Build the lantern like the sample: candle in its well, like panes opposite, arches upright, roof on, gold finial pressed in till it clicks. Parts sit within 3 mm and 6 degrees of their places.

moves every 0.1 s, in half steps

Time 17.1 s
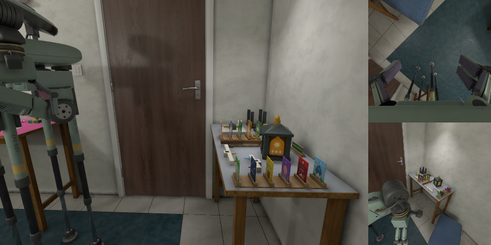C514 R401521368507600495430502428120e317496391

hold
R500494500
R500480500e500482500
R500464500e500464500
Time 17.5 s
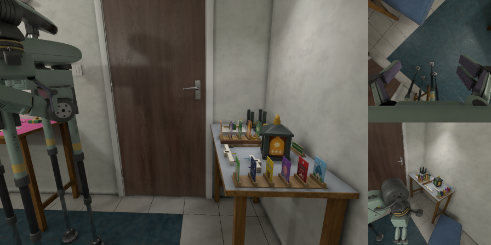C514 R401519367507600496430502428120e317494391

R500454500e500454500
R500458500e500456500
R500466500e498462499
R500482500e498480499
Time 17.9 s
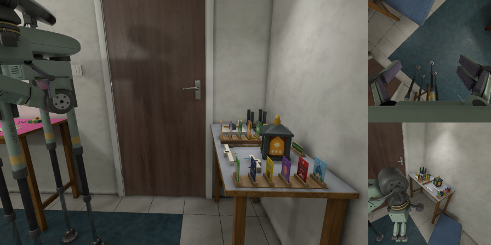C514 R401509367507600495430502428120e317485391

R500496500
hold
hold
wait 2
R502500501
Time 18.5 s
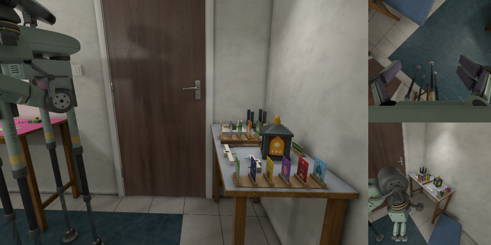C514 R401509367507600495430502428120e317485390

R506502501499502497500
R513506500499504497500
R523508498498508495500
R532510497497510492500e511496496
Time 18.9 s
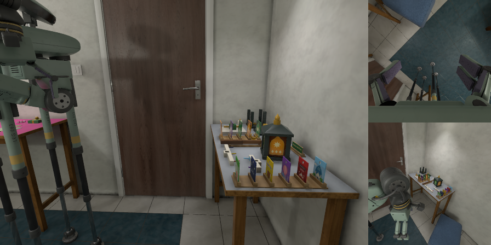C514 R404510367509599494428503431120e318485390

R541512497498512490500e511496496
R549514499496516489500e517498492
R555518500497518488500e518500491
R565520502497518483500e519500491
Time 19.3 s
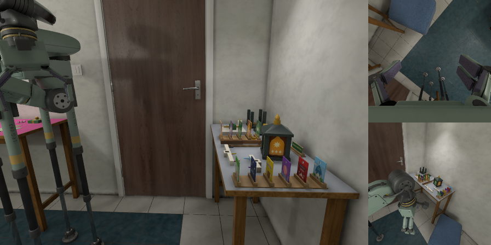C514 R415513367516598491421507439120e321484388

R572520503499520479500e522500491
R578520508499522478500e525500490
R583522511502524477500e527500489
R593522517504526473500e530502488
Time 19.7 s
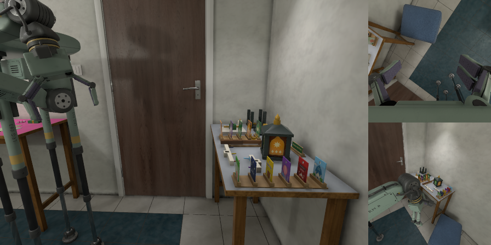C514 R432518368529595487414520453120e327484386

R597522524506524469500e532502488
R602522532509524467500e535502488
R603520540514524467500e536502488
R606520552519522465500e541502488
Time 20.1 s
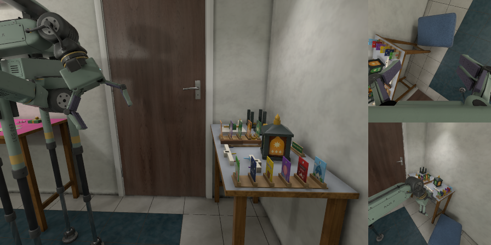C514 R453523375547587486414542472120e335484383

R605518563523520465500e541502488
R605516574529520463500e544502490
R603514586535518463500e546502491
R593512599541512464500e545502493
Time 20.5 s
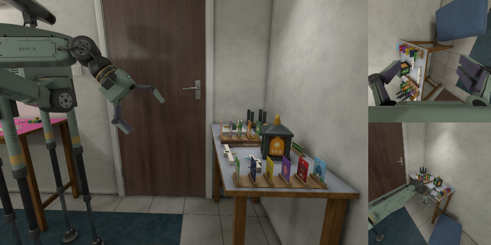C514 R476527390567574495425566495120e346484381

R584508612547508467500e546500495
R576506626552504469500e550502497
R562504635557500474500e552504498
R550492634536480471500e547504498
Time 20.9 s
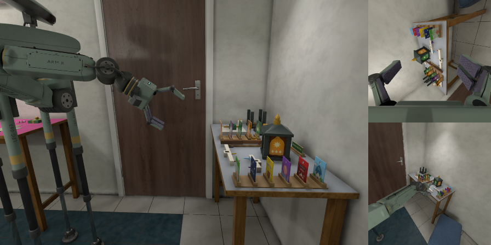C514 R493528416581556517442577526120e357484380

R534472615482452458500e538502500
R523458606442436444500e531502499
R520446604440440439500e533502500
R527424603475454444500e545504503
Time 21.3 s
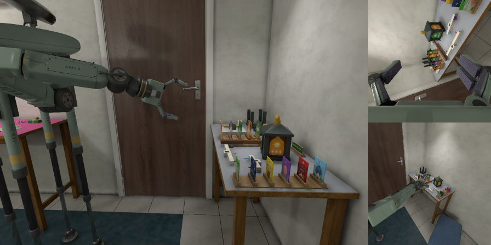C514 R498522437586536536465593490120e365484380

R528408610505460456500
R514412615517458468500e561508507
R496424622517452477500e562506509
R476444621512448484500e561510511
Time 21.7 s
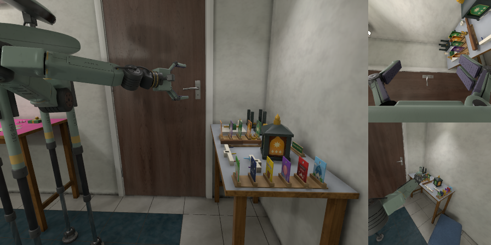C514 R502502465575508566501599487120e377484382

R463466617506446492500e560514513
R449484613499442497500e560510517
R441506603491444505500e560510519
R439528586484448510500e557508520
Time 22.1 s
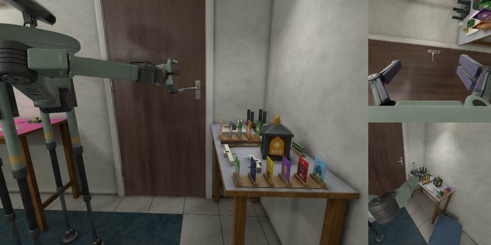C514 R494497486546505589508599490120e390487386

R440544571478452514500e555506524
R446558554470456517500e552504526
R451568539462462520500e551504528
R459576527457468522500e551504528
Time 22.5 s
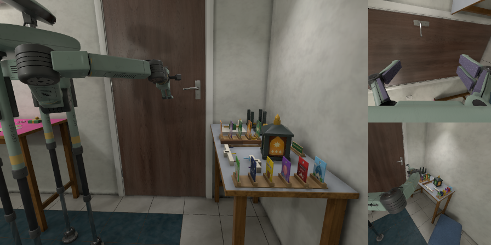C514 R480510502508530595502595470120e401488391

R471578511453476520500e546504528
R479578497449484518500e544504529
R489576486448490517500e541502530
R499570478448496516500e540500532
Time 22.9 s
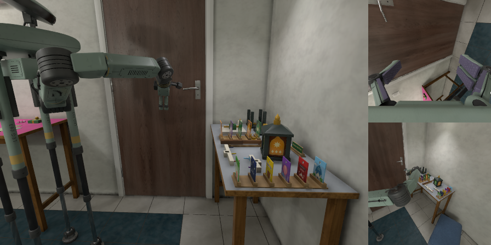C514 R475526502490561579495579439120e411489397

R509566471448502511500e537502530
R516558466448506507500e534502531
R520548463451510506500e532502531
R525538461454514503500e528500529
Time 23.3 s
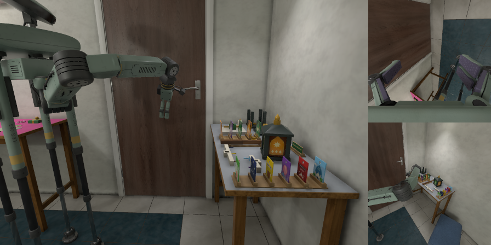C514 R477538496486582555488554417120e418490403

R527532462455516501500e527500528
R528524464459516498500e523500526
R527518466464516496500e521500525
R527512466467518495500e517500521
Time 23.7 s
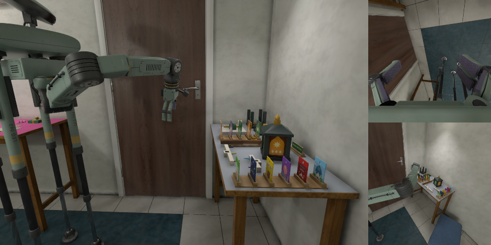C514 R484545487491596526476523406120e424491409

R524508472472516494500e514500518
R523504475475516493500e514502518
R519502478478514494500e511502514
R517500482482512496500e511500514
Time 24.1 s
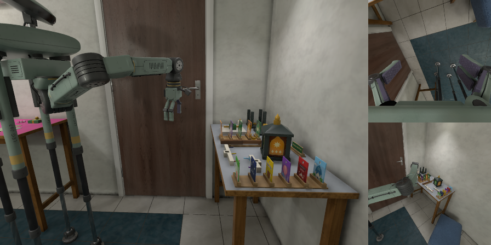C514 R489546481497600508465507406120e426491412

R514500484486510496500e508500511
R510500489491506496500e504500506
R505500494495504497500e503502504
hold
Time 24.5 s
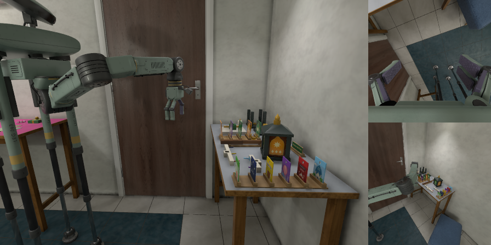C514 R491546478500600500460500408120e428491414

hold
R500500500
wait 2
B501501501
B504504502
B509508504
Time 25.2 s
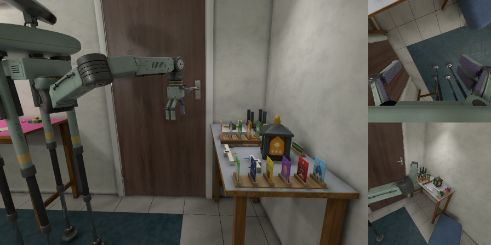C514 R492546479500600500460501408120e429491414

B515513507
B520518509
B524522511
B528525513
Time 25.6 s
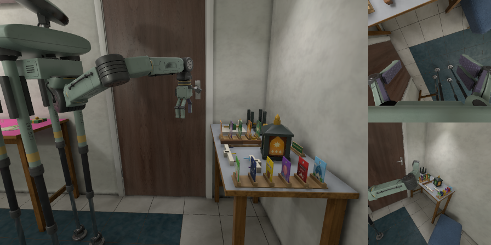C514 R504546488500600500463500407120e441491420

B532529515
B535532517
B538535518
B541538519
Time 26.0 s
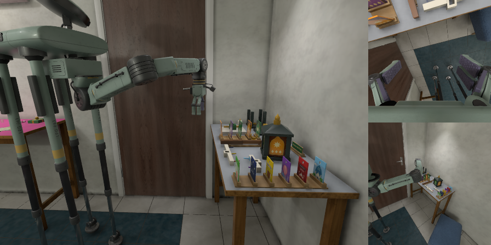C514 R524546505500600500468500405120e463491434

B544540521
B546543522
B547543522
B548544523
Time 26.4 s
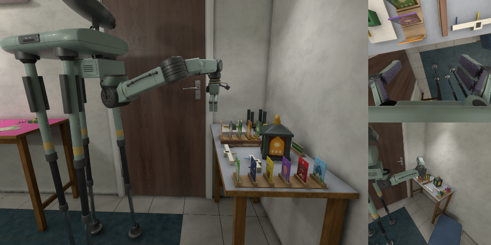C514 R548546528500600500474500403120e492492452

B548545524
B548546523
B548544522
B548544522
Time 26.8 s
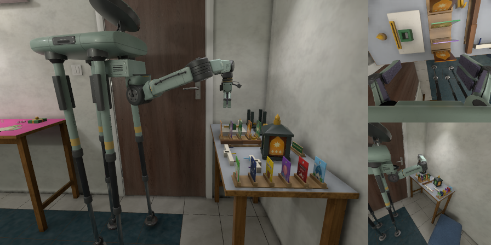C514 R569546551500600500480500402120e521491475

B546542522
B543540521
B541538520
B539536519
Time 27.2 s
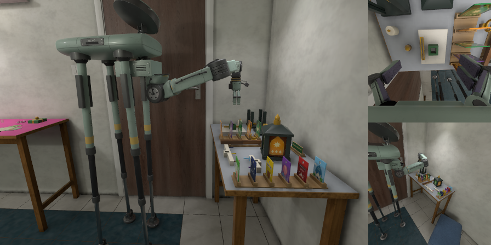C514 R589546576500600500487500401120e546491497

B535532517
B532529515
B528526513
B523521511
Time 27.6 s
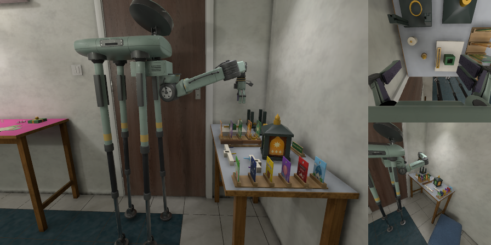C514 R604546597500600500492500400120e563491514

B520518509
B514513507
B509508505
B505504502
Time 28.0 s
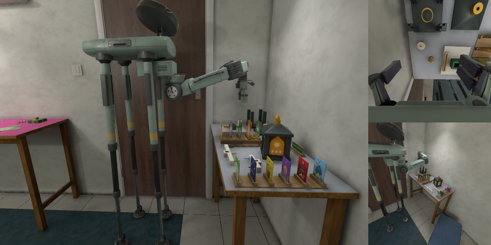C514 R609546604500600500493500400120e571491522

hold
hold
hold
hold
hold
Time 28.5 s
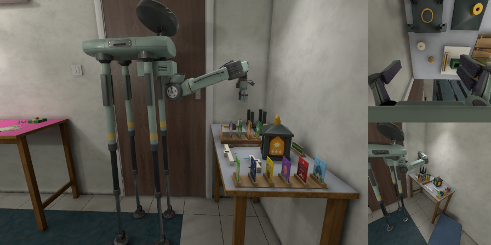C514 R609546604500600500493500400120e572491522

R501518507500500500460
R501538512500500500460
R503552517500500500460
R504556520500500500460
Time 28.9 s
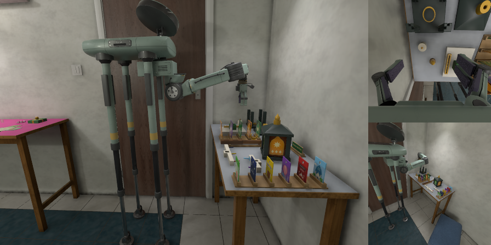C514 R610553607500600500493500400108e573495524

R503560521500500500460
R503560521500502500460
R503558521500502500461
R502558519
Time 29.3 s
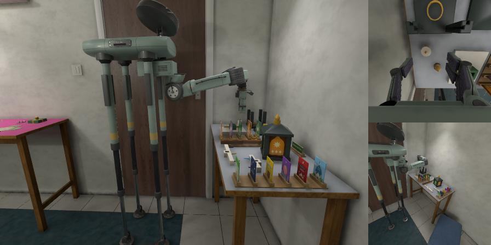C514 R610564611499600500493500400077e576501528

R501550516
R503540512
R502522510501500498500
hold
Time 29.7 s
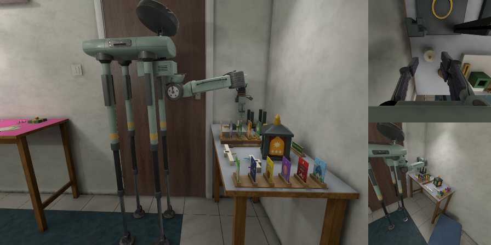C514 R611574614500600500492500400052e577505531

hold
hold
R499516497
R499534497
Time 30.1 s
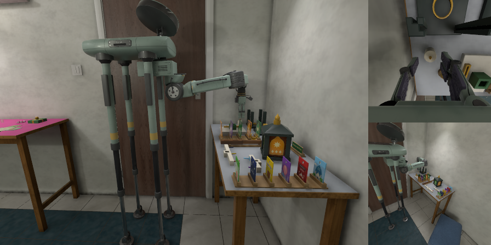C514 R611574614500600500493500400052e577505531

R499546497
R498548499500498500500
R498540499
R500526500
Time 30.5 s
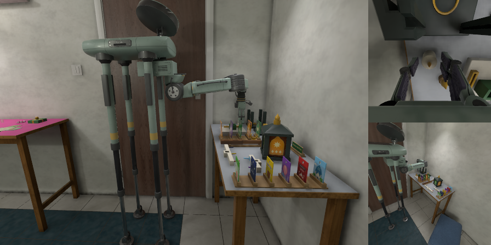C514 R610585614500600500493500400052e578510531

R500514500
hold
hold
R500498500500500500478
hold
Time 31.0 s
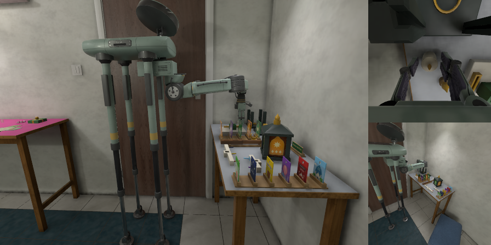C514 R610587614500600500493500400052e578511531

R500500500
hold
hold
hold
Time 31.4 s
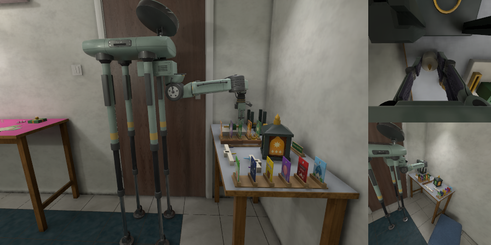C514 R610586614500600500493500400035e578511531

hold
R500500500500500500494
hold
hold
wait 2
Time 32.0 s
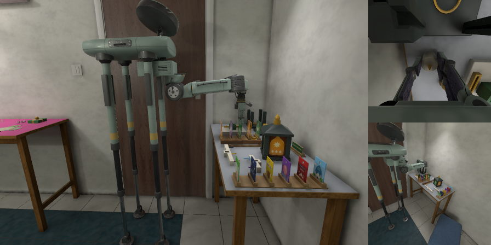C514 R610586614500600500493500400034e578511531

R500482500
R500462500
R500434500
R500414500
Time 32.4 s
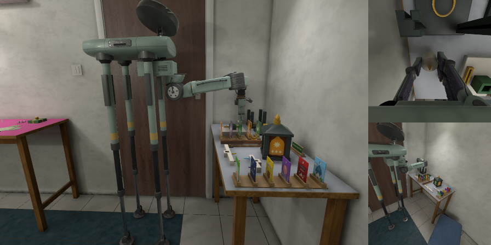C514 R610579614500600500493500400034e577507530

R500400500
R503400499
R518408495
R538424489
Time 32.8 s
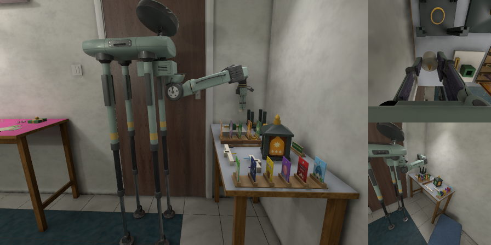C514 R613556613500600500493500400034e575497531

R565448480
R585472474
R593490471
R587496475
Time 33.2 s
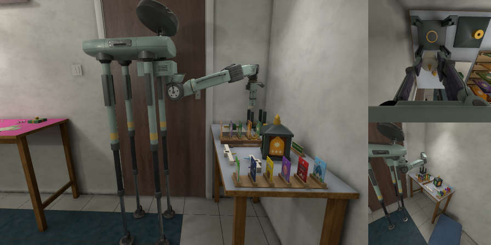C514 R629550608499600500493500400034e576496535

R565498480499498497500
R544498486
R520500494
R505500498
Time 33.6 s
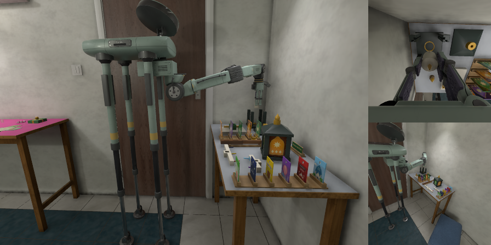C514 R639549605500600500494500400034e576497540

hold
hold
R502518501
R501538503
R501562503
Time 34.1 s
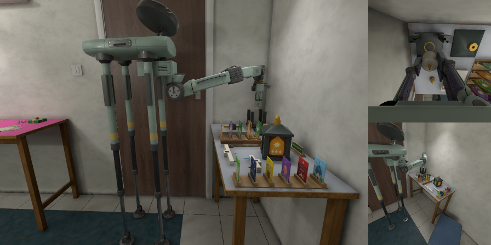C514 R639552605500600500494500400034e577499540

R500576500
R501586498
R501582498
R500574500
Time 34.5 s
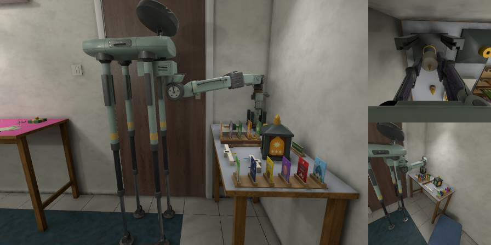C514 R639571605500600500494500400034e578507538

R500558500
R500538500
R500524500
R502516501
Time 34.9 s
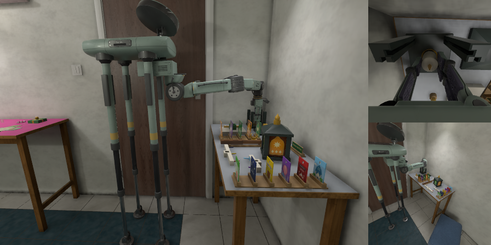C514 R639580605500600500494500400034e579512538

R500514500
R500510500
hold
R500500500
hold
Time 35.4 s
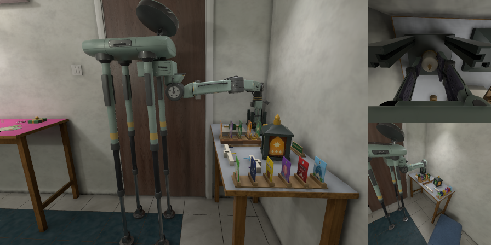C514 R639582605500600500494500400034e579513538

R500500500500500500511
hold
hold
hold
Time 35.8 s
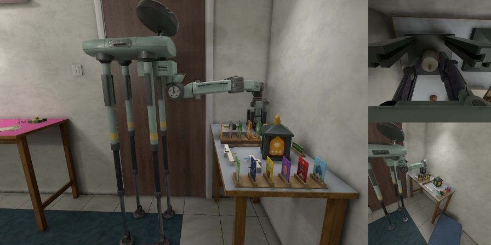C514 R639582605500600500494500400045e579513538

hold
hold
R500480500
R500458500
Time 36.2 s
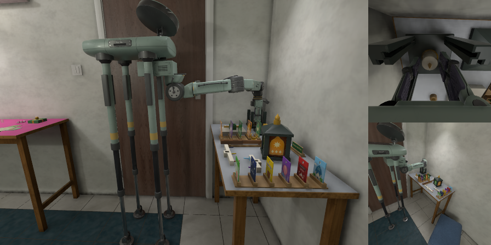C514 R639581605500600500494500400046e579512538

R500428500
R500408500
R498402495501498498500
R496408489502494496482
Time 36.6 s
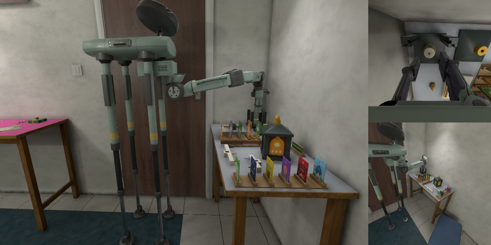C514 R639563605501600500495500400046e577503538

R494434475499486493500
R488464465499478488500
R486486454501472485500e485490424
R485494447501470483500
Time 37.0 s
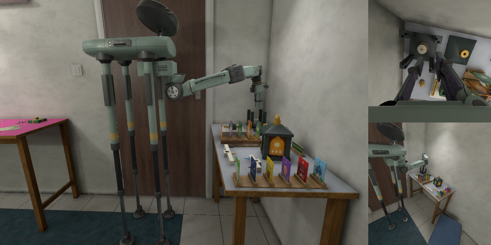C514 R636553596511599502512500401028e574497526

R483500446503468484500
R483500446504468482500
R483500446506468483500
R483500446508468484500
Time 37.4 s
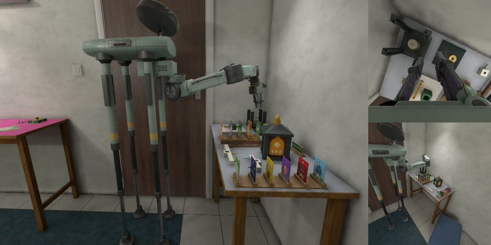C514 R632553584524597509536500407028e568497507

R483502446507468486500
R483500446508468484500
R483500448509468485500
R483500446511468485500
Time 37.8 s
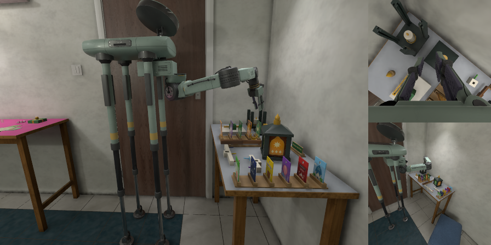C514 R629553574531593520555500416028e557501489

R483500448510468487500
R483500448512468488500
R481500447514468489500
R483500448515468487500
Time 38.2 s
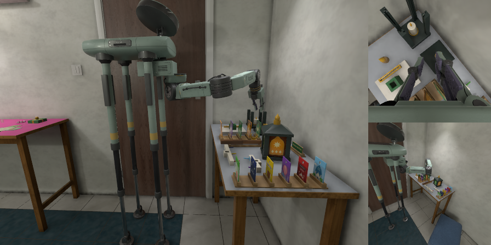C514 R625552563534587536573500432028e544511474

R482502445514468489500
R481500447516468490500
R483500448515466492500
R483500448515466492500
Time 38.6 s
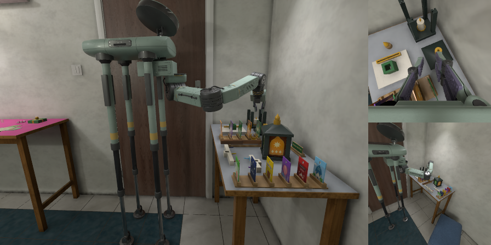C514 R621552550529578556589500454028e532524466

R481500447517468492500
R479500446519468493500
R481500447518466495500
R482500449517466497500
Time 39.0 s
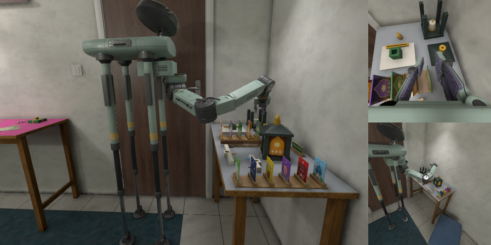C514 R616552538517568571597500477028e525536464

R484504455515472496500
R487510463512478497500
R491522476509484500500
R496528489504492502500
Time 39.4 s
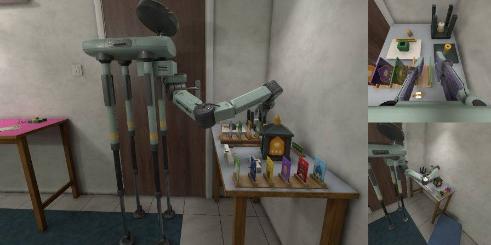C514 R614555531507561579600500491028e525543465

R497522496
hold
hold
R502500501
R501502503
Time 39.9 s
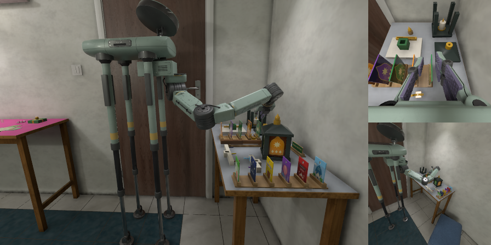C514 R614557531507561579600500492028e524544466

R502510514
R501520525
R502536523
R502544514
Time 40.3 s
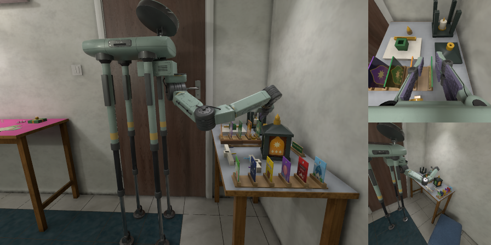C514 R614561535506562578600500492028e525546467

R501540507
R500528500
hold
hold
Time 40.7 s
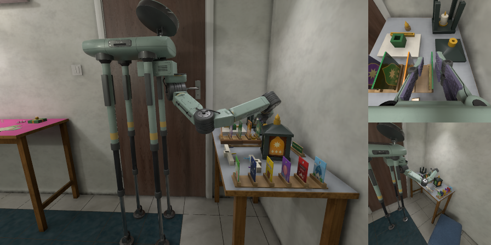C514 R614567536506561579600500492028e524550468

R500500500500500500473
hold
hold
hold
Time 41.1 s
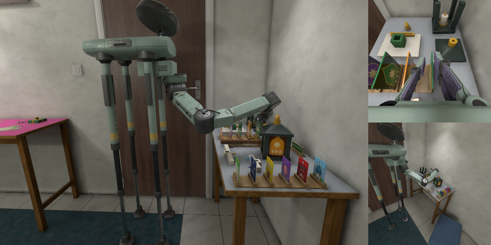C514 R614568536506561579600500492016e524550468

hold
hold
hold
hold
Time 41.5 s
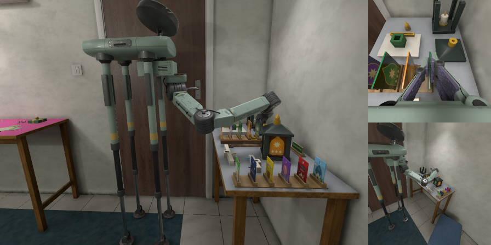C514 R614568536506561579600500492002e524550468

hold
hold
R500480500
R500456500
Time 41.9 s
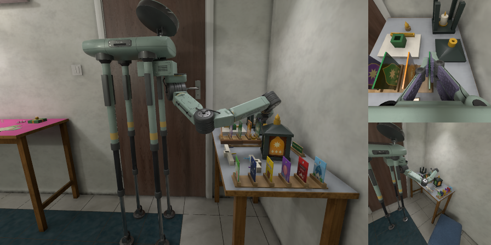C514 R614566536507561579600500492002e524549467

R500426500
R501406503
R507396514
R516400532
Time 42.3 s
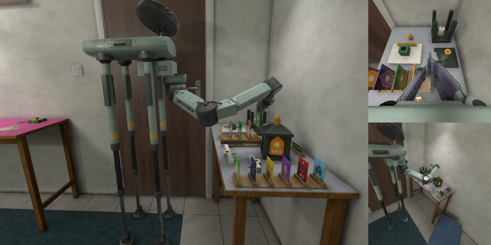C514 R615547537507562578600500492002e528539466

R528422557
R540444580
R546472595501500498500
R549490598
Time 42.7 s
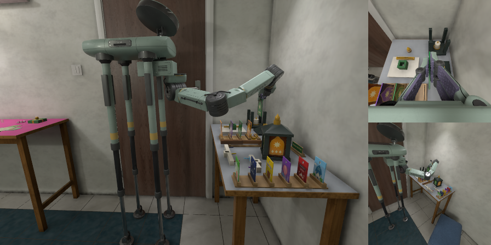C514 R623534553506562578600500492002e541530472

R549498598501500498500
R550498601
R549498603501500498500
R549500598
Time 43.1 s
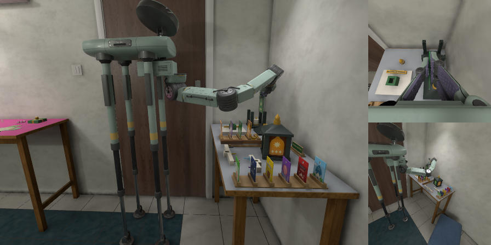C514 R633534574505562579600500493002e555526484

R552498602501500498500
R552500602
R548500595
R544498589
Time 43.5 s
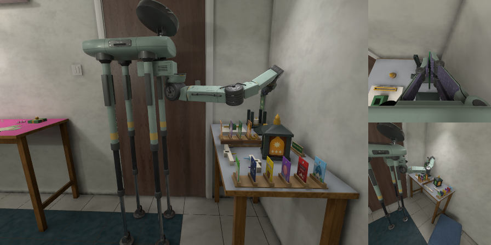C514 R642533593505561579600500494002e568522501

R536498570
R524500547
R511502519501500498500
R505502504501500498500
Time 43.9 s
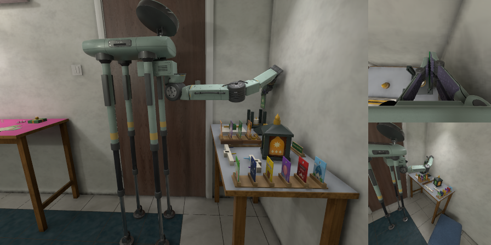C514 R649533606505561579600499494002e573520511

hold
hold
R502512501
R504522502
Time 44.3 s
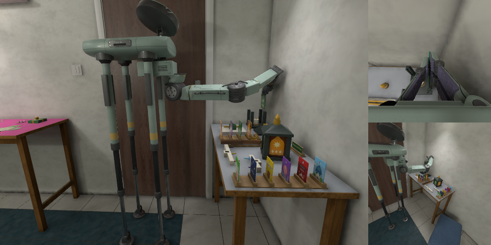C514 R649534606506561579600499494002e573521511

R504524502
R500520500
R499524502
R500532500
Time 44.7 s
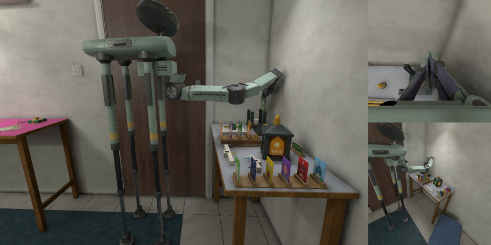C514 R650538606506561579600499494002e572523511

R499552502
R499564502
R499574502
R501574503
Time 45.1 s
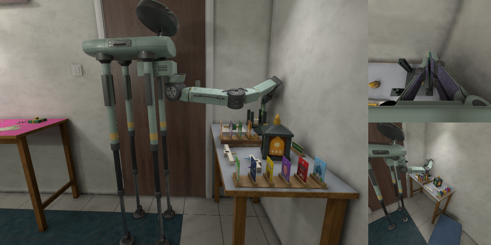C514 R650551606506561579600499494002e571531510

R501566503
R499552502
R499538502
R499524502
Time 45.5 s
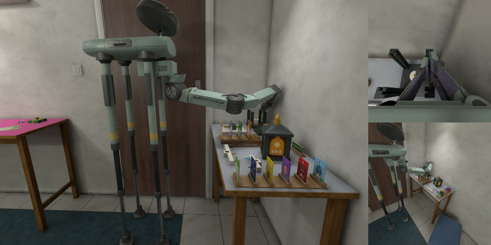C514 R650563606506561579600499494002e570537510

R499512502
hold
hold
R501502503499500502510
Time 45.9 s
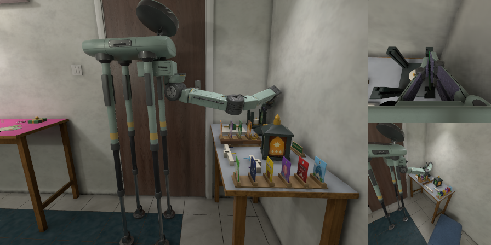C514 R650564606506561579600499494002e570538510

hold
hold
R500498500
hold
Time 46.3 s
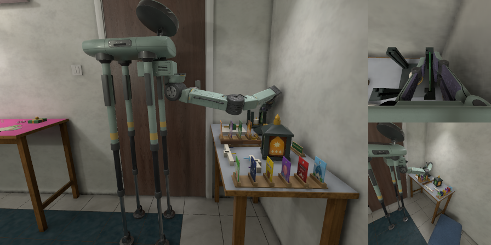C514 R650565607505561579600500494016e571537511

hold
hold
hold
hold
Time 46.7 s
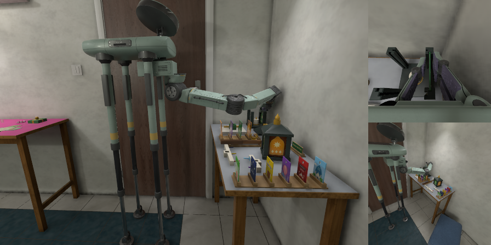C514 R650565607505561579600500494016e571537511

hold
R500480500
R498456499500500500512
R493430492
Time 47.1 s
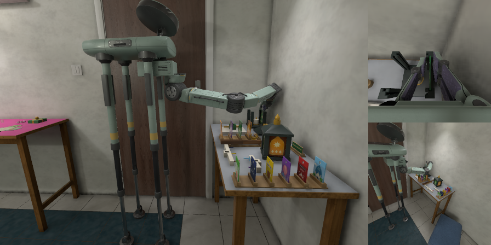C514 R650560607505561579600500494017e571535510

R483418479
R463438456
R443466433502500501500
R430486418
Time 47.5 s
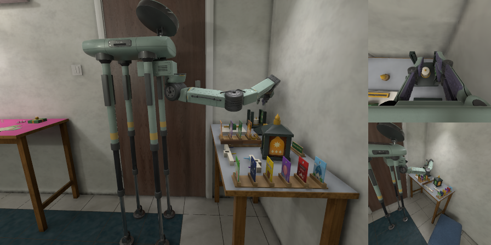C514 R640547596506561579600499493028e566531500

R425496414502500501500
R424502413502500501500
R425502414
R425502414
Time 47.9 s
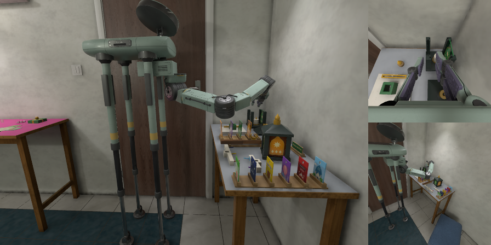C514 R624547577507560579600499492028e551535481

R425502414e420516436
R424502411502498501500e414516439
R424502413e410520447
R425502414501500503500e410524456
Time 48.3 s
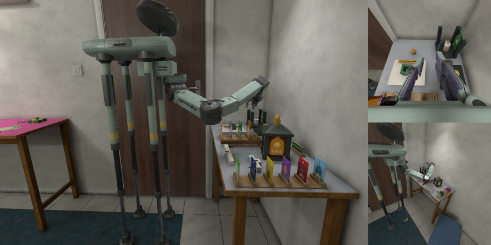C514 R608547559507560580600499492028e532539468

R427500415
R425500414
R425504414502498501500
R436522426
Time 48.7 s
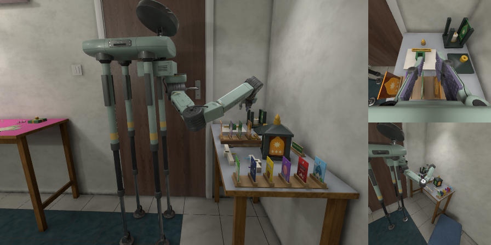C514 R592547541508559580600499491028e512545461

R448540440
R469548463
R485544484
R495528496
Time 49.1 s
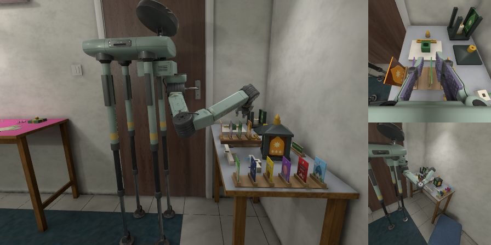C514 R586556534507559581600500492028e501552461

hold
hold
hold
R503510512
R502522523499500502500
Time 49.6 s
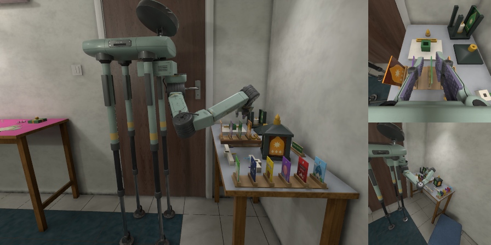C514 R586557534507559580600500492028e501552462

R501536521
R501544512
R500540504
R500526500
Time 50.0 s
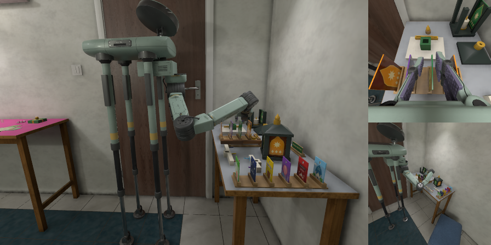C514 R587566538506559580600500492028e501557463

R500514500
hold
hold
R500498500500500500472
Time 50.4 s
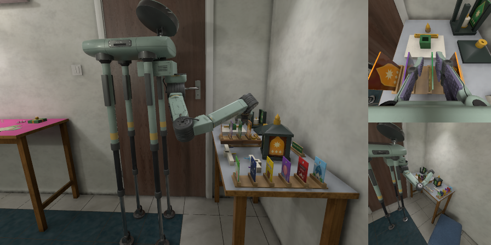C514 R587568538506559580600500492028e500557464

hold
hold
hold
hold
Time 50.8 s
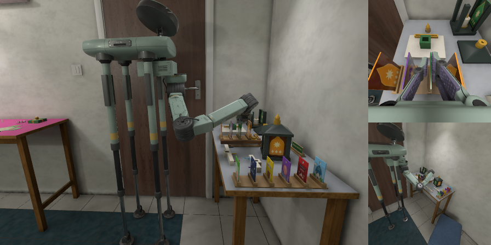C514 R587567538506559580600500492009e500557464

hold
hold
hold
hold
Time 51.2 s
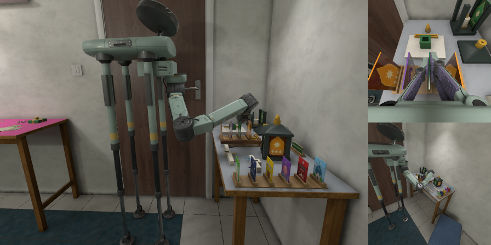C514 R587567538506559580600500492002e500557464

hold
R500480500
R500458500
R500430500
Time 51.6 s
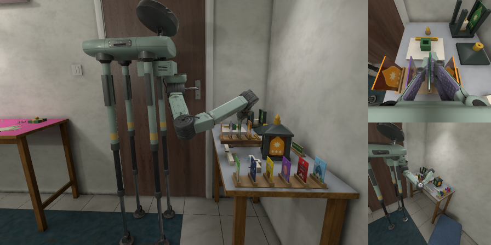C514 R587561538506559580600500492002e501555463

R502406501
R503394504
R506392511
R518408533
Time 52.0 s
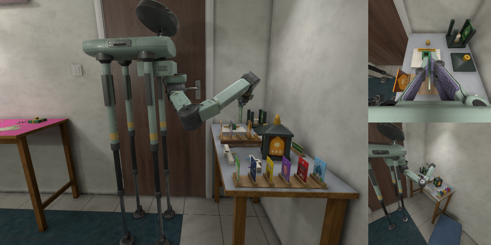C514 R587541539506560580600500492002e508543460

R533424557e563440503
R545450579
R551478588
R555494594503500499500
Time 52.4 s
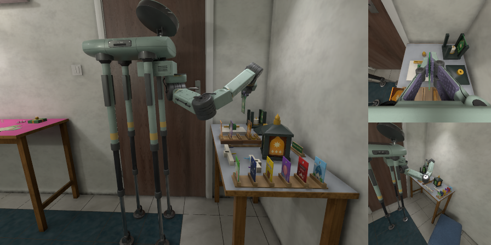C514 R598530557505559580600501493002e523532462

R555500594501500498500
R556502597501500498500
R556502597501500498500
R555502594501500498500
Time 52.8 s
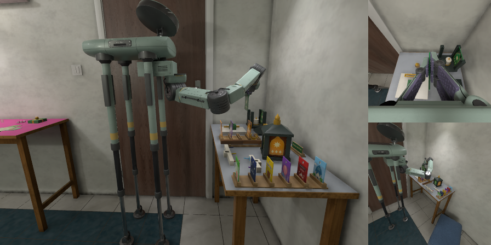C514 R609530578504559581600501494002e541528472

R555504594
R556504597
R554502592501500498500
R550502586
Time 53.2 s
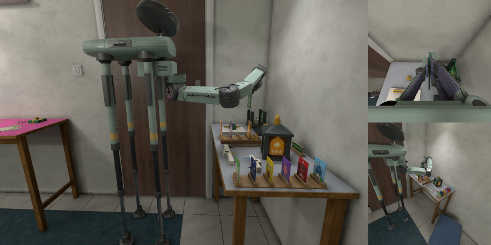C514 R621530598504559581600500495002e557524486

R545506579
R533516553
R517524526
R507518508
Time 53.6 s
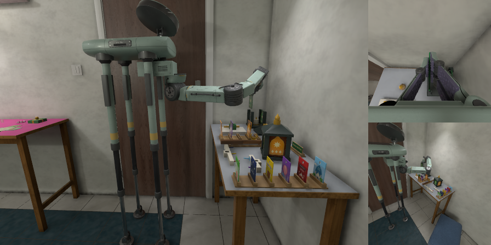C514 R627533608504559581600500495002e564523496

R504510502498500499500
hold
hold
hold
hold
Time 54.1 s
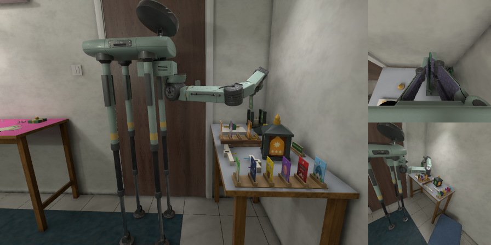C514 R627533608504559580600500495002e565523496

R501508498
R501518498502500501500
R500520500
R500520500
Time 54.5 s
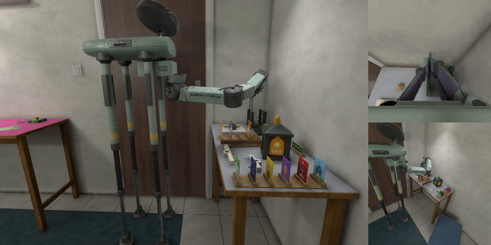C514 R627537608504559581600500495002e564525496

R500526500
R500536500
R500554500
R500566500
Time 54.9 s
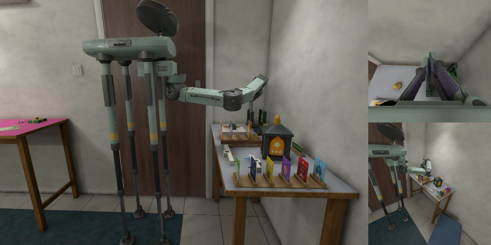C514 R627546608504559581600500495002e564529495

R500572500
R500570500
R497560501
R500548500
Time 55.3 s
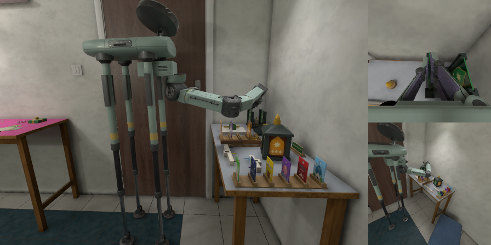C514 R627559608504559581600500495002e562538495

R500534500
R500522500
R500510500
R500504500
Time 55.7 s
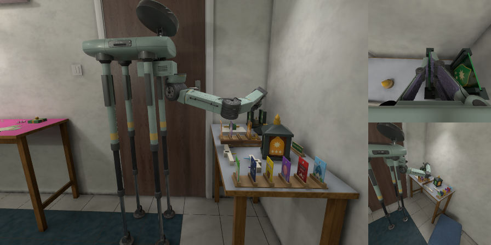C514 R627564608504559581600500495002e561540495

hold
hold
R500500500500500500510
hold
hold
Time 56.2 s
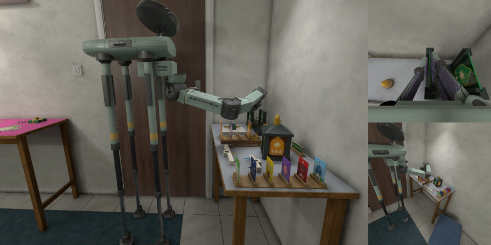C514 R627564608504559581600500495011e561540495

hold
hold
hold
R500480500
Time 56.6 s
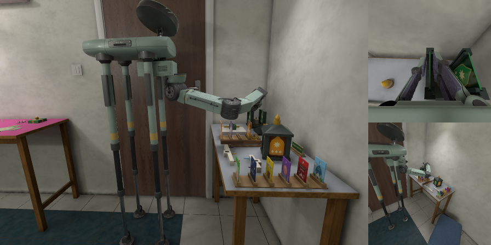C514 R627564608504559581600500495016e561540495

R501458498500500500512
R495434491
R491424478
R483438448497500501500
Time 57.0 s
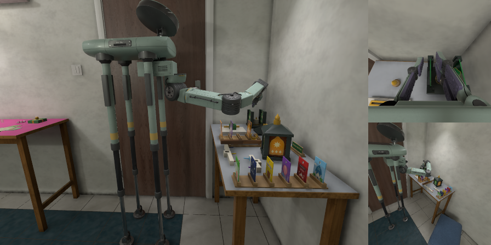C514 R626550604504559580600500495028e561534493

R473466421
R467486405
R465496400497500501500
R464500397497502501500
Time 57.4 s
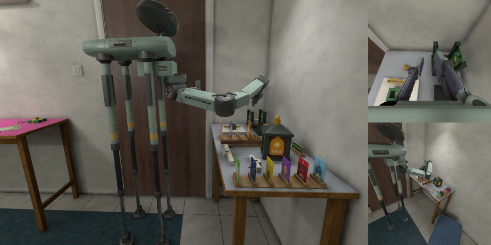C514 R618547583505561579600500494028e551533480

R463502396497502501500e432506444
R464502397497500501500e430502447
R465502395e431506454
R463502394497500501500e432512461
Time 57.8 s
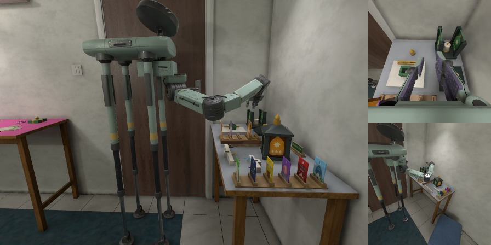C514 R612547564506562578600500493028e535535469

R464500397497500501500e434510467
R463502394497500501500
R464506397496500503500
R468524412496500503500
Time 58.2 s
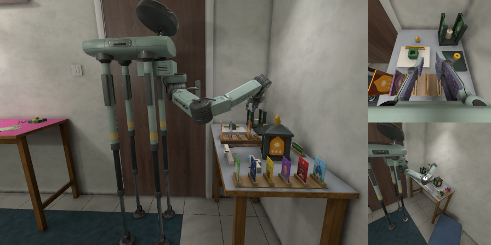C514 R603547539506563577600500492028e520537462

R477542432
R486550458
R494540484
R499524497
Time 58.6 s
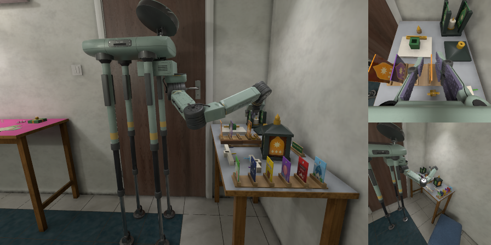C514 R600556532506564577600500492028e513542461

R500508500498500499500
hold
hold
R501510512
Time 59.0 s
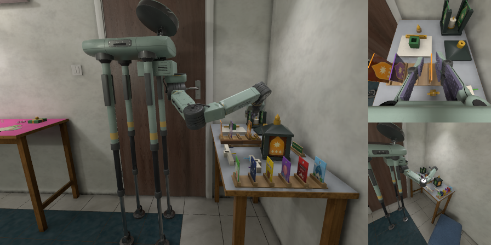C514 R600557532506564576600500492028e513542461

R501522525
R501538525
R500544513
R500540504
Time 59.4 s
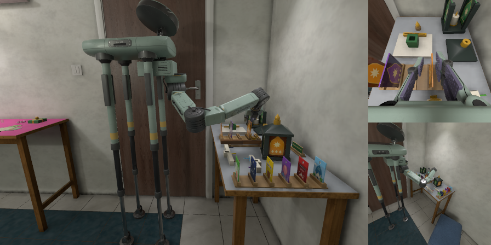C514 R600565536506564576600500492028e513546462

R500526500
R500514500
hold
hold
R500500500500500500472
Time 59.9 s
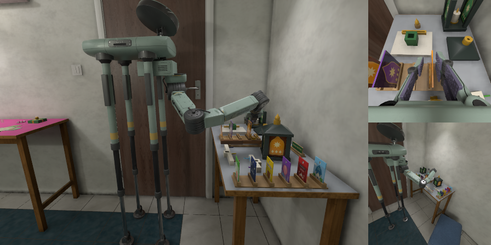C514 R600568536506564576600500492028e512548463

hold
hold
hold
hold
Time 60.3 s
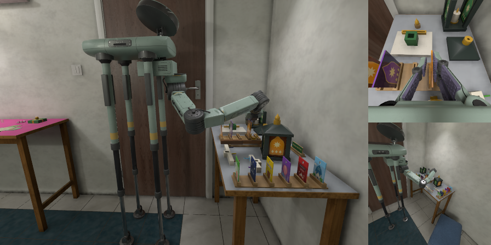C514 R600568536506564576600500492010e512548463

hold
hold
hold
hold
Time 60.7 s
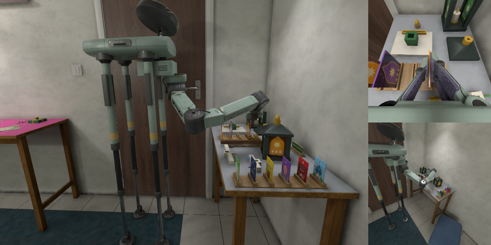C514 R600568536506564576600500492002e512548463

hold
R500480500
R500456500
R500426500
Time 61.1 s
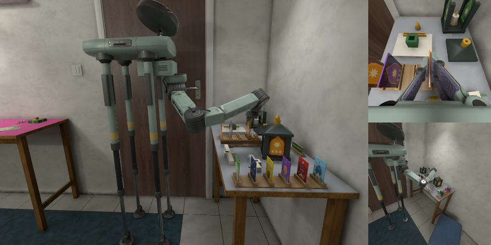C514 R600565536506564577600500492002e513546462

R500406500
R503394504500502500500
R505392509500504500500
R514404527500514500500e518436495
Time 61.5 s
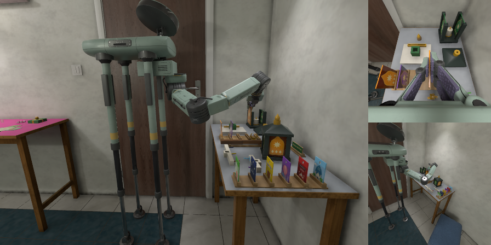C514 R601544537507565576600500491002e517534460

R523424546502524501500
R529452560502532501500
R533480566501536498500
R534496569501538498500
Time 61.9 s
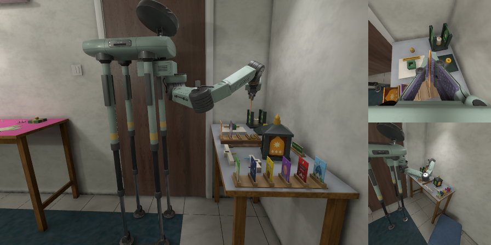C514 R607530549523565572595500469002e520523460

R536500570501540498500
R536500570501540498500
R534502569501538498500
R535502567501538498500
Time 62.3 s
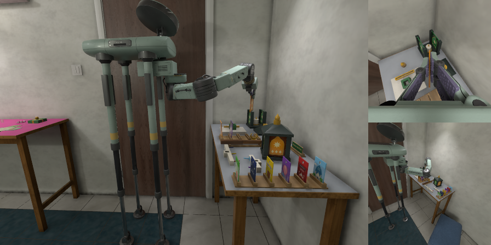C514 R613530562541565564585500447002e525510463

R536502570500540500500
R534500569500540500500
R533500566499538497500e560436557
R533500566499538497500e575472562
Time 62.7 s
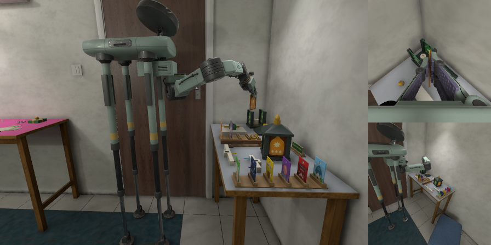C514 R622530579559565548563500423002e536491474

R535502567501538498500e586496571
R536500570501540498500e591506583
R536500570500540500500e586496594
R535500567498540499500e578490603
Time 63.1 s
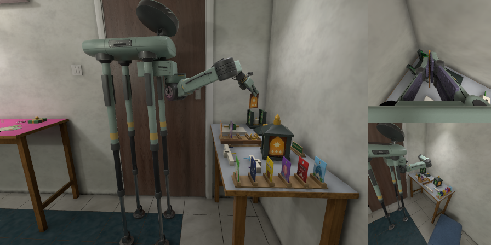C514 R629530594570565530539500408002e555490490

R535500567499540497500e577508609
R534500569499540497500e569510616
R533502566500538500500
R530500563500534500500
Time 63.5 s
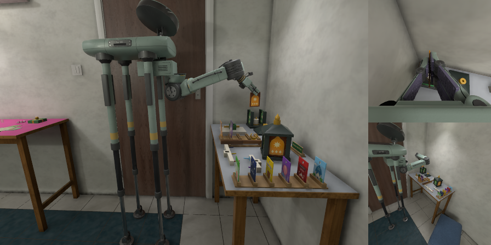C514 R636530608576565509511500401002e569491515

R525504551498530499500
R517514534499520497500
R509522519501510498500
R505518504500504500500
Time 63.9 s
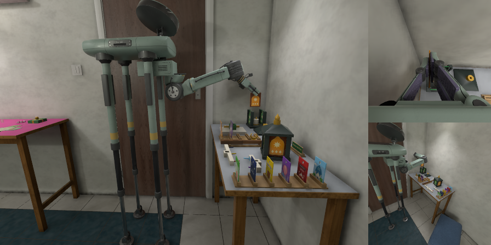C514 R640533616577564496496500400002e573491530

hold
hold
hold
R500510500
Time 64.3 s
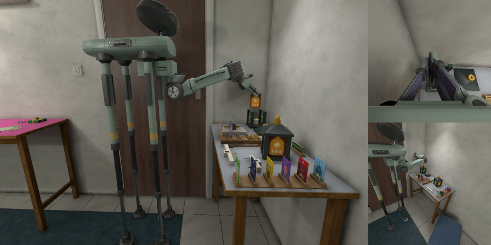C514 R640534616576565496495499400002e574492531

R500520500501502498500
R499522502
R500520500
R500524500
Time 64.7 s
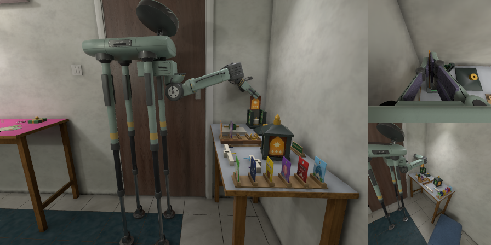C514 R640538617577564495494500400002e574494531

R500536500
R500554500
R500566500
R500570500
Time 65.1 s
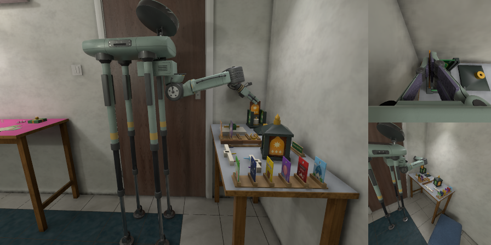C514 R640549617577564495494500400002e576499531

R500570500
R500562500
R500550500
R500536500
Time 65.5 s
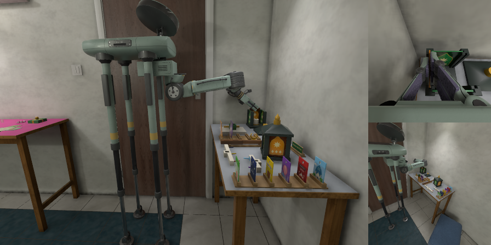C514 R640563616577564495494499400002e577506532

R500522500
R500510500
hold
hold
R500500500500500500510
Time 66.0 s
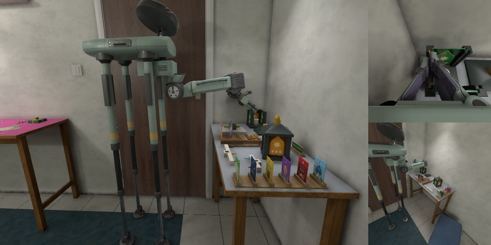C514 R640565616577564495494500400002e578508532

hold
hold
hold
hold
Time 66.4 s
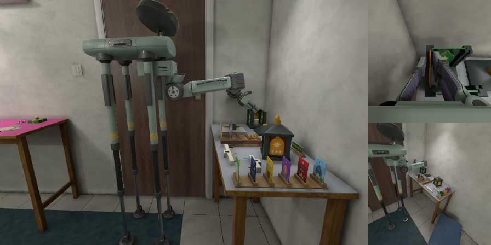C514 R640565617577564495494500400016e578508532

hold
R498480499
R497458496500498500512
R486434487500492500500e487456467
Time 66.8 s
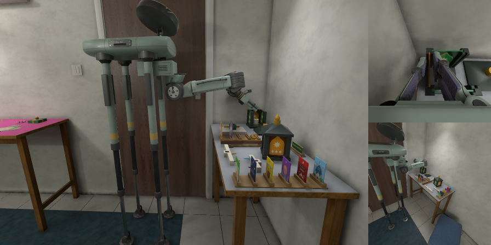C514 R640561616577564496495500400016e577506531

R473424474500484500500e478446443
R457438455500476500500
R444462441499468502500
R437482433501464503500
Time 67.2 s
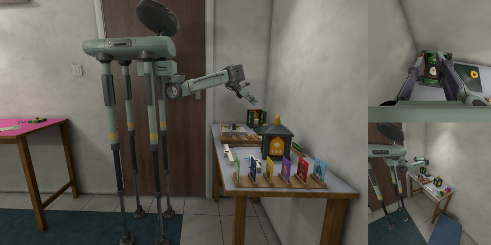C514 R631548607576564509512500401028e570496513

R435494432500464500500
R431502430500462500500
R430502432499462502500
R432502433499462502500e400502389
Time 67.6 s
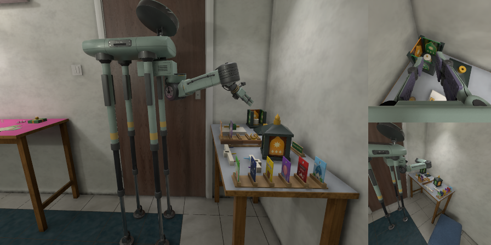C514 R617547593571564529538500408028e554496487

R434502434499462502500e390500400
R434502434501462503500e379496410
R432502433501462503500e367488420
R432502433500462500500e363480438
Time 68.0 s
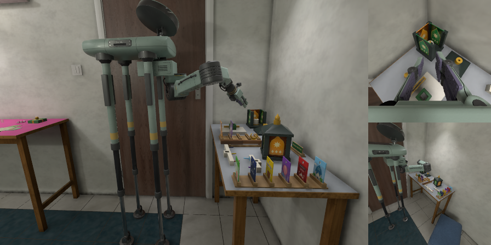C514 R602547578560565548563500422028e528495467

R434502434500462500500e366480455
R437500433502464501500e375522457
R438498433502466501500e390578457
R436500434501464503500e402612463
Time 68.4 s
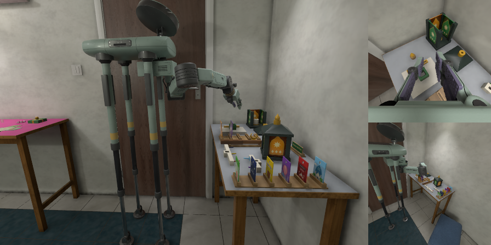C514 R589547566548564560579500438028e501500458

R433502435499462502500e414616477
R431500435500460500500
R430500432502460501500
R430500432501460503500
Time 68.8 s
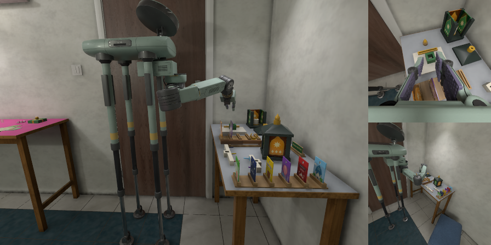C514 R573547550527564572594499465028e483523455

R432504433499462502500
R441520441499466502500
R452540451499472502500
R471546469499482502500
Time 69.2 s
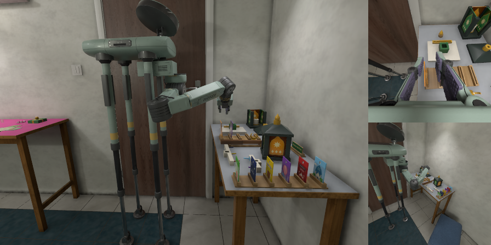C514 R560551537510564576599499488028e473533457

R485544484499490502500
R497526496
R500510500
hold
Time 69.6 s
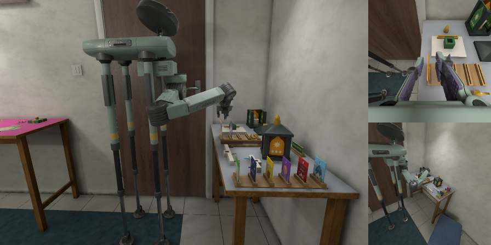C514 R558557536506564576600500492028e472537458

hold
R503510512
R504524524
R503538521
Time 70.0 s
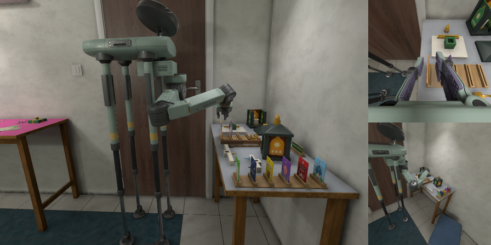C514 R559559538506564576600500492028e473538458

R501544512
R500538504
R499526502
R500514500
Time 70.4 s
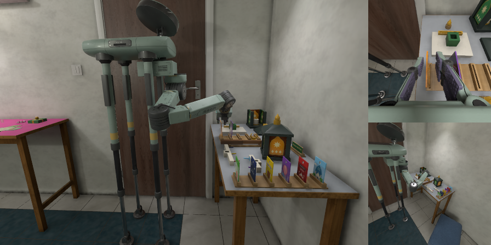C514 R559567540506564576600500492028e473542459

hold
hold
R500500500500502500472
hold
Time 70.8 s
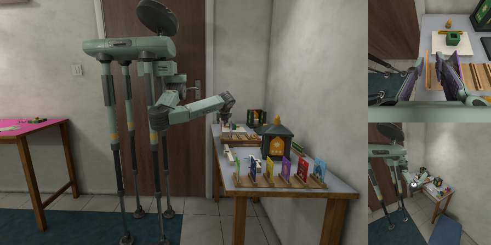C514 R559568540506564576600500492027e472542459

R500500500500500500500
hold
hold
hold
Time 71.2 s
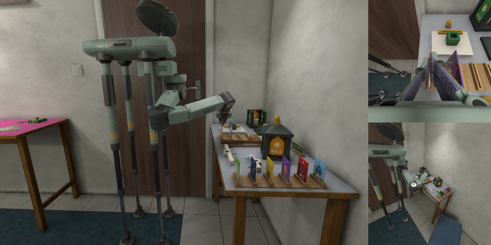C514 R559568540506564576600500492003e472542459

hold
hold
hold
hold
hold
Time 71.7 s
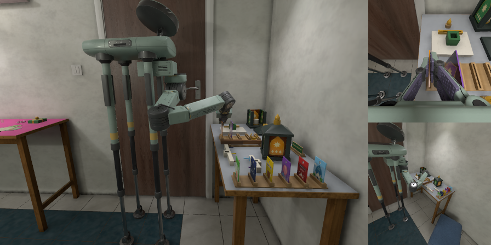C514 R559568540506564576600500492002e472542459

Re499526506
Re503544512
Re505546513
R500486500
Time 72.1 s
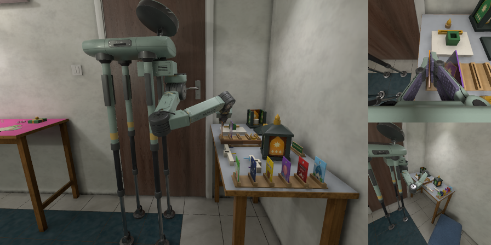C514 R559568540506564576600500492002e473549461

R500466500e508500497
R500436500e516476490
R500412500e523458484
R502396501e525444479
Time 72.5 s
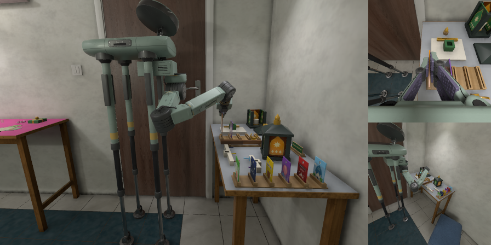C514 R559553539506565576600500492002e476544459

R506390505502502501500e534438480
R521398516502512501500e536436484
R540416528503522499500e534434489
R555442537503530499500
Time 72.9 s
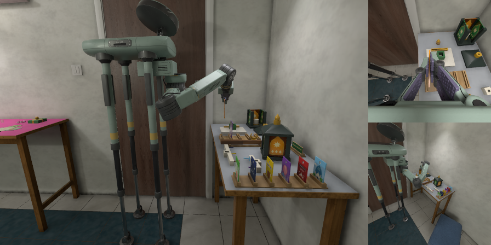C514 R565532544514565575598500481002e484530455

R565470544503536499500
R568492548501538498500
R571498547501540498500
R573500547501542498500
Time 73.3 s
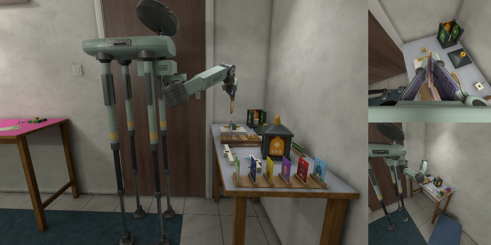C514 R578530553532565569591501458002e492516455

R569500546501540498500
R569500546501540498500
R569500546501540498500e553380538
R567502545499538497500e568406543
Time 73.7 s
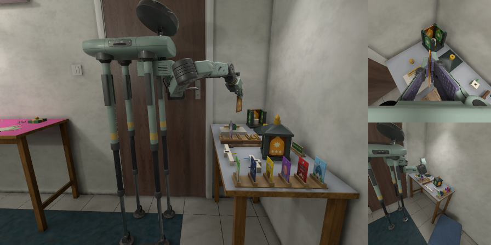C514 R593530563550565557575501434002e502493460

R569500546499538497500e587442541
R569498546501540498500e602474541
R571500547501540498500e617502546
R571500547501540498500e626522552
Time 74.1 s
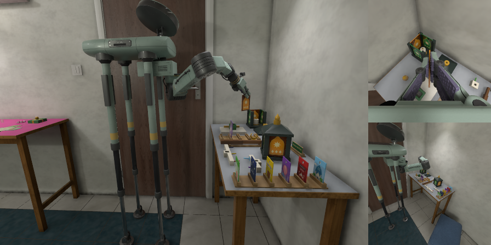C514 R609531574565565539551500414002e524487469

R572498545501540498500e625530563
R570498544498542499500e616514577
R568500543498540499500e602502588
R567500545499540497500e596510592
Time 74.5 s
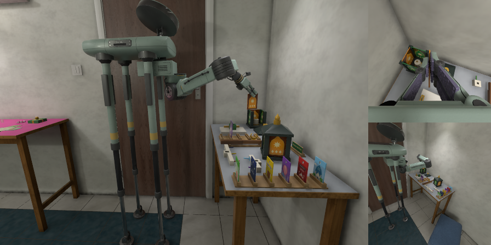C514 R624530584574565518524500403002e548490484

R569500546501540498500e586508598
R565502541501536498500
R555502537499532497500
R541510526498524499500
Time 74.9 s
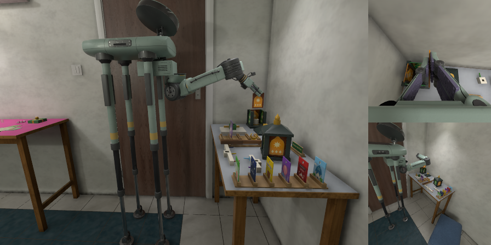C514 R636531592576565501501500400002e564490504

R523522513498514499500
R512520503
R504510502500502500500
hold
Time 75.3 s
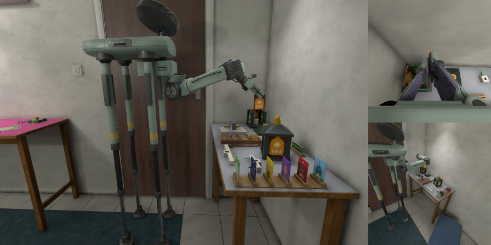C514 R639534593576565496495499400002e567491509

hold
R503508499
R503518499
R502522501
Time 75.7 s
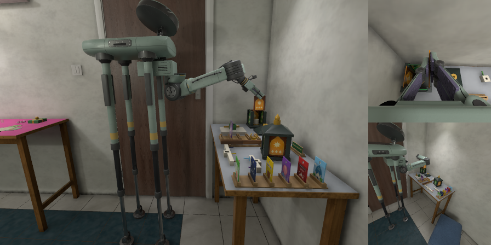C514 R639536593576565496495499400002e567492509

R500520500
R500524500
R500536500
R500552500
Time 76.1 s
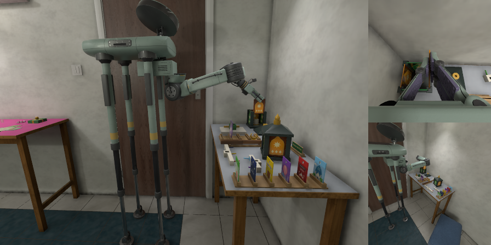C514 R639542594576565496495499400002e568495509

R500566500
R500570500
R501572498
R500562500
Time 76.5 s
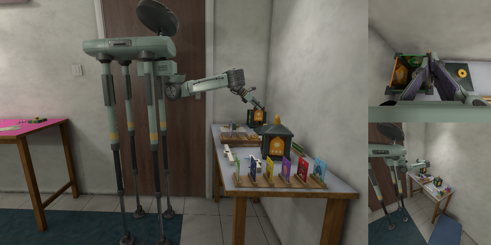C514 R639558593576565495495499400002e570503510

R500550500
R500534500
R500522500
R500510500
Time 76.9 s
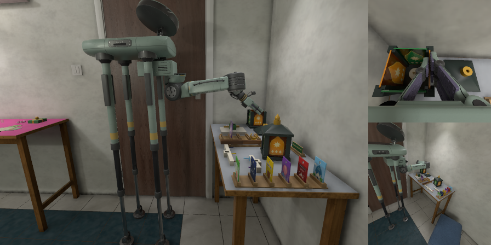C514 R639565594576565496495499400002e571507510

hold
hold
R500500500500500500510
hold
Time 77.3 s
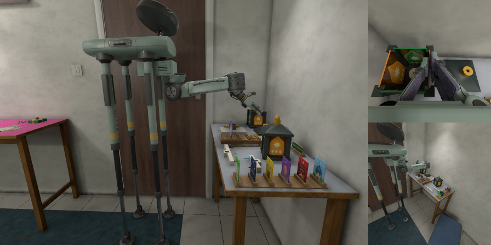C514 R639565594576565496495499400008e571508510

hold
hold
hold
hold
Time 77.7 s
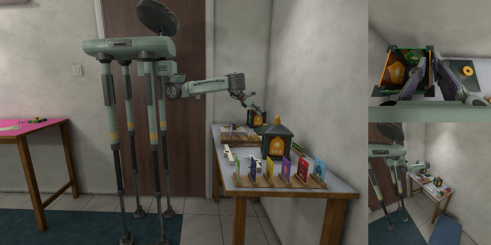C514 R639565594576565496495499400016e571508510

R498482499e496482498
R498462495500498500534
R496450480501496498500
R493452463501494498500
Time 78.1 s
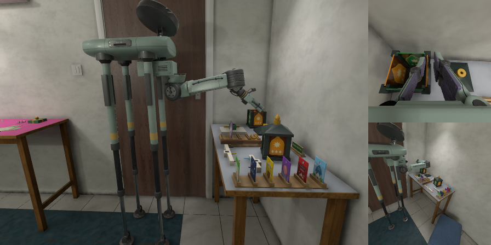C514 R639558592577564497496500400019e569503507

R488478437500490496500
R483502415501486494500
R479520404501484494500e428508395
R480528407501484494500e423514404
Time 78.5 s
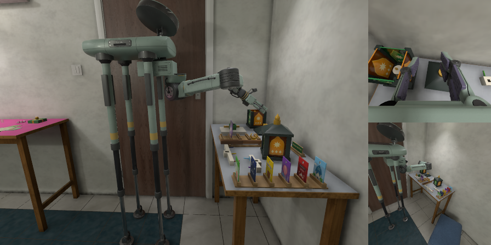C514 R635558573579561505507500400050e557502489

R482546421500488496500e432526419
R486560440501490498500e450536446
R493554468501494498500e475534473
R498542486
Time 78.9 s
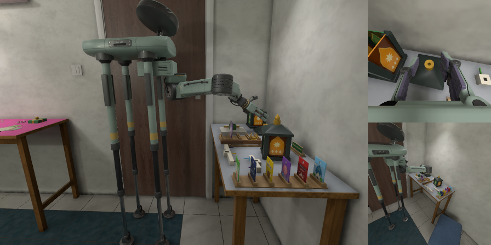C514 R632568562580559511513500401050e546509476

R499522497
hold
hold
hold
R515506505
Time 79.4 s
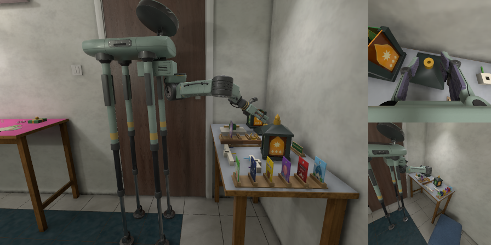C514 R632570562580559511513500401050e546511476

R527514508
R525526507
R516532503
R508530502
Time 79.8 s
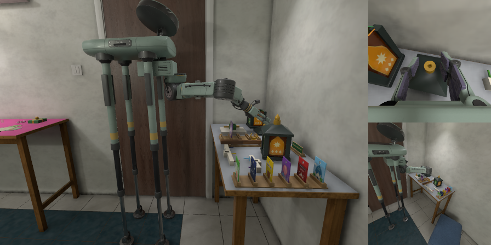C514 R637575563580559511513500401050e549515478

R503524499e505512504
R500512500
hold
hold
R500502500500500500460
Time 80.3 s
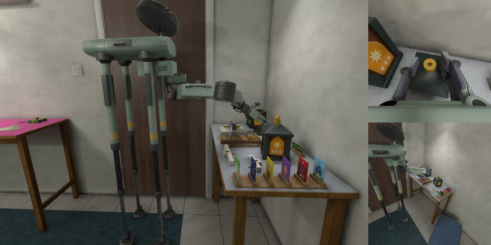C514 R637578563580559511513500401050e550517479

R500500500500500500460
R500500500500500500460
R500500500500500500460
R500500500500500500462
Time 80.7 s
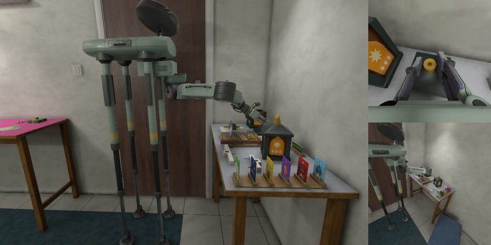C514 R637578563580559511513500401030e550517479

hold
hold
hold
hold
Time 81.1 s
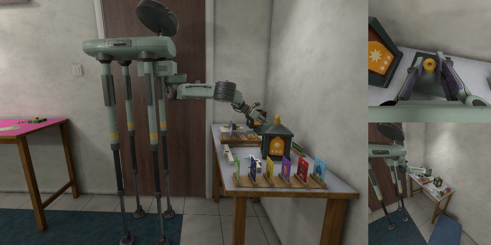C514 R637578563580559511513500401029e550517479

hold
R500482500
R500458500
R498430499e492446498
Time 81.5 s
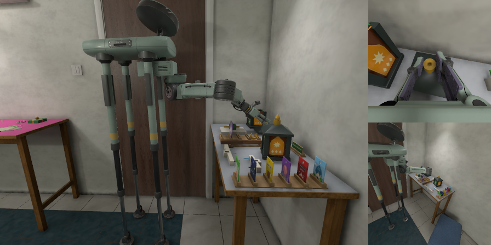C514 R637574563580559511513500401029e550515478

R498408499e487430499
R500398500e486428502
R500398504e485430504
R490410522e492438512
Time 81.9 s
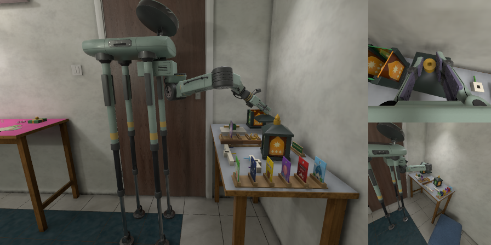C514 R637554563580559511513500401029e547499478

R478424543e505450522
R466452568500498500500e524466538
R457474586e539476549
R454488593e550490559
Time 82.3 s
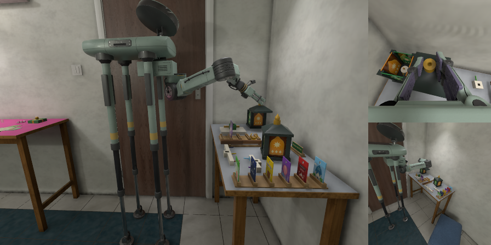C514 R630542577580559511514500401029e551491486

R452492592498498499500e557520558
R452490592e557524562
R458492584500498500500e546506566
R467494566
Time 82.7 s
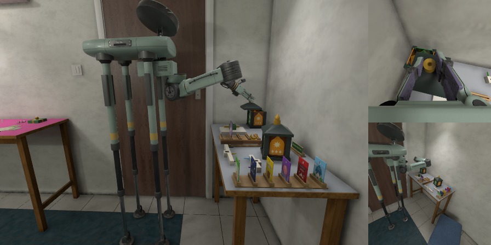C514 R620540596580559512515499401029e562493500

R479496541
R491498520
hold
R500500500
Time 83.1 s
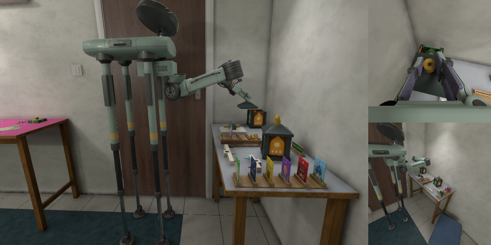C514 R618540602580559512515499401029e565492505

hold
R503500499
R517502501
R533502505
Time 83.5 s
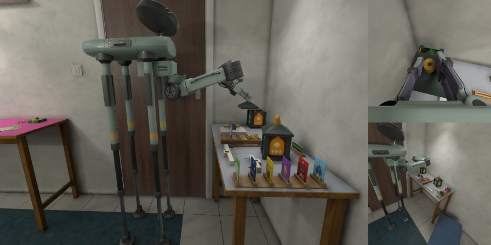C514 R619540602580559512515499401029e565493505

R551504509
R561506511
R564508510
R557508509
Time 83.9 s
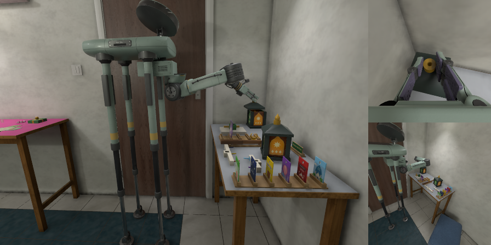C514 R633542604580559512515499401029e568496508

R541514506e508508511
R522520504
R506522501
R500520500
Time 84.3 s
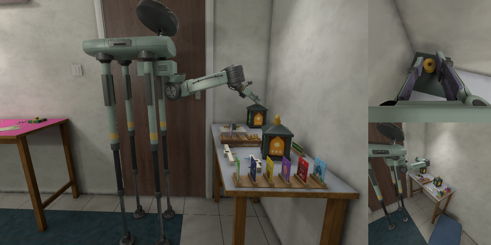C514 R637546605580559512515499401029e569498510

R500516500
R500512500
R500508500
hold
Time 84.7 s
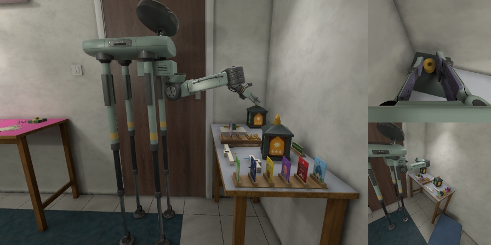C514 R637548605580559512515500401029e570500510

hold
hold
R500500500500500500515
hold
hold
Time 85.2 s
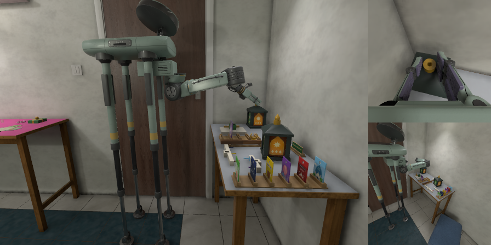C514 R637548605580559512515500401038e570500510

hold
hold
hold
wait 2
R498480499
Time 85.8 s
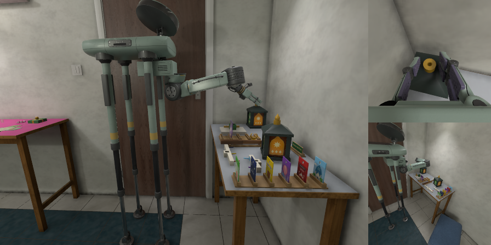C514 R637548605580559512515500401044e570500510

R494462499500500504497
R481460498499502511500
R468472498496504518500
R452494499496504527500
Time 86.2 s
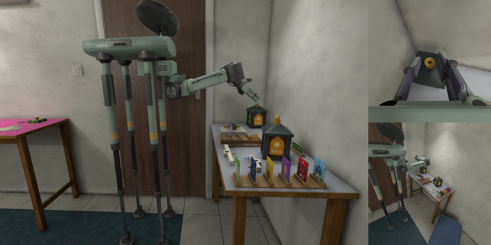C514 R632541605574567510514500401041e568495510

R441514499495506533500
R436526499496506536500
R434528500496506538500
R436528499496506538500
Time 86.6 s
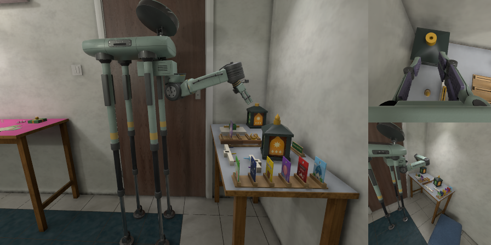C514 R618546604554584505510500400041e569494512

R435526498496508538500
R436526499497508539500
R436526499497506539500
R436528499498506537500
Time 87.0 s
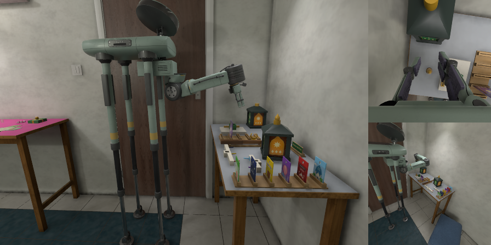C514 R604552604529596501505500400041e571497514

R436532499498506537500
R436548499498506537500
R444568498500506533500
R459586498500504524500
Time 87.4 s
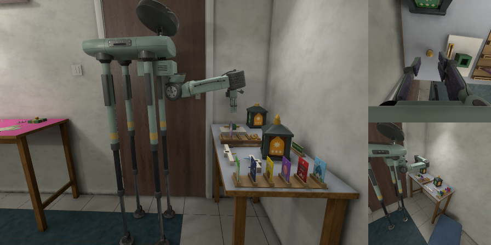C514 R592561604507600500501500400041e573504515

R478590501499502515500
R488572501
R498546499
R500524500
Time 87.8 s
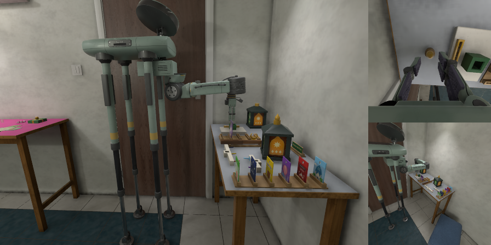C514 R589576604500600500500500400041e574512515

hold
hold
hold
hold
R499512497500502500500
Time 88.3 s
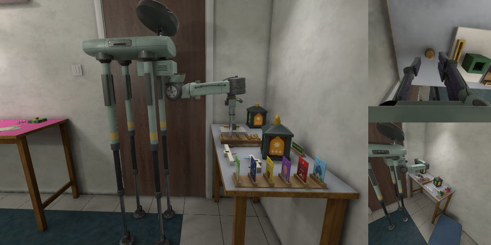C514 R589578604500600500500500400041e574513515

R499528497
R500538500
R500540500
R500534500
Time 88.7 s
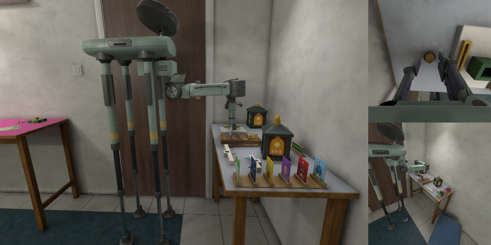C514 R589586604500600500499500400041e574516515

R500522500
R500510500
hold
hold
R500500500500500500460
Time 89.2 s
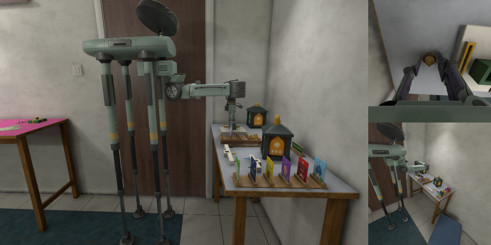C514 R589588604500600500499500400041e574518515

hold
hold
hold
hold
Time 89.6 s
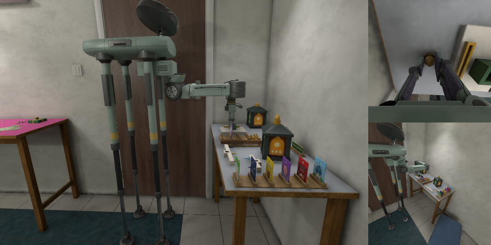C514 R589588604500600500499500400021e574518515

hold
hold
hold
hold
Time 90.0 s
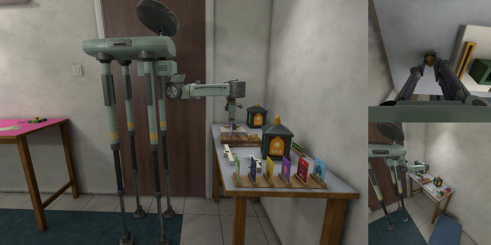C514 R589588604500600500499500400020e574518515

hold
R500482500
R500462500
R500434500
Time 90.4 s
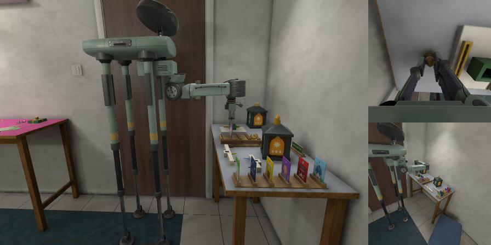C514 R589584604500600500499500400020e574516515

R500414500
R500402500
R500400500
R502398501
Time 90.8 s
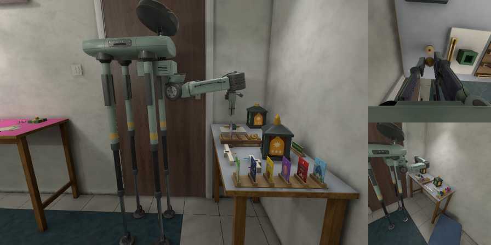C514 R589564604500600500499500400020e573505514

R506400501500498500500e494458508
R522402501500494500500
R541414502499488502500
R565438502499480502500
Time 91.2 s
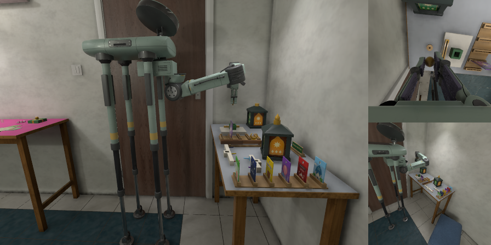C514 R594543604500600500503500400020e572496517

R589460504500472500500
R599482505499468497500
R602496504499468497500
R607502504501468498500
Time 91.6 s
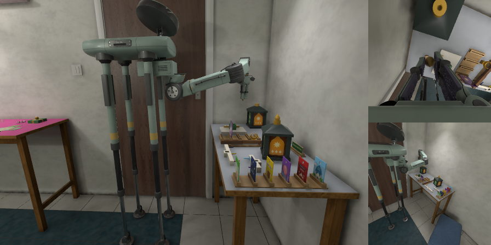C514 R611537604499600500522500403020e574496526

R605504503501470498500
R596504503499472497500
R583504502499474497500
R556510502500482496500
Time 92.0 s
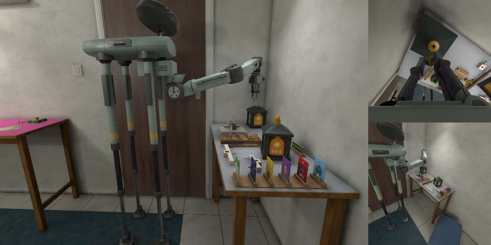C514 R634537605498600500545501411020e576497539

R535516501500490496500
R515514501
hold
hold
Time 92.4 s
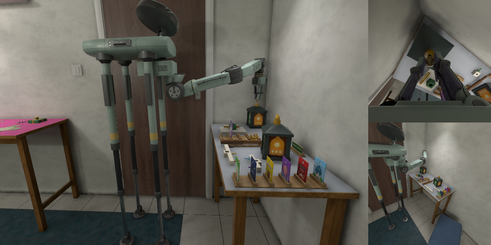C514 R638540605500600500549500413020e577498542

hold
R500510500
R501520503498500499500
R501522503
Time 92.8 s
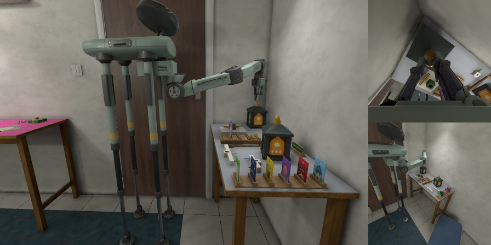C514 R638542605500600499549499413020e577499542

R501518503
R500520500
R501522498
R500530500
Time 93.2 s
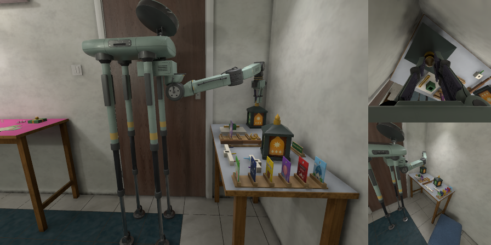C514 R638546605500600499549499413020e577501541

R500526500
R500530500
R502538501
R502540501
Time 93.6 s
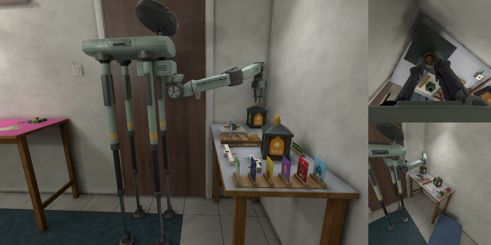C514 R638547605502600500549499413021e577502540

hold
hold
R502524501
R502514501
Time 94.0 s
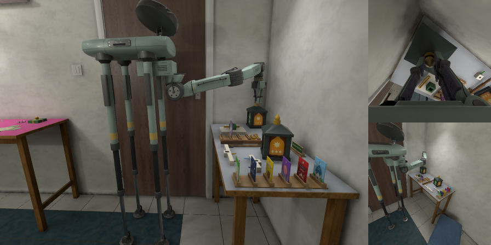C514 R638547605501600500549500413020e577502540

R500502500
R500494500
R500492500
hold
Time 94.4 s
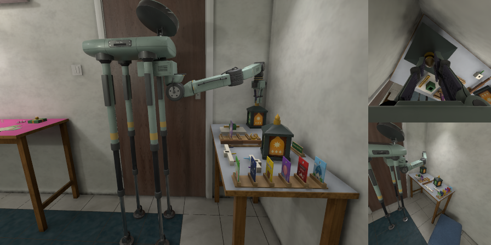C514 R638546605500600499549499413020e577501541

hold
hold
R500502500
R500506500500500500516
hold
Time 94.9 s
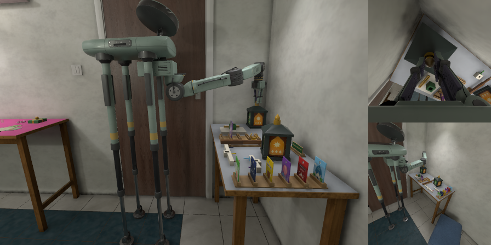C514 R638546605500600499549499413020e577501541

hold
hold
hold
hold
R500498500
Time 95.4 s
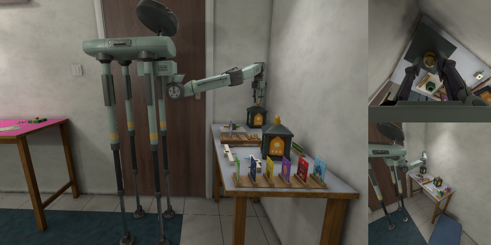C514 R638546605500600499549499413036e577501541

R500484500
R500466500
R496446500501500498500
R486432496502500496540
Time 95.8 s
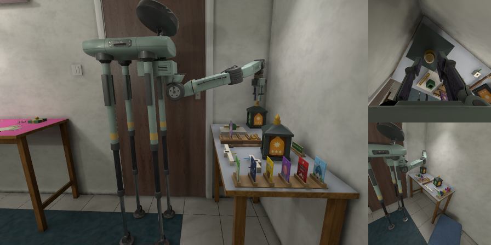C514 R638540605501600500549499413036e577498542

R465436486504500491540
R441450475508500488540e484482411
R425464467509500485536e480492393
R419474466510500483500
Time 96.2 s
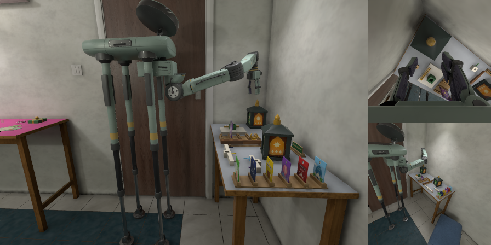C514 R627528601510599504549499413061e573493526

R416480467510498483500
R424482469510498487500
R444488478509500491500
R463492485505500494500
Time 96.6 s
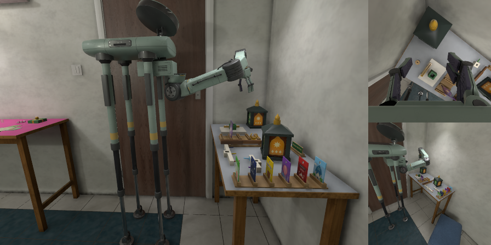C514 R611524594522597511549499413080e566492507

R481498493
hold
hold
hold
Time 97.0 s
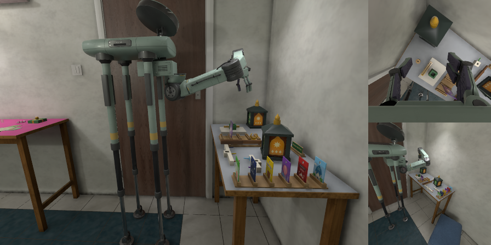C514 R609524594524596512549499413080e565492505

hold
hold
hold
hold
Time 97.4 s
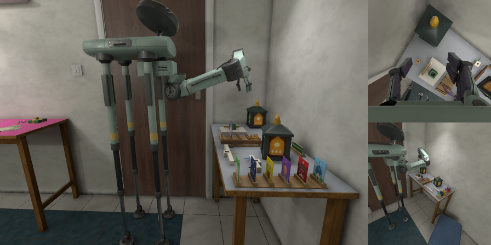C514 R609524594523596512549499413080e565492505

hold
hold
hold
hold
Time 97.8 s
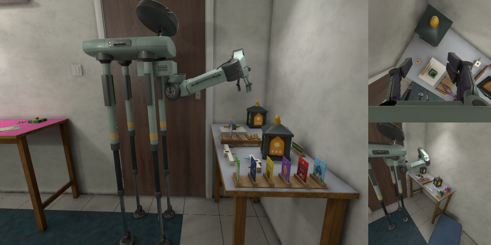C514 R609524594523596512549499413080e565492505

done
